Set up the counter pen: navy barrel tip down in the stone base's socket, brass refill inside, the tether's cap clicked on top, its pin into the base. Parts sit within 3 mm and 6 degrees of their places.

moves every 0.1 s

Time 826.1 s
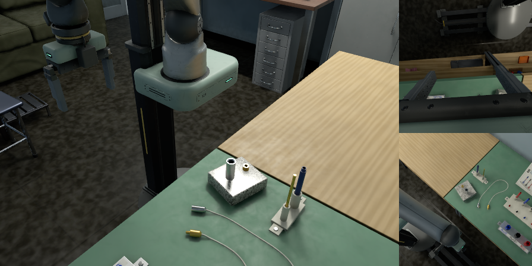C537 R437588402500600500564500577110e476487472

R500500500500500500460
R506501499500500500460
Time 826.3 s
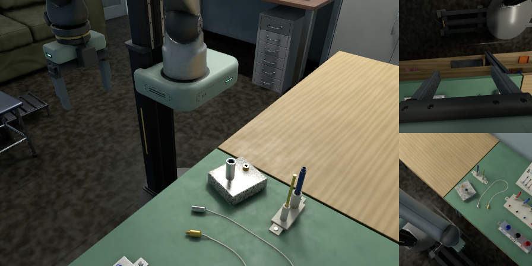C537 R437588402500600500564500577077e476487472

R516502496500500500460
R528504493500500500462
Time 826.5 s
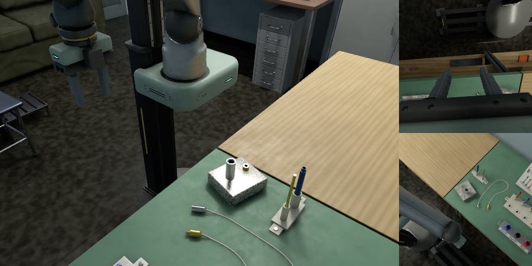C537 R442589400500600500564500577038e476487472

R538506491
R545507489
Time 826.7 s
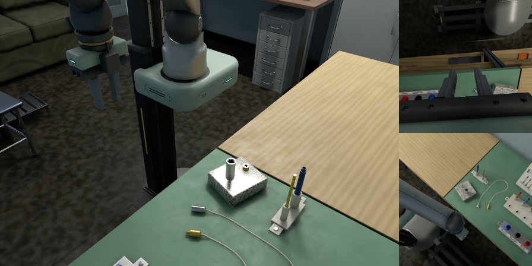C537 R451590398500600500564500577032e478486472

R549507488
R550507488
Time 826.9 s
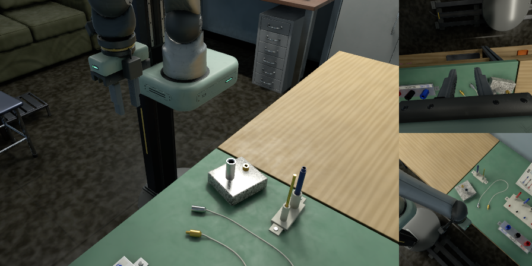C537 R462592395500600500564500576032e480487471

R550507488
R550507488
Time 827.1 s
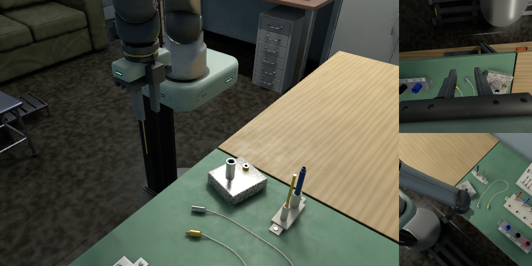C537 R470593393500600500564500576032e483487469

R551507488
R551508488
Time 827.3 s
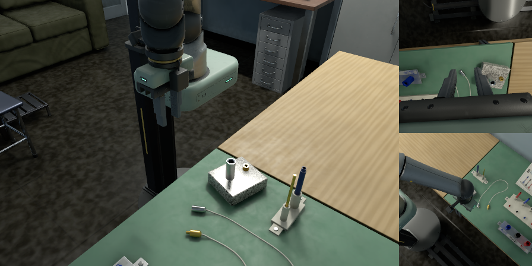C537 R485595389500600500564500577032e485488466

R550508488
R550507488
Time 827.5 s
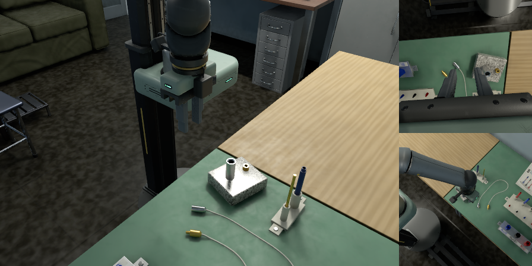C537 R493597387500600500564500576032e488489463

R550507488
R550508488
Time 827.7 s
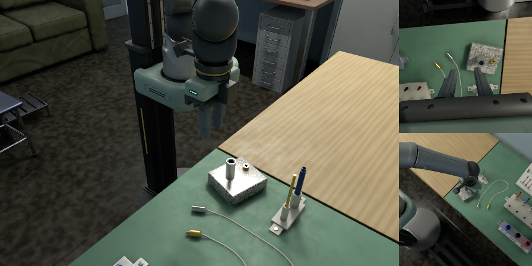C537 R507599383500600500564500576032e491491459

R550508488
R551507488
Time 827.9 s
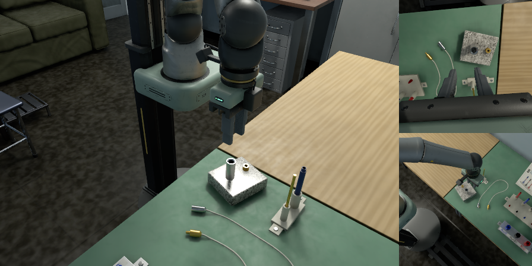C537 R518600380500600500564500577032e495493455

R550507488
R550508488
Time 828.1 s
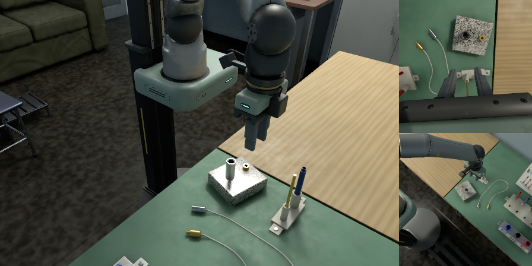C537 R529602377500600500564500576032e500496451

R550508488
R547507489
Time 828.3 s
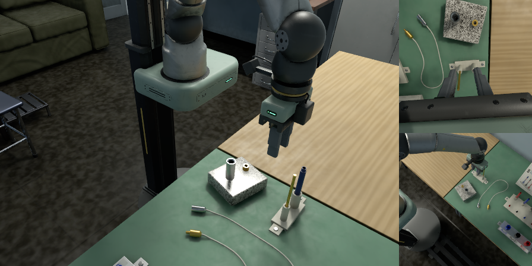C537 R540604375500600500564500577032e505499446

R542507490
R531509493
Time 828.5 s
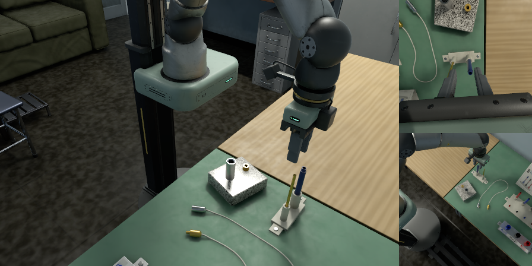C537 R549605372500600500564500577032e509503443

R518511496
R507509498
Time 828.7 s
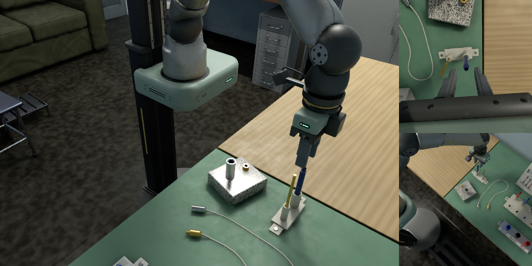C537 R552608372500600500564500577032e512505441

hold
hold
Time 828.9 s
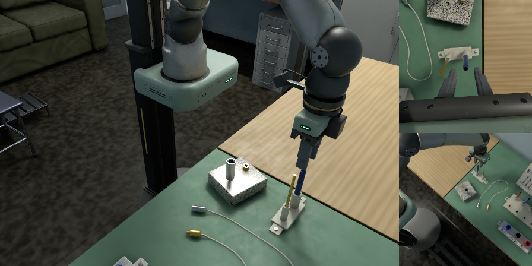C537 R552608372500600500564500577032e512506440

R500501500
R500509500
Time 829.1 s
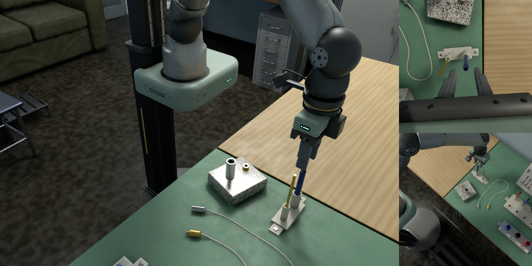C537 R552608372500600500564500577032e512506440

R500517500
R500522500
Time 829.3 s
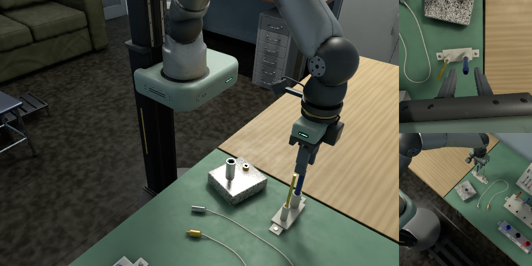C537 R552612372500600500564500577032e513507439

R500522500
R500517500
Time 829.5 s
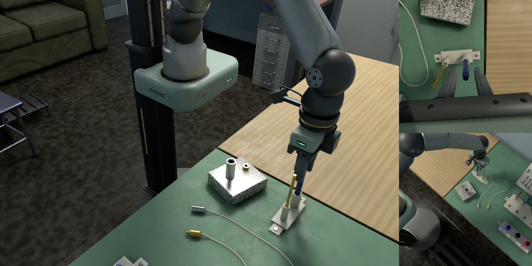C537 R552618372500600500564500577032e514509437

R500510500
R500505501
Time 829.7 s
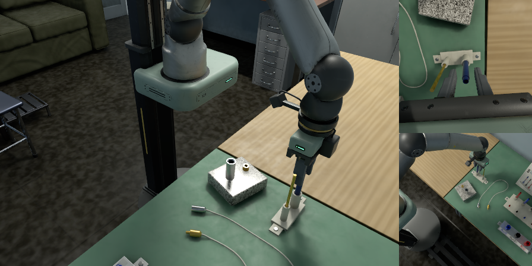C537 R552620372500600500564500577032e514510436

hold
R500500500
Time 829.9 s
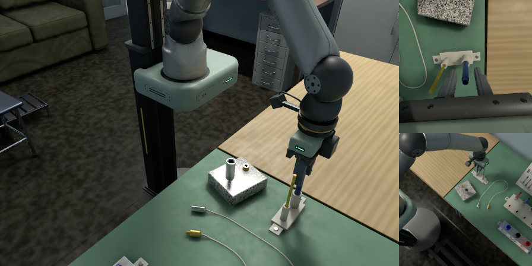C537 R552620372500600500564500577032e515510436

R500500500500500500468
hold
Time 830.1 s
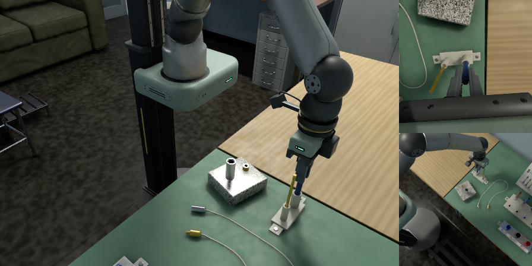C537 R552620372500600500564500577011e515510436

R500500500
hold
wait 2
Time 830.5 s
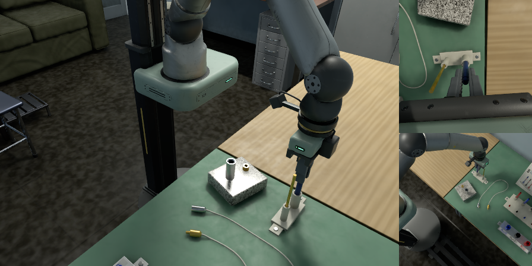C537 R552620372500600500564500577011e515510436

R500489500
R500478500
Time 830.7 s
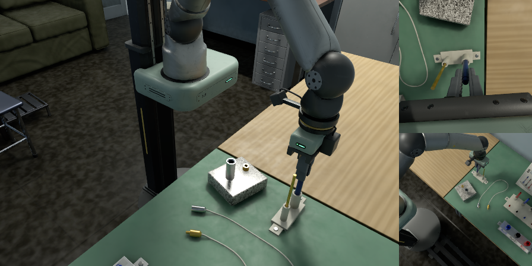C537 R552617372500600500564500577011e514509437

R500467500
R498462500
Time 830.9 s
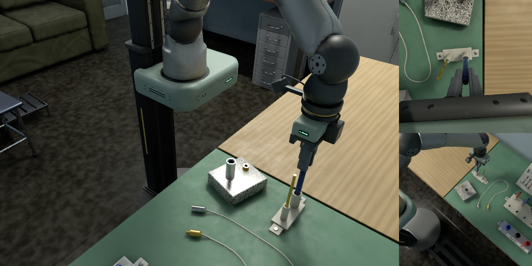C537 R552609372500600500564500577011e513507439

R490463504
R479468510
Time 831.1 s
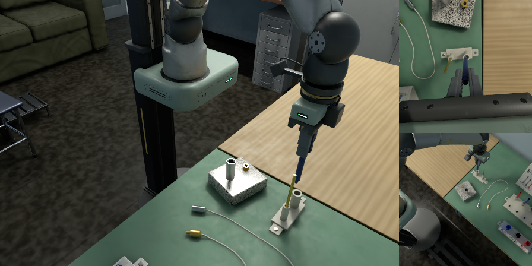C537 R549601373500600500564500577011e511503443

R466479515
R457489519
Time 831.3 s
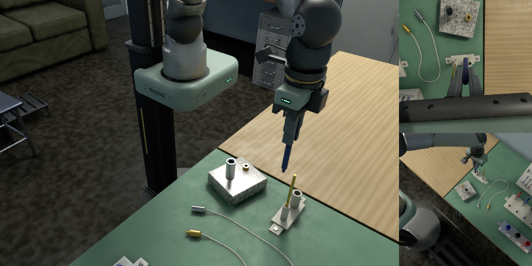C537 R541597377500600500564500577011e506498448

R453495521
R453498521
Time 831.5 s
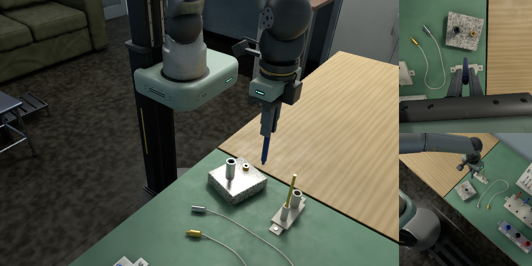C537 R533597381500600500564500577011e501494454

R457500519
R463502516
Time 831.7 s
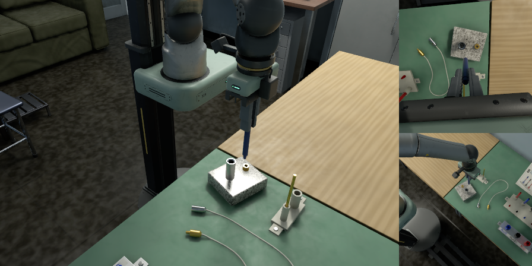C537 R521597386500600500564500577011e497491459

R476507511
R488511506
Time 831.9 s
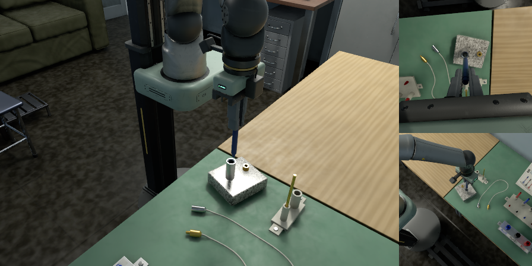C537 R517599389500600500564500577011e495490461

R496508501
R499502500
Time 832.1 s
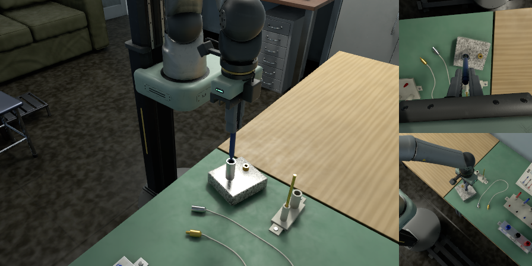C537 R516600389500600500564500577011e495490461

hold
hold
R500506500
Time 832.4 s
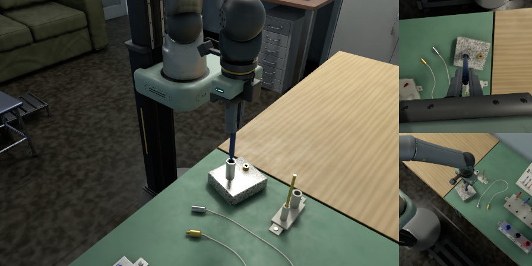C537 R516600389500600500564500577011e495490461

R500512500
R500514500
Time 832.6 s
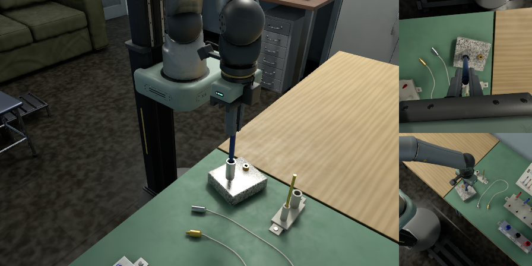C537 R516602389500600500564500577011e495491459

R500515500
R500518500e499505489
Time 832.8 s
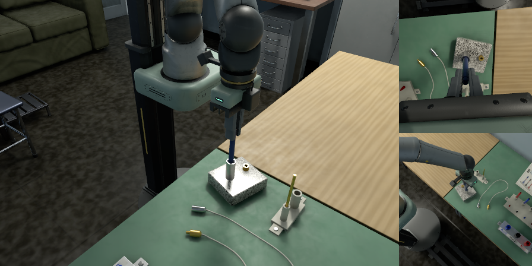C537 R516606389500600500564500577011e496492457

R500520500
R500516500
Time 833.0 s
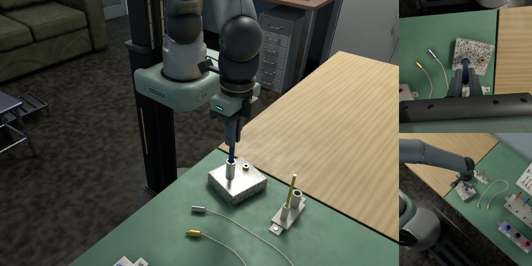C537 R516610389500600500564500577011e495493455

R500511500
R500505500
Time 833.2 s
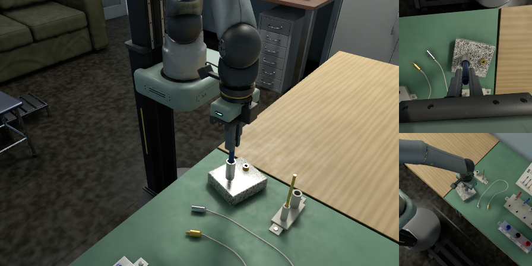C537 R516613389500600500564500577011e496494453

hold
hold
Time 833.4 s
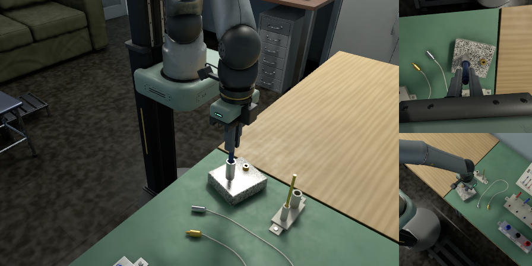C537 R516613389500600500564500577011e496494453

R500500500500500500521
hold
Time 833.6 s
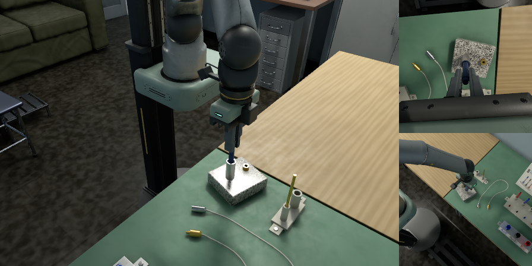C537 R516613389500600500564500577026e496494453

hold
hold
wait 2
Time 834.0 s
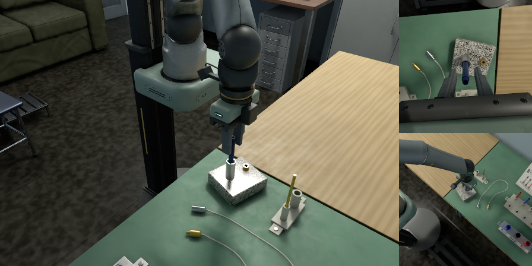C537 R516613389500600500564500577032e496494453

R500490500
R501480499500500500497
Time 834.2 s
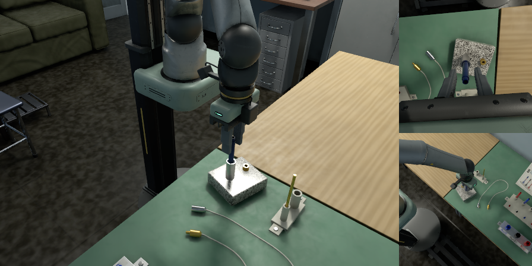C537 R516611389500600500564500577032e496493454

R508474493
R517475486
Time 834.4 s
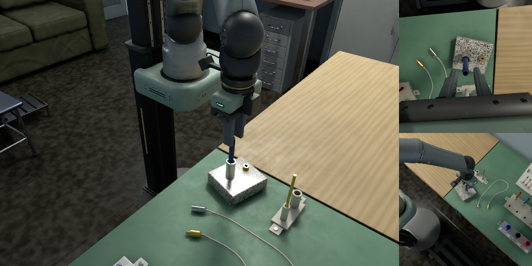C537 R517606387500600500564500577029e496492456

R527484477
R534494470
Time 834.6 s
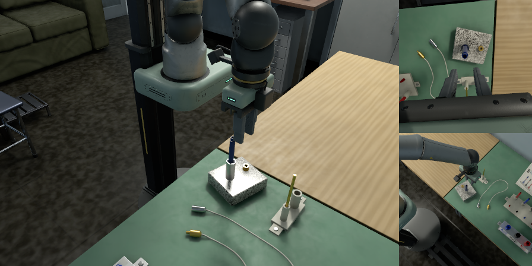C537 R523601383500600500564500577029e497494454

R538500466
R537501466
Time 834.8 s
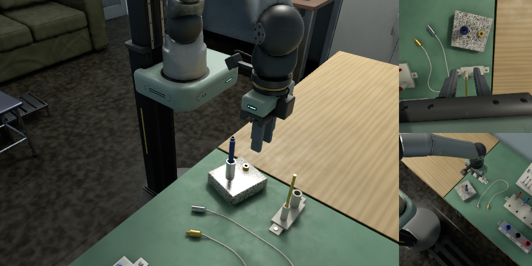C537 R531601375500600500564500577029e501498447

R534502469
R529503474
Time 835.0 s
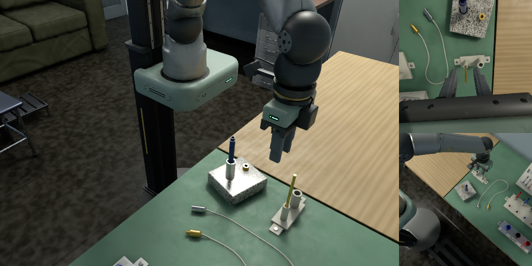C537 R539602368500600501564500577029e506503441

R519506483
R509509491
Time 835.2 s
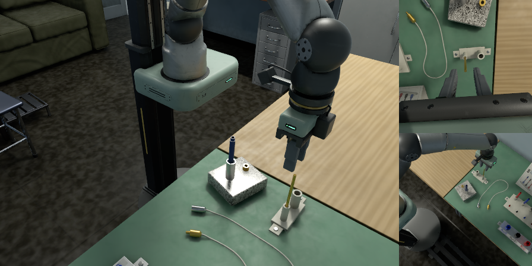C537 R544603363500600501564500577029e508507438

R503507496
R501502499
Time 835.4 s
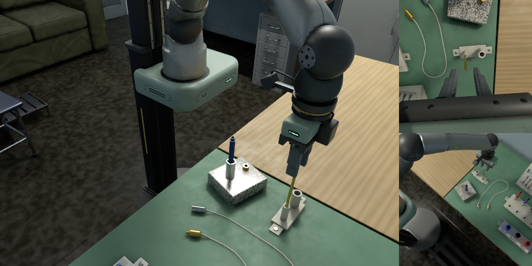C537 R544605362500600500564500577029e509508436

hold
hold
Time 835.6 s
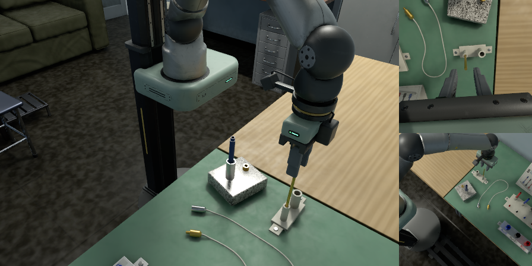C537 R544605362500600500564500577029e509508436

R500509500
R500516500
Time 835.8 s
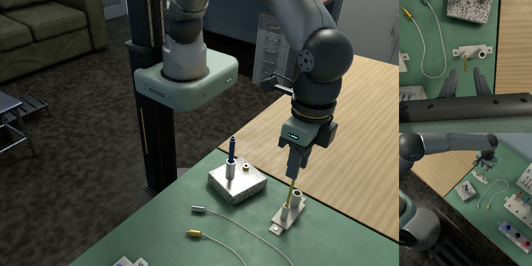C537 R544607362500600500564500577029e509508436

R500516500
R500511501
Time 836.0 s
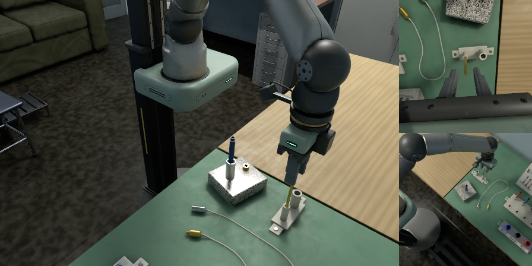C537 R544610363500600500564500577029e510509435

R500506501
hold
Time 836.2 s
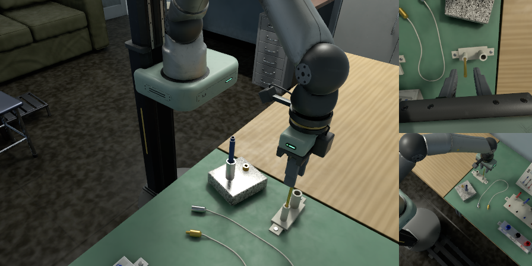C537 R544611363500600500564500577029e510510434

hold
R500499500500500500471
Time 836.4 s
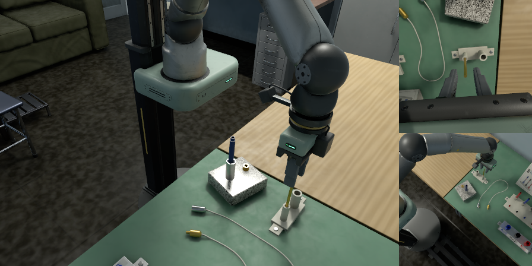C537 R544611363500600500564500577029e510510434

hold
hold
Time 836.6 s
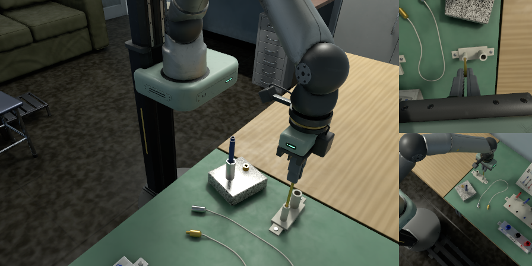C537 R544611363500600500564500577005e510510435

hold
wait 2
R500491500
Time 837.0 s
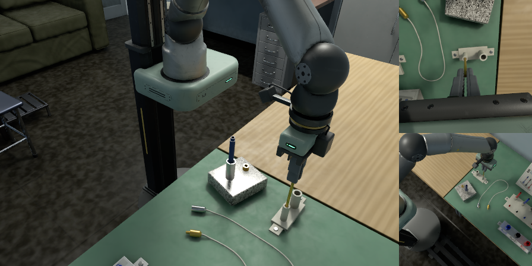C537 R544611363500600500564500577004e510510435

R500480500
R500470500
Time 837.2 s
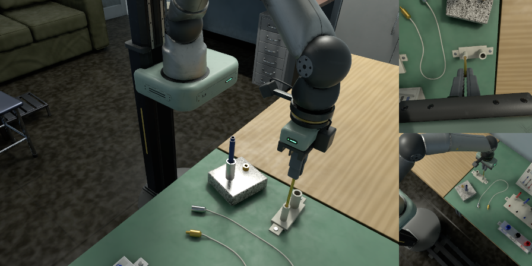C537 R544607363500600500564500577004e509508436

R500465500
R497462502
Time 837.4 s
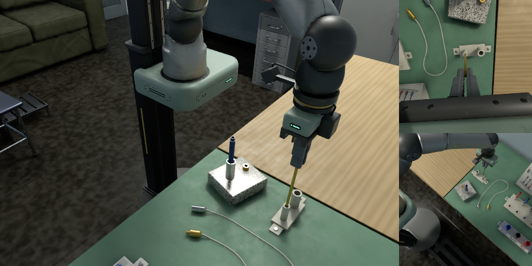C537 R544599363500600500564500577004e508506438

R493462506
R485466513
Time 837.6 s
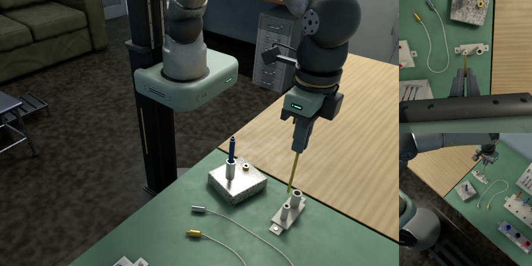C537 R543590364500600500564500577004e507503442

R478471520
R471475525
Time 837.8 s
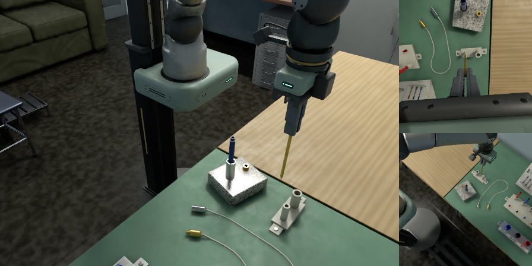C537 R538584368500600500564500577004e503498448

R468478528
R467480530
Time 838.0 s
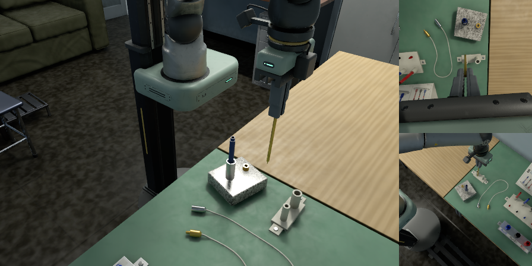C537 R533580373500600500564500577004e499493455

R467482530
R470485527
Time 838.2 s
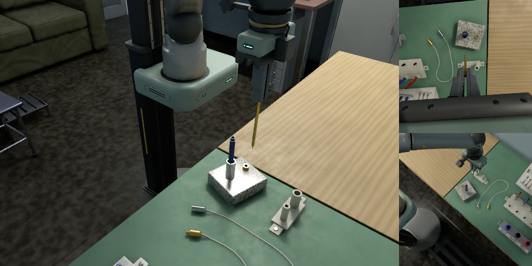C537 R524575381500600500564500576004e495489463

R475489523
R483498515
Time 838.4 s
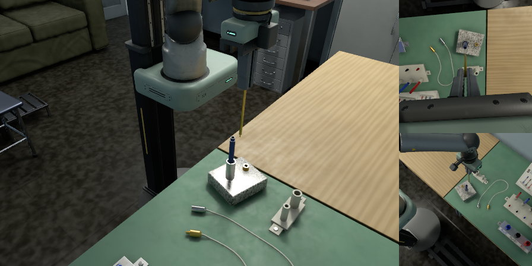C537 R518572387500600500564500577004e493487470

R491505507
R497506502
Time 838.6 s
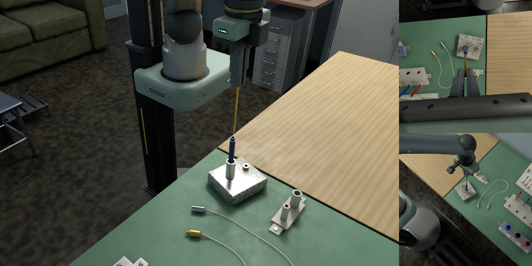C537 R516573389500600500564500576004e492486471

hold
hold
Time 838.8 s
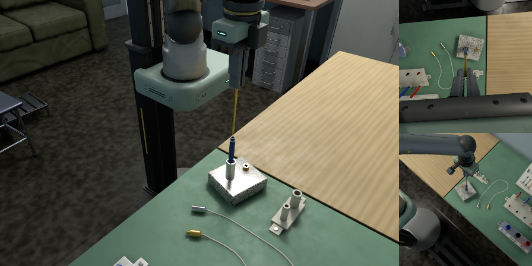C537 R516574389500600500564500576004e492486471

hold
R501506500500500499500
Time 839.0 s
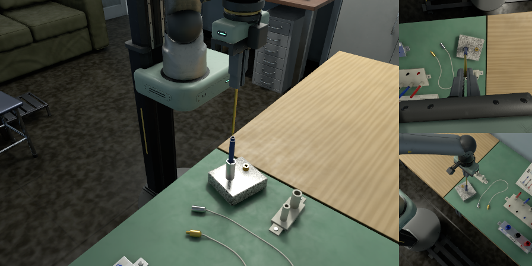C537 R516574389500600500564500577004e492486471

R501512500
R500515500
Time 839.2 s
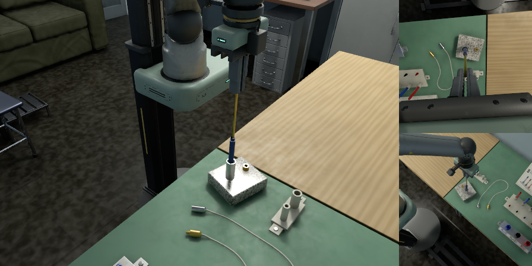C537 R516577389501600500564499576004e492487471

R500517500
R500523500
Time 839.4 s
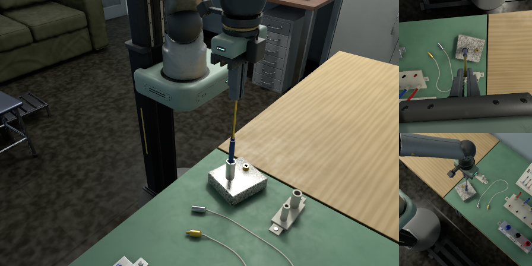C537 R516581389501600500564499576004e493487469

R500531500
R500536500
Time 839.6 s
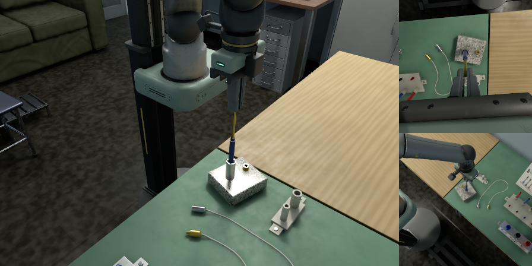C537 R516589389501600500564499576004e493488467

R500538499
R500534500
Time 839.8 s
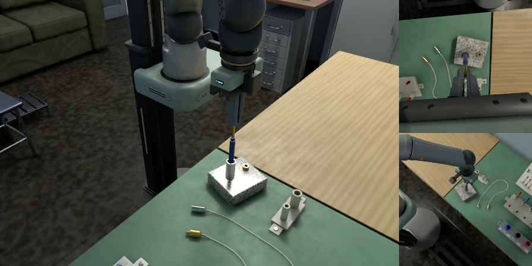C537 R516597389501600500564499576004e494489463

R500527500
R500518500
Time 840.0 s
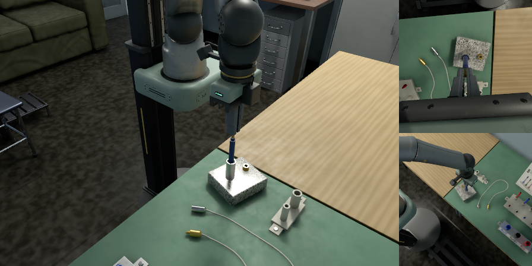C537 R516603389501600500564499576004e495491460

R500512500
hold
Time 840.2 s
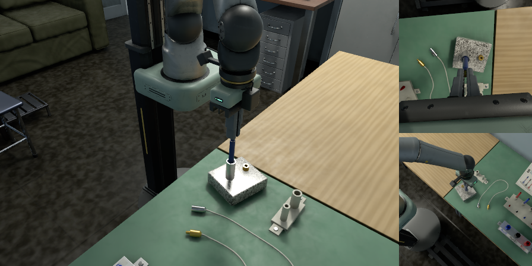C537 R516605389501600500564499576004e495491458

R500501500
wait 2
R500500500500500500526
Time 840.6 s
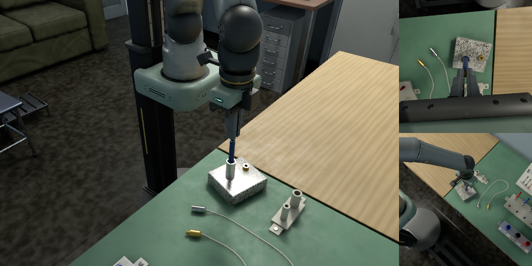C537 R516605389501600500564499576004e496491458

hold
hold
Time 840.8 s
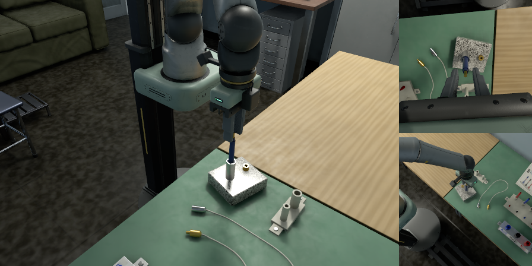C537 R516605389501600500564500576025e496491458

hold
hold
hold
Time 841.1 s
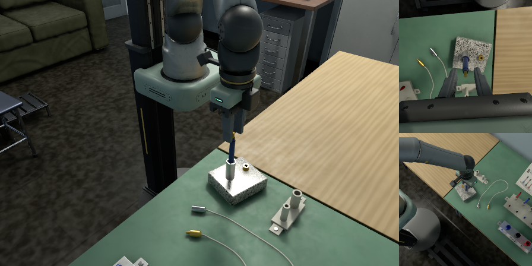C537 R516605389501600500564499576030e496491458

R500490498500499501500
R500481495501498502500
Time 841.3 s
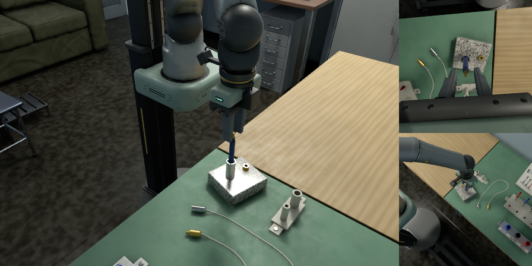C537 R516603388500600500564500577030e495491459

R500483485503494505500
R500490475504491509500
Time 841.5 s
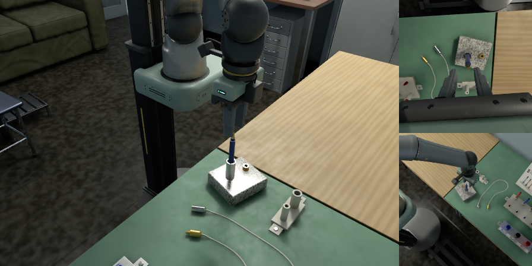C537 R516599386497600502561500580030e496492458

R500497469505489511500
R498501469505488512500
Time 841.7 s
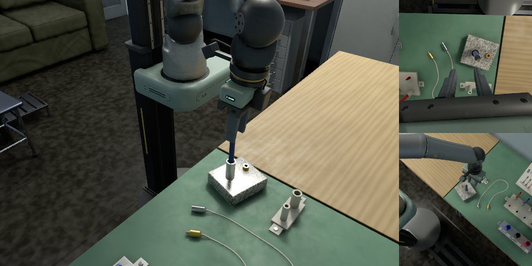C537 R516598379488599505554502584030e499495451

R494511472505487512500e511522468
R489521478505487512500
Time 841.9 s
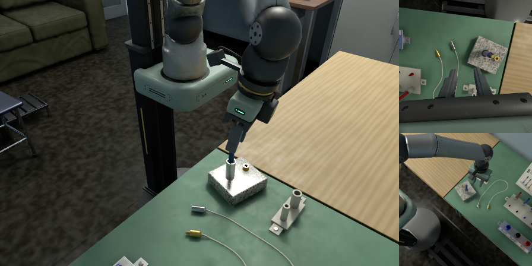C537 R515599374481598507547503588030e501500444

R482531486504488512500
R478540493504489511500
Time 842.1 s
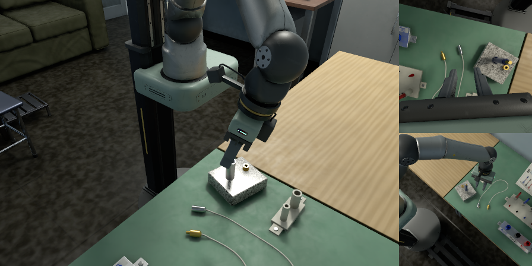C537 R512604369471595509538503592030e504505438

R475544498504490510500
R475545501503491509500
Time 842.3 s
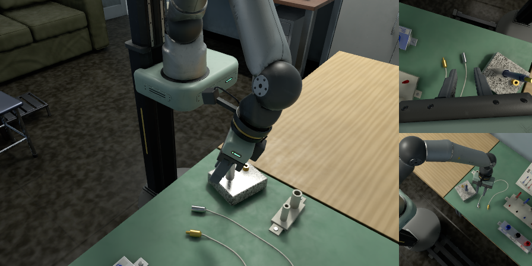C537 R505616369461592510529502596030e506510433

R478541502502492507500
R481536502502493506500
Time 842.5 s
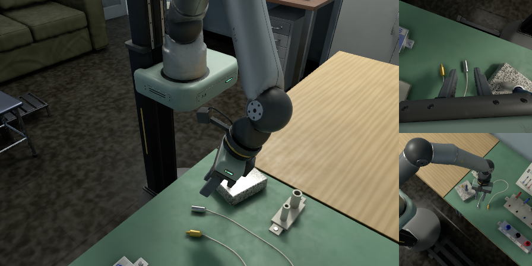C537 R500626369455589509522501597030e507514429

R488527501502495504500
R495519501501497503500
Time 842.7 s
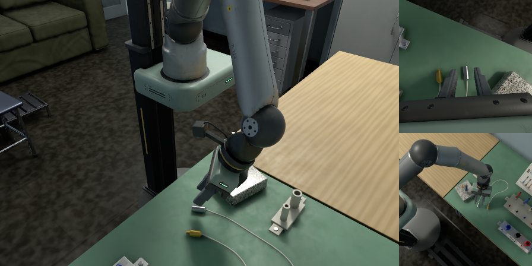C537 R497632369452587509518500598030e509517426

R498510501
hold
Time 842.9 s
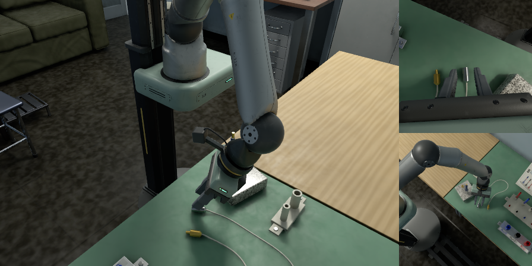C537 R497635370450586509517500599030e510519425

hold
hold
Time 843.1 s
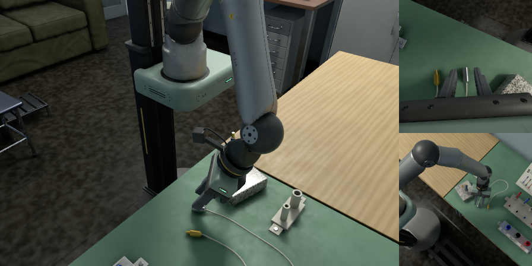C537 R497635370451586509517500599030e510519425

R500509500
R500518500
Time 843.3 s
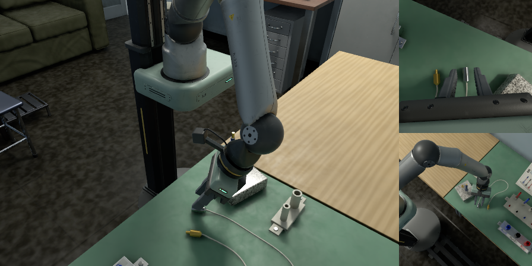C537 R497636370451587509517500599030e510520425

R500518499
R500512500
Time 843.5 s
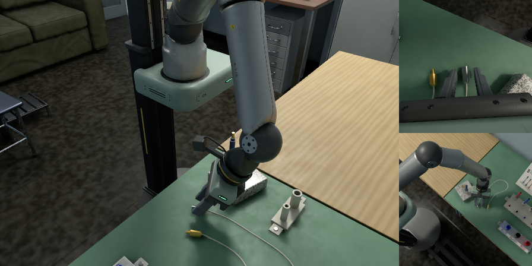C537 R497641370451586509517500599030e511522423

R500506500
R501502500
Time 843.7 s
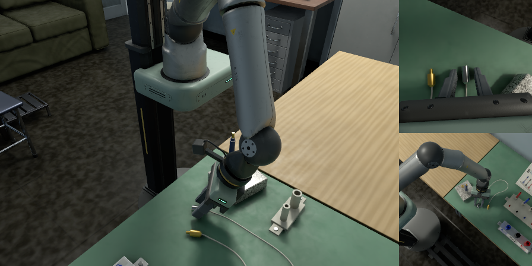C537 R497642370451586509517500599030e511523422

hold
R500500500500500500470
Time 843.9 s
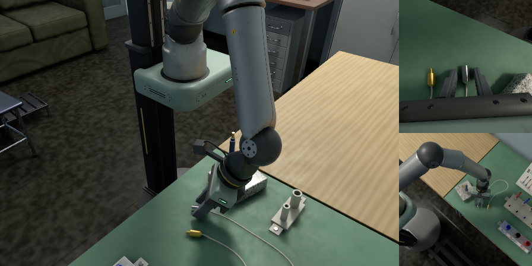C537 R497642370451587509517500599030e511523422

hold
hold
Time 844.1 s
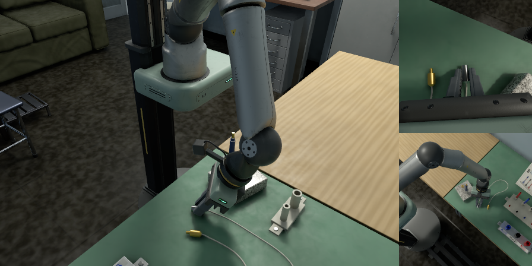C537 R497642370451587509517500599013e511523422

hold
hold
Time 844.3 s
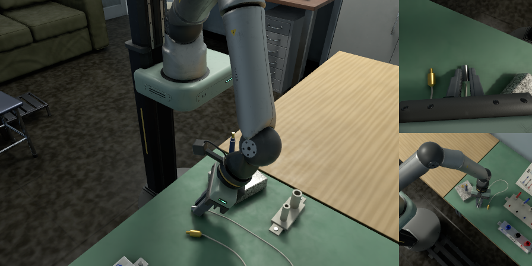C537 R497642370451587509517500599013e511523422

hold
R501490500500500498500
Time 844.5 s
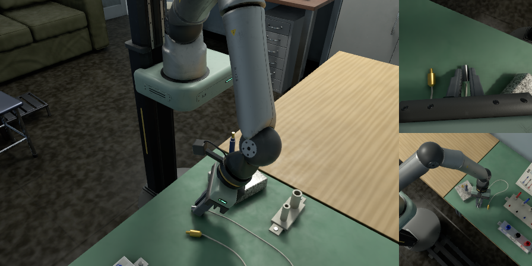C537 R497642370451587509517500599013e511523422

R503479499499500495500
R509475497498501491500
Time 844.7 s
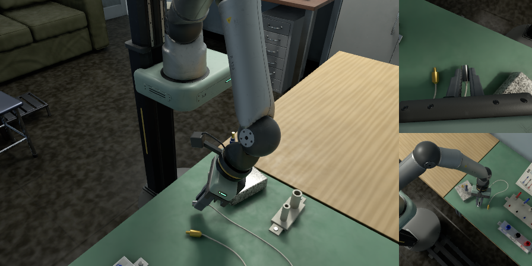C537 R498636369455589507517500599013e509520425

R516477495498501487500
R521481494497501484500
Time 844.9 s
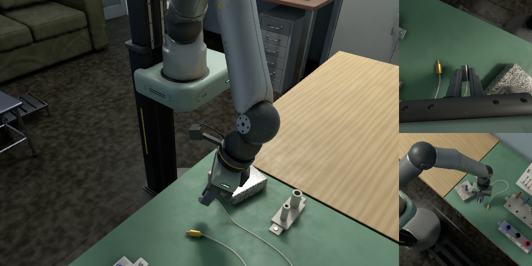C537 R502631368465594506518501598013e505515427

R523486493496501482500
R523487495496501482500
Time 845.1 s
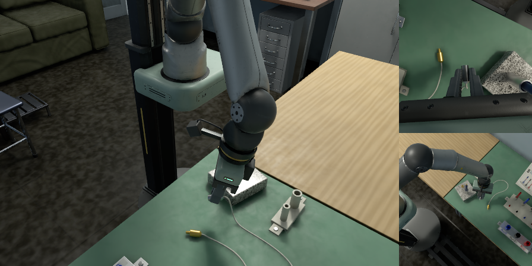C537 R507629366478598503519501598013e501512429

R520484499497501482500
R518477505497500481500
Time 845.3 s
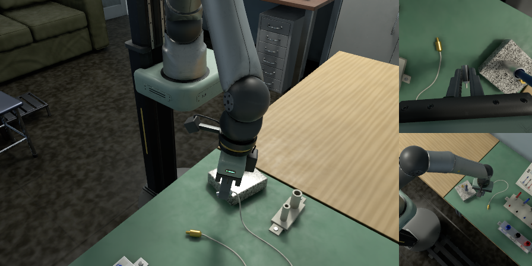C537 R512625366492600500520501598013e496509431

R516472509496500481500
R513467514496501482500
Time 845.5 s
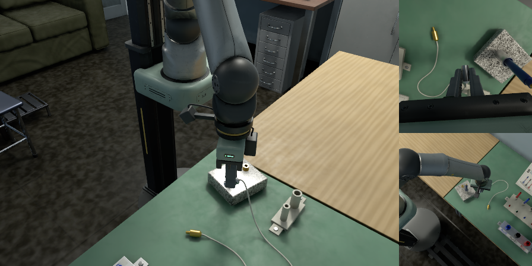C537 R515618369506600496520502598013e490504436

R511463517497501482500
R509462519497501482500
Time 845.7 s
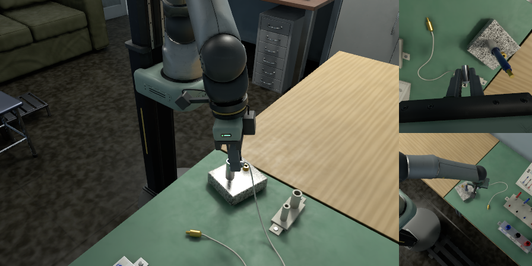C537 R517609373519598493521502598013e484499444

R507464520497501481500
R505472518497501481500
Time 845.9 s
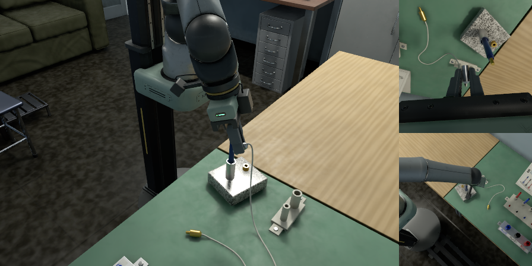C537 R519603376529595491522502597013e479494451

R502480515497500482500
R500486513497500482500
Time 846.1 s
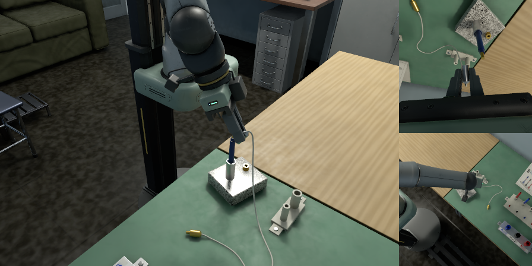C537 R519598380545589488523502597013e475492457

R498490512497501481500
R497494511497501481500e469503506
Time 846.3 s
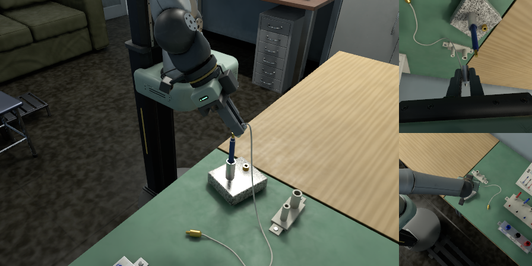C537 R519596383557581485524502597013e470492460

R496497510497500481500
R495498509497500482500
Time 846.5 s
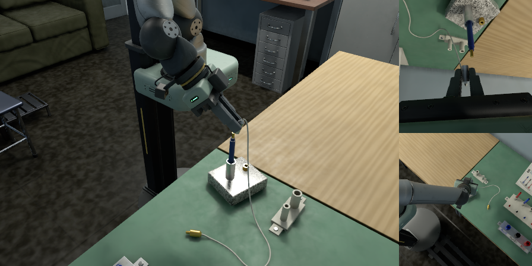C537 R518595385568572482524501597013e462493461

R496498509496501482500
R496499508497501483500
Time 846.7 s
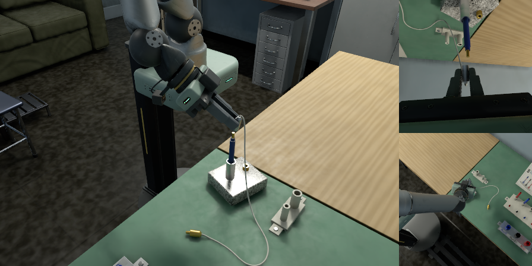C537 R517595387576561479526501597013e454495461

R496500507497500486500
R498505505498500490500
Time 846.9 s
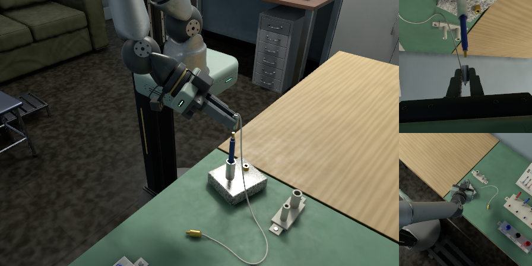C537 R516595388582553478526500597013e447499461

R499509503499500494500
R500507501
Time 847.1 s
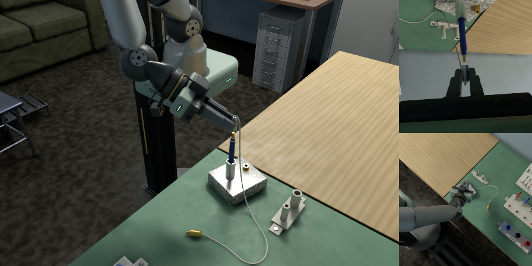C537 R516597389584550478526500597013e442502459

hold
hold
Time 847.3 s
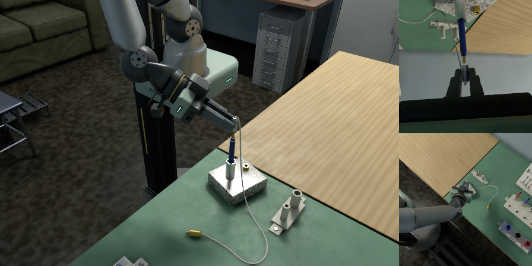C537 R516598389584550478525500597013e441503459

hold
hold
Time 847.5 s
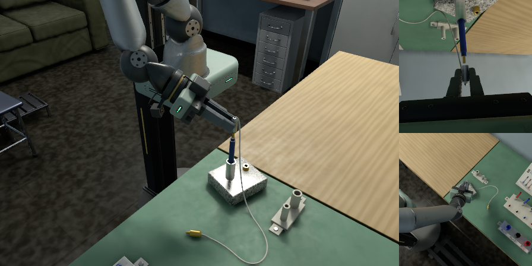C537 R516598389584550478525500597013e442502459

R500505500
R500511500
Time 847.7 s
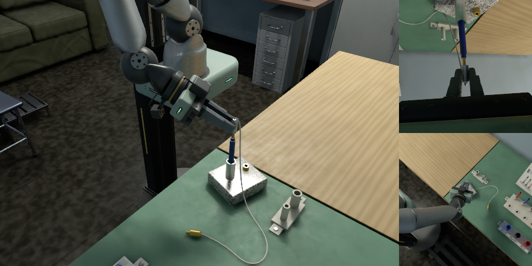C537 R516599389584550478525500597013e441503458

R500512500
R500510500
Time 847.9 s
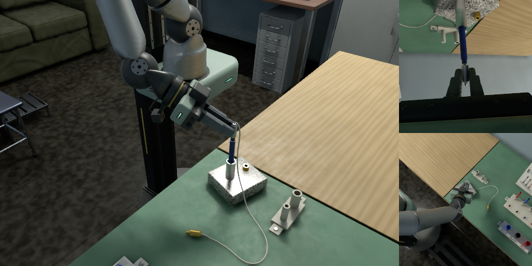C537 R516602389584550478525500597013e439505456

R500508500
R500508500
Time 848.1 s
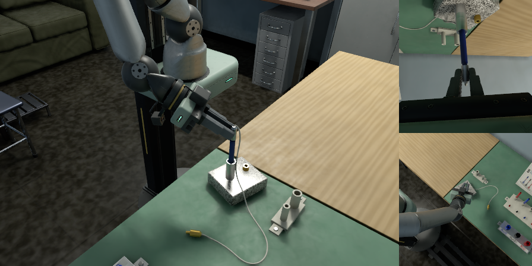C537 R516603389584550478525500597013e438507455

R500507500
R499507500
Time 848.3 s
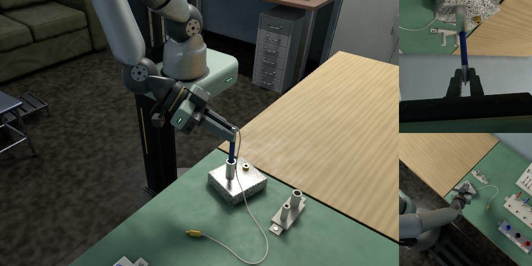C537 R516604389584549478525500597013e437508454

hold
hold
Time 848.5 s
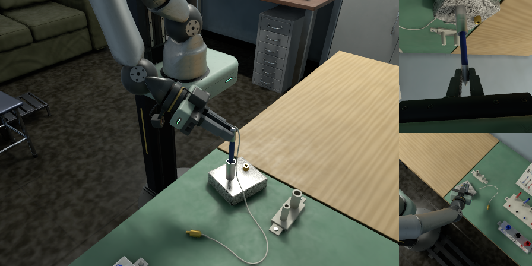C537 R516604389584549478525500597013e436508454

R501504500
R501502500
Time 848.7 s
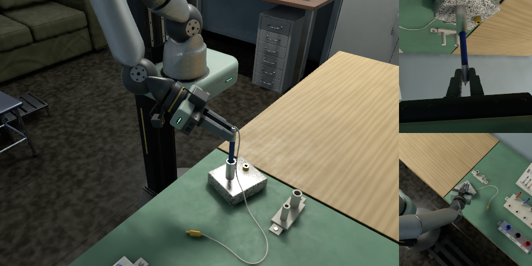C537 R516604389584549478525500597013e436508454

R501499500
R500497500
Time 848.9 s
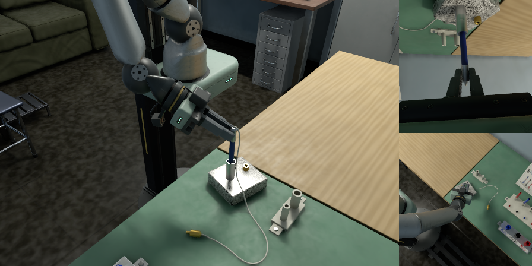C537 R516604389584550478526500597013e437507455

hold
hold
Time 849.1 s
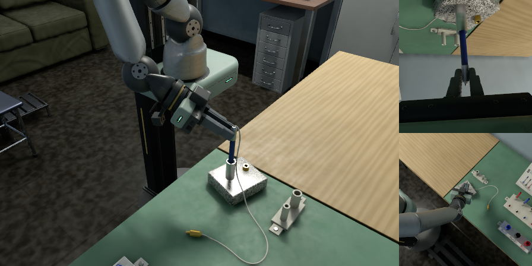C537 R516603389584550478525500597013e438507455

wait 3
R500501500
R500502500500500500519
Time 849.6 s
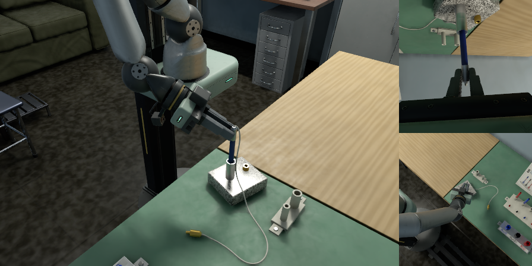C537 R516603389584550478525500597013e438507455

R500502500
hold
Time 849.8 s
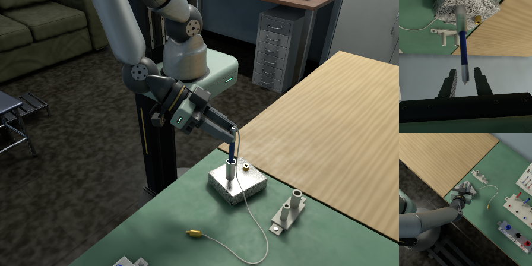C537 R516604389584550478525500597031e437507455

hold
hold
hold
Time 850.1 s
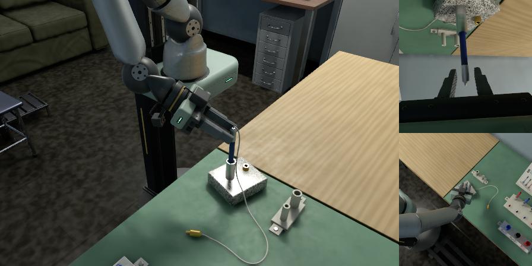C537 R516604389584550478525500597032e437507455

R495491501501500501500
R490482501501500503500
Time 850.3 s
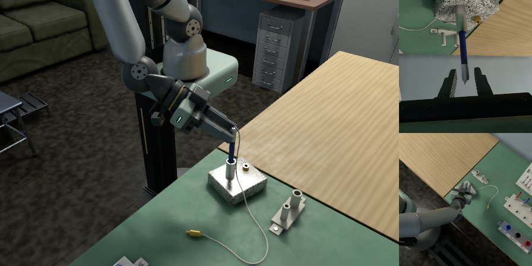C537 R515602389583551478525499597032e439506456

R488481499501500508500
R487486494502499512500
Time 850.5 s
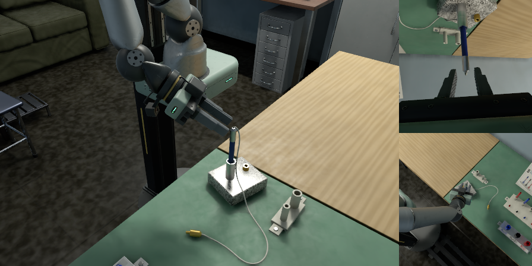C537 R513598389580555479526500597032e445500460

R489498490503499515500
R492510486504500517500
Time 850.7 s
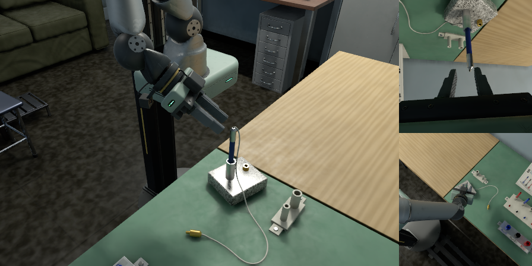C537 R510597387574565481525501597032e452496461

R494516484504499518500
R495518484503499519500
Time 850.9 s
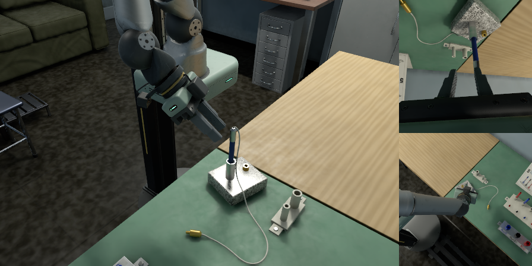C537 R509601383564575484524500597032e457496458

R494519484503500519500
R494519484504500519500
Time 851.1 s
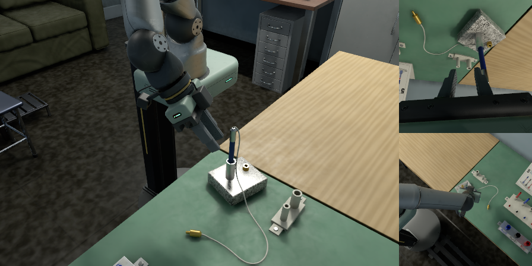C537 R507605380553584486524501597032e463496455

R494518484504499519500
R494518485503499518500
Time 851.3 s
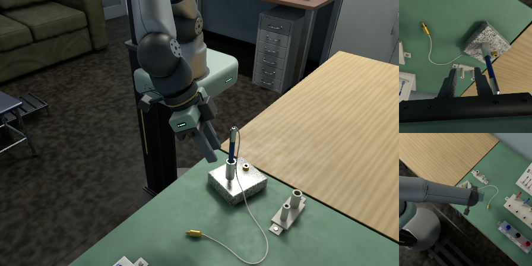C537 R506609376541591490523501597032e468497450

R494518485503499518500
R493517484504499519500
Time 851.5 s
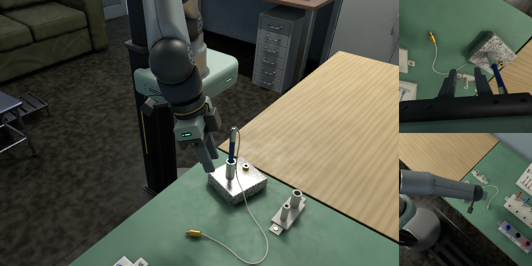C537 R504613373528596492522501598032e474498445

R494517484504499519500
R494517485503500519500
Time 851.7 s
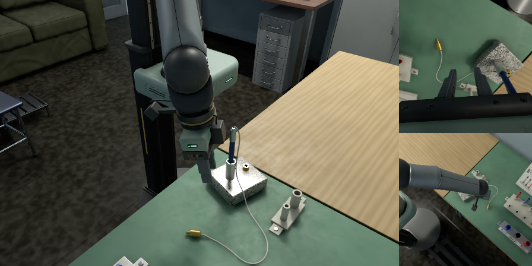C537 R503615370518598495521501598032e480501440

R493517485503500519500
R493516485503499518500
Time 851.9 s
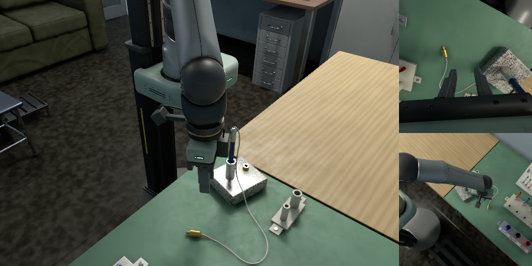C537 R501620366500600498520502598032e487504436

R493516485504499518500
R494516485504499519500
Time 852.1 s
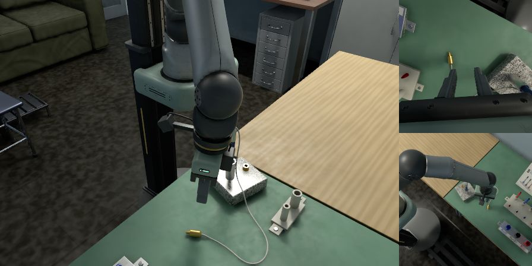C537 R500623363490600501520501598032e493509431

R494516484504499519500
R494515485503499518500
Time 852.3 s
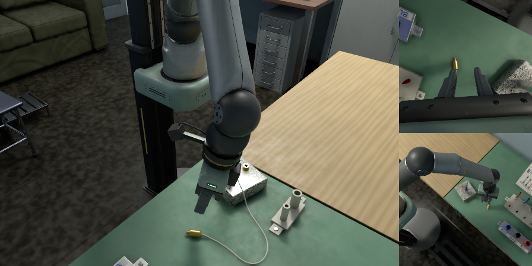C537 R498627359473596505519501598032e499515426

R494514486503499517500
R495513488503499515500
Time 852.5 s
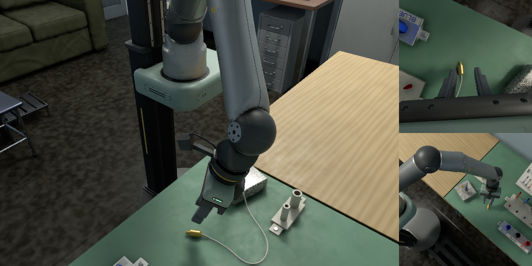C537 R497630356460592507518500598032e505521422

R496514492502500510500
R498513497501500506500
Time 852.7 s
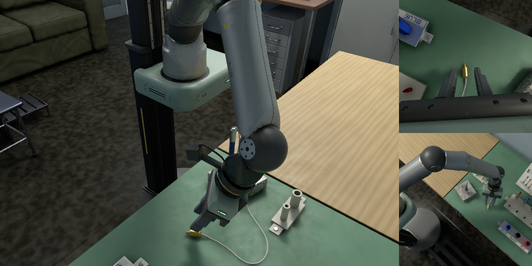C537 R496633354453588509518500598032e509527419

R499508499
hold
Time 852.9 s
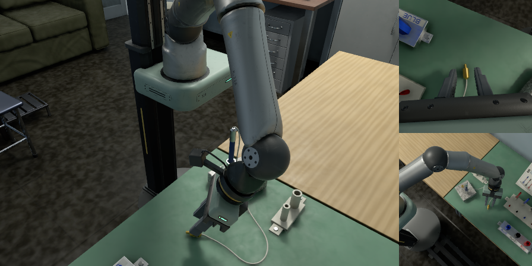C537 R496635353451587509518500598032e510529418

hold
hold
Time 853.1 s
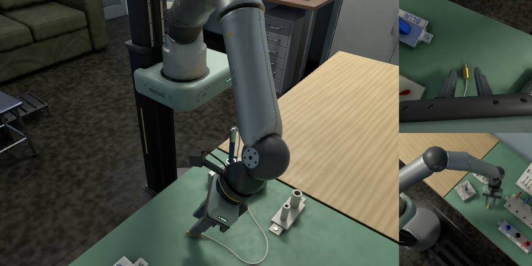C537 R496635353451587509518500598032e510529418

R500510500
R500519500
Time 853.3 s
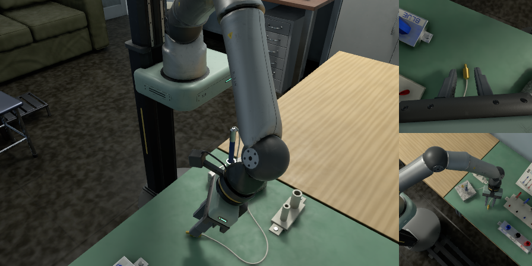C537 R496636353451587509518500598032e510530418

R500518500
R500512500
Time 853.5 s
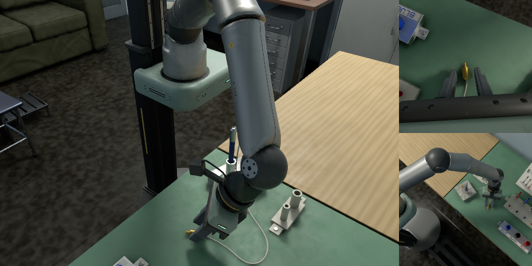C537 R496641353451587509517500598032e511532417

R500507500
hold
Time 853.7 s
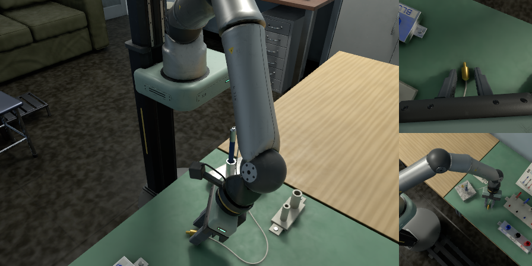C537 R496643353451587509518500598032e511533416

hold
R500500500500500500468
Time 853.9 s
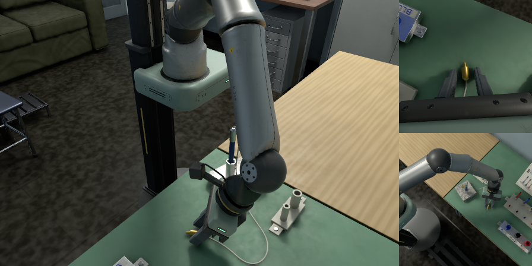C537 R496642353451587509518500598032e511533416

hold
hold
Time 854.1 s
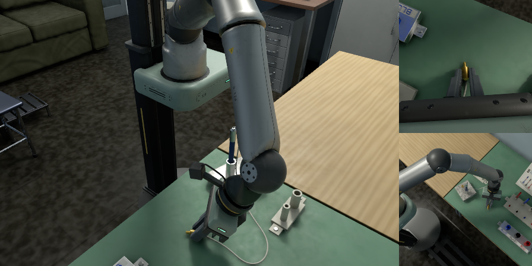C537 R496643353451587509518500598012e511533416

hold
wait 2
R501489500499501500500
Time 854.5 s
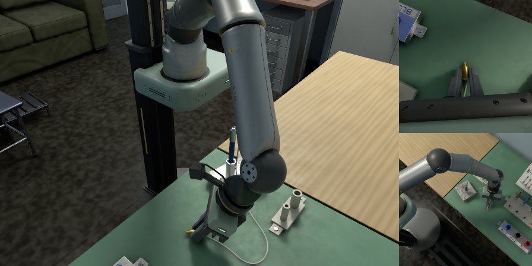C537 R496643353451587509518500598012e511533416

R502479501497502499500
R505473504494505497500
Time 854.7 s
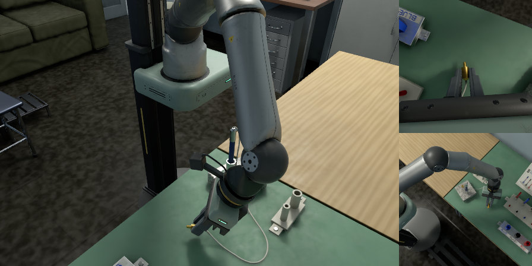C537 R496636354452588507520503598012e511530418

R508473508491509496500
R512477511489511495500
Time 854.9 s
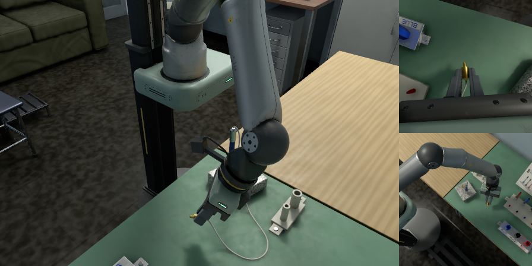C537 R498632355455589504526508596012e510523422

R514483512488511495500
R515486512488511495500
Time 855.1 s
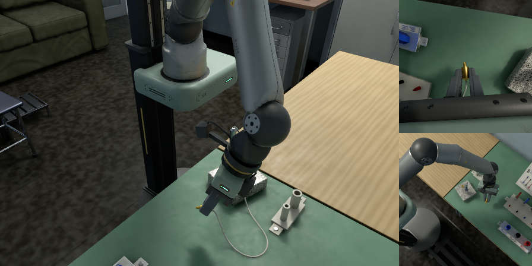C537 R502627358459591498536518591012e511518427

R515487513488512494500
R514487513488512494500
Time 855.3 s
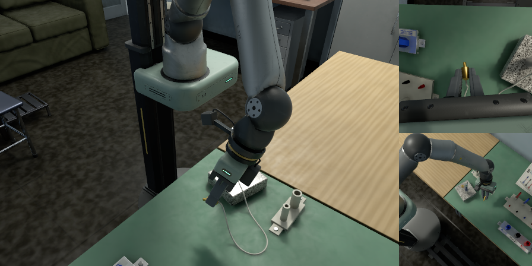C537 R504625360462592494543523587012e512513432

R514487512488511494500
R514486512488511495500
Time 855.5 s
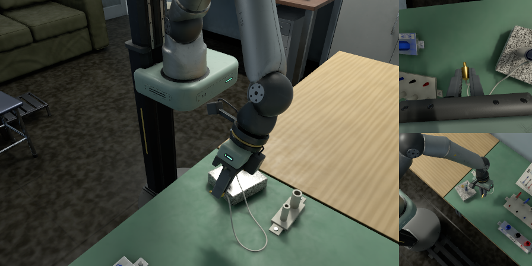C537 R508621364466593487554531579012e513509437

R514486512488512495500
R514486512487512494500
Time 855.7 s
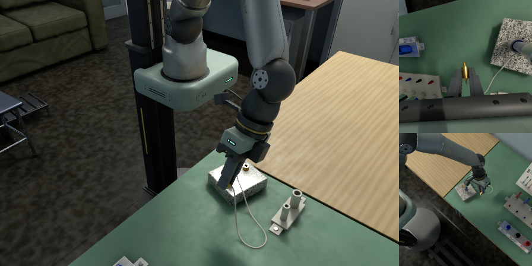C537 R512618366468593481562536570012e514505442

R514486512487511494500
R514486513488511495500
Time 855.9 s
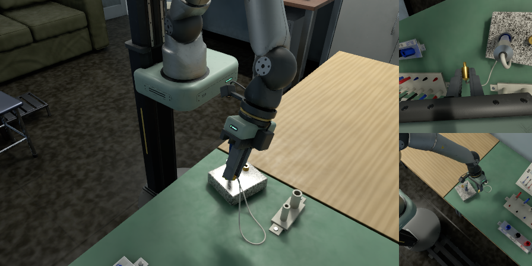C537 R514616368470592476568539563012e516501448

R513487512488511495500
R513486512488512495500
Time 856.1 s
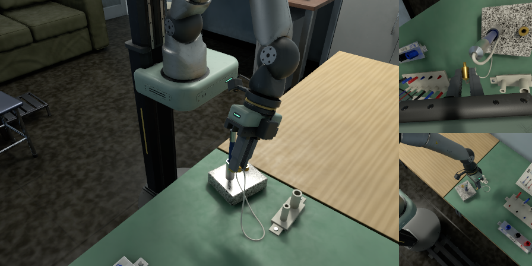C537 R518612372471590468576542550012e517499454

R513486512488512495500
R512489512487511495500
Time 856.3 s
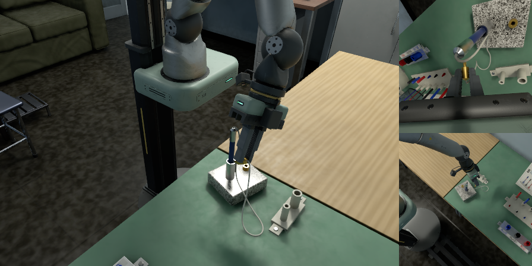C537 R521609374471588462581543539012e519497460

R510493512487511494500
R509497512488512494500
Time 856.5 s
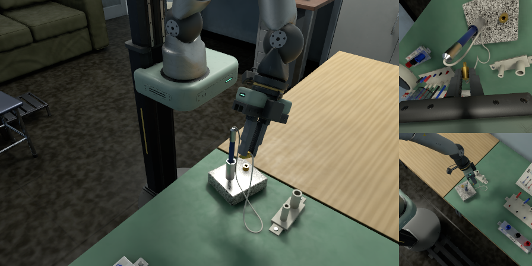C537 R522608376472586457585543530012e522495465

R507501511488512495500
R505504511487512495500
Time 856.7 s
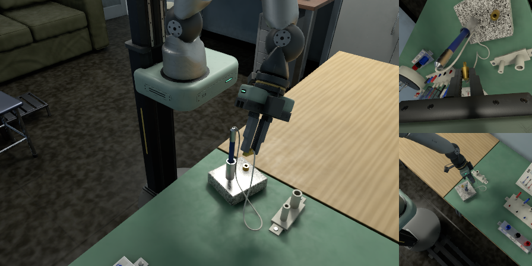C537 R524608379471582451590541515012e526496470

R504506511487512495500
R504507511487512495500e533514524
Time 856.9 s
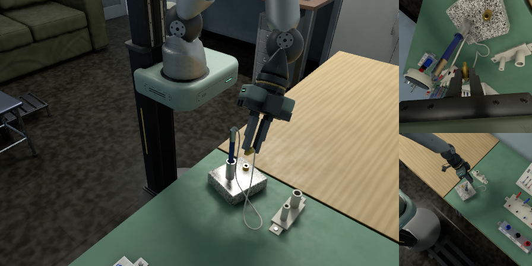C537 R525609381469579447592539506012e533498475

R503509512487511495500e537519527
R502510512488511495500e541525530
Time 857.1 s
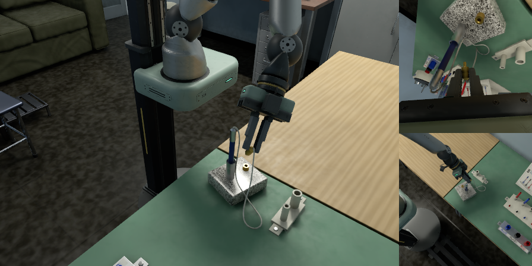C537 R526612385467574441593535491012e541502480

R502510512488512495500e543531532
R502510511487512494500e540535532
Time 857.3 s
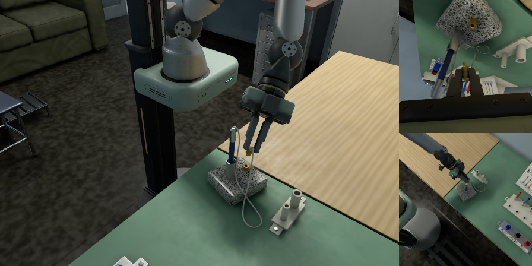C537 R526613386465570438593531482012e550509487

R502510511487512494500
R502510512487511495500
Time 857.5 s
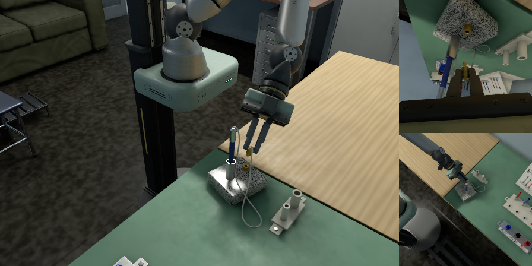C537 R527616389462565435593524471012e558517494

R501510512487511495500
R501509512487512495500
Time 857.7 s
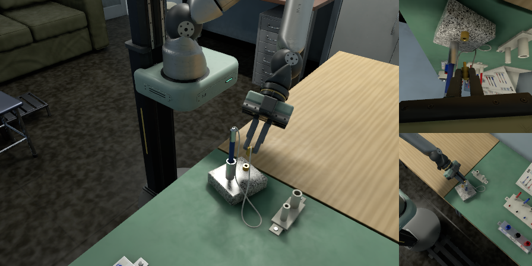C537 R527618392459560431590517461012e565526501

R501510512488512495500
R501511511489510495500
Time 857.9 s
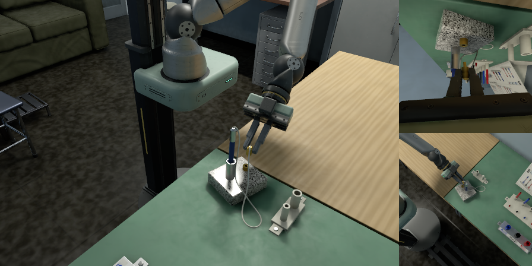C537 R527620394454555430587510451012e569534506

R500513508491508496500
R498514502494506497500
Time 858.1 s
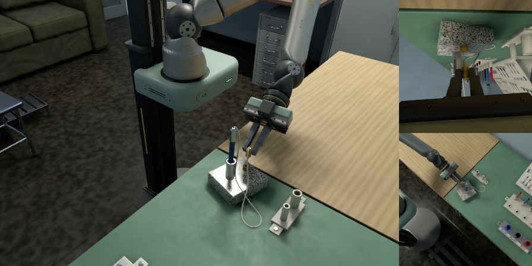C537 R527623396451551429583502444012e572541510

R497514498497503498500
R498509498
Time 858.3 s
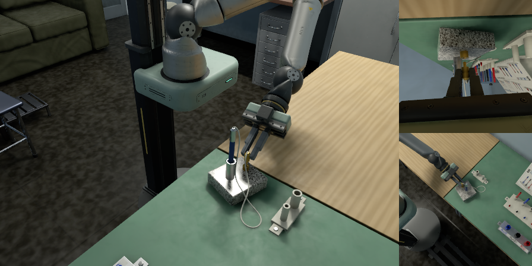C537 R527626396451550429582500443012e574545510

hold
R500500500500500500500
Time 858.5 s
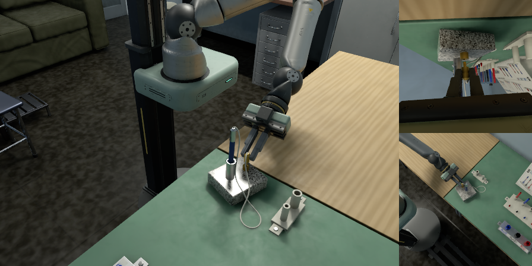C537 R527627396451550429582500443012e575546509

hold
R500501500
R500505500
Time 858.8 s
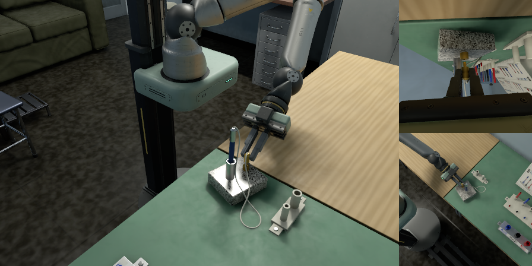C537 R527627396451550429582500443012e575546510

R500508500499500499500
R500508500
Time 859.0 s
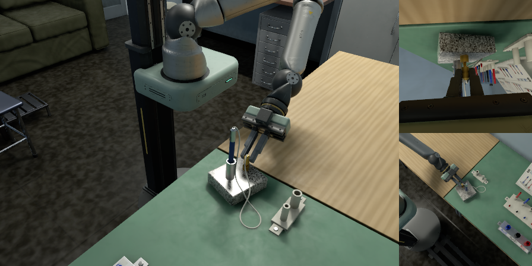C537 R527628395451549428582499443012e575548510

R500508500
R500509500
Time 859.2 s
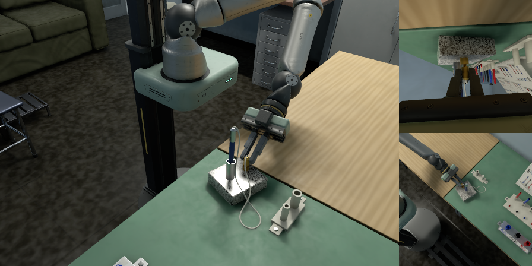C537 R527629396451549428582498443012e576550510

R500510500
R500508500
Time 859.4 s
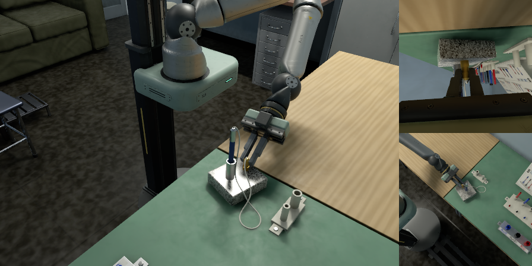C537 R527630396451548428582498443013e576552510

R500506500
R500505500
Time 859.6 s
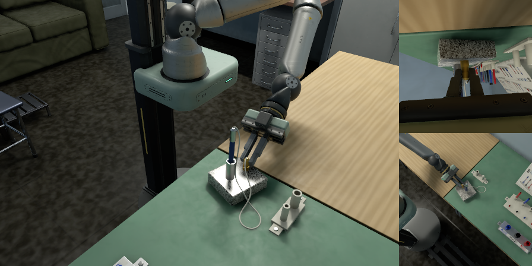C537 R527630396451548427582498443012e577552510

R500503500
R500501500
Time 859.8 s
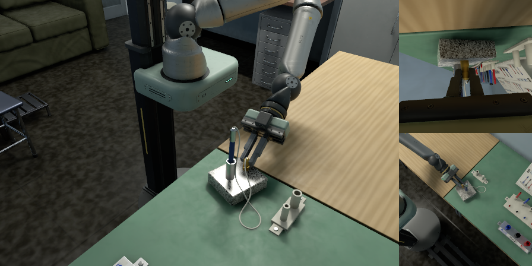C537 R527630396451548428582498443012e576552510

R500499500
hold
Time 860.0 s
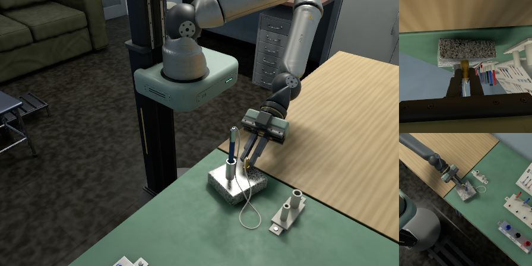C537 R527630395451549428582499443012e576551510

hold
R500499500500500500515
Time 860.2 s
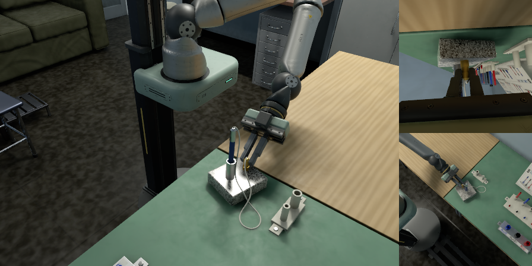C537 R527630395451550428582499443012e576550509

hold
hold
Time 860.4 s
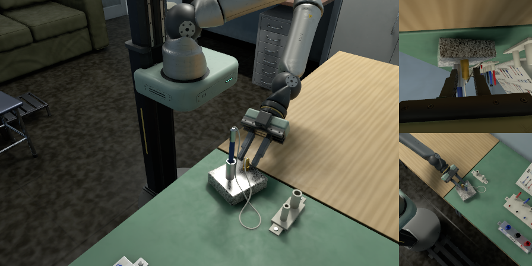C537 R527630395451550428582499443027e576550509

hold
R502497503
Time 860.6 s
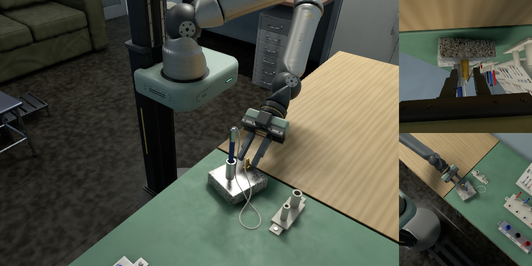C537 R527630396451550428582499443027e576550509

R505493508
R509487514
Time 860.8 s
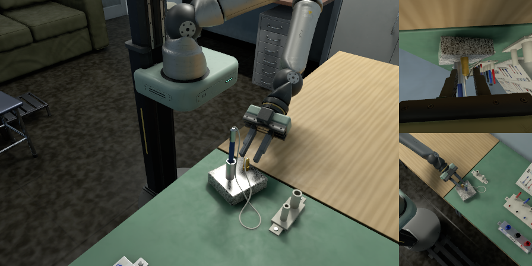C537 R528628397451550428582499443027e575548511

R512480518
R513474521
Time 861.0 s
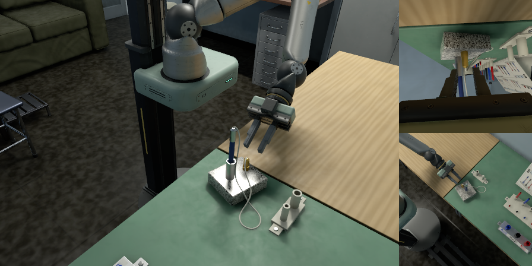C537 R531623402451550428582499443027e572543516

R514470521e478465521
R513470520
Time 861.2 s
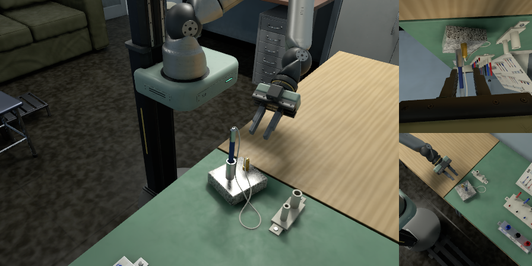C537 R534617406451550428582499443027e567535521

R511474517
R509480513
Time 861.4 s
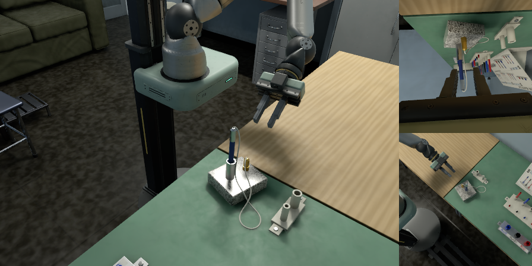C537 R537610411451550428582499443027e562529525

R506485509
R504491506
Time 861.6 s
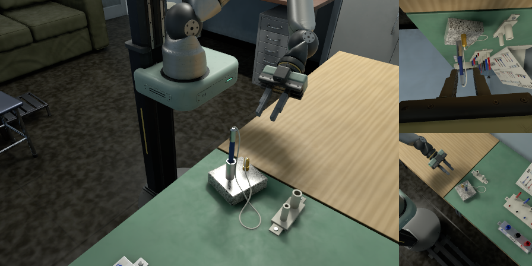C537 R538607412451550428582499443027e559526527

hold
hold
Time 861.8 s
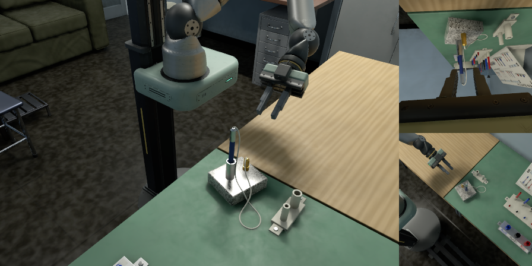C537 R538607413451550428582499443027e559525528

hold
hold
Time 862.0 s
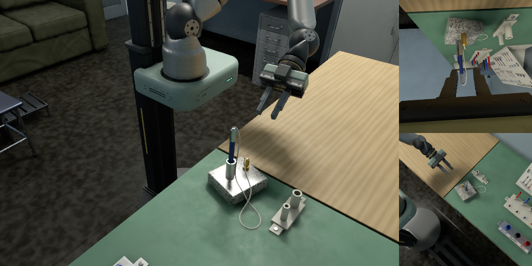C537 R538607413451550428582499443027e559525528

hold
hold
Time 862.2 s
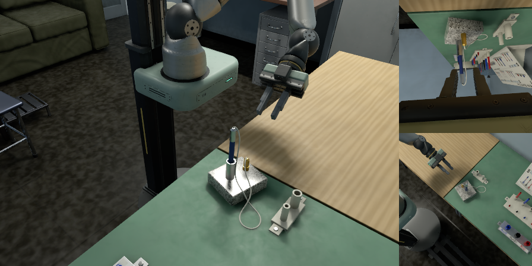C537 R538607413451550428582499443027e559525528

hold
hold
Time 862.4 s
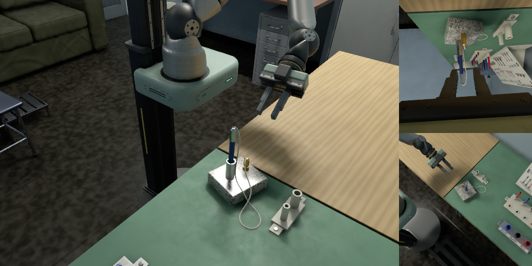C537 R538607413451550428582499443027e559525528

done
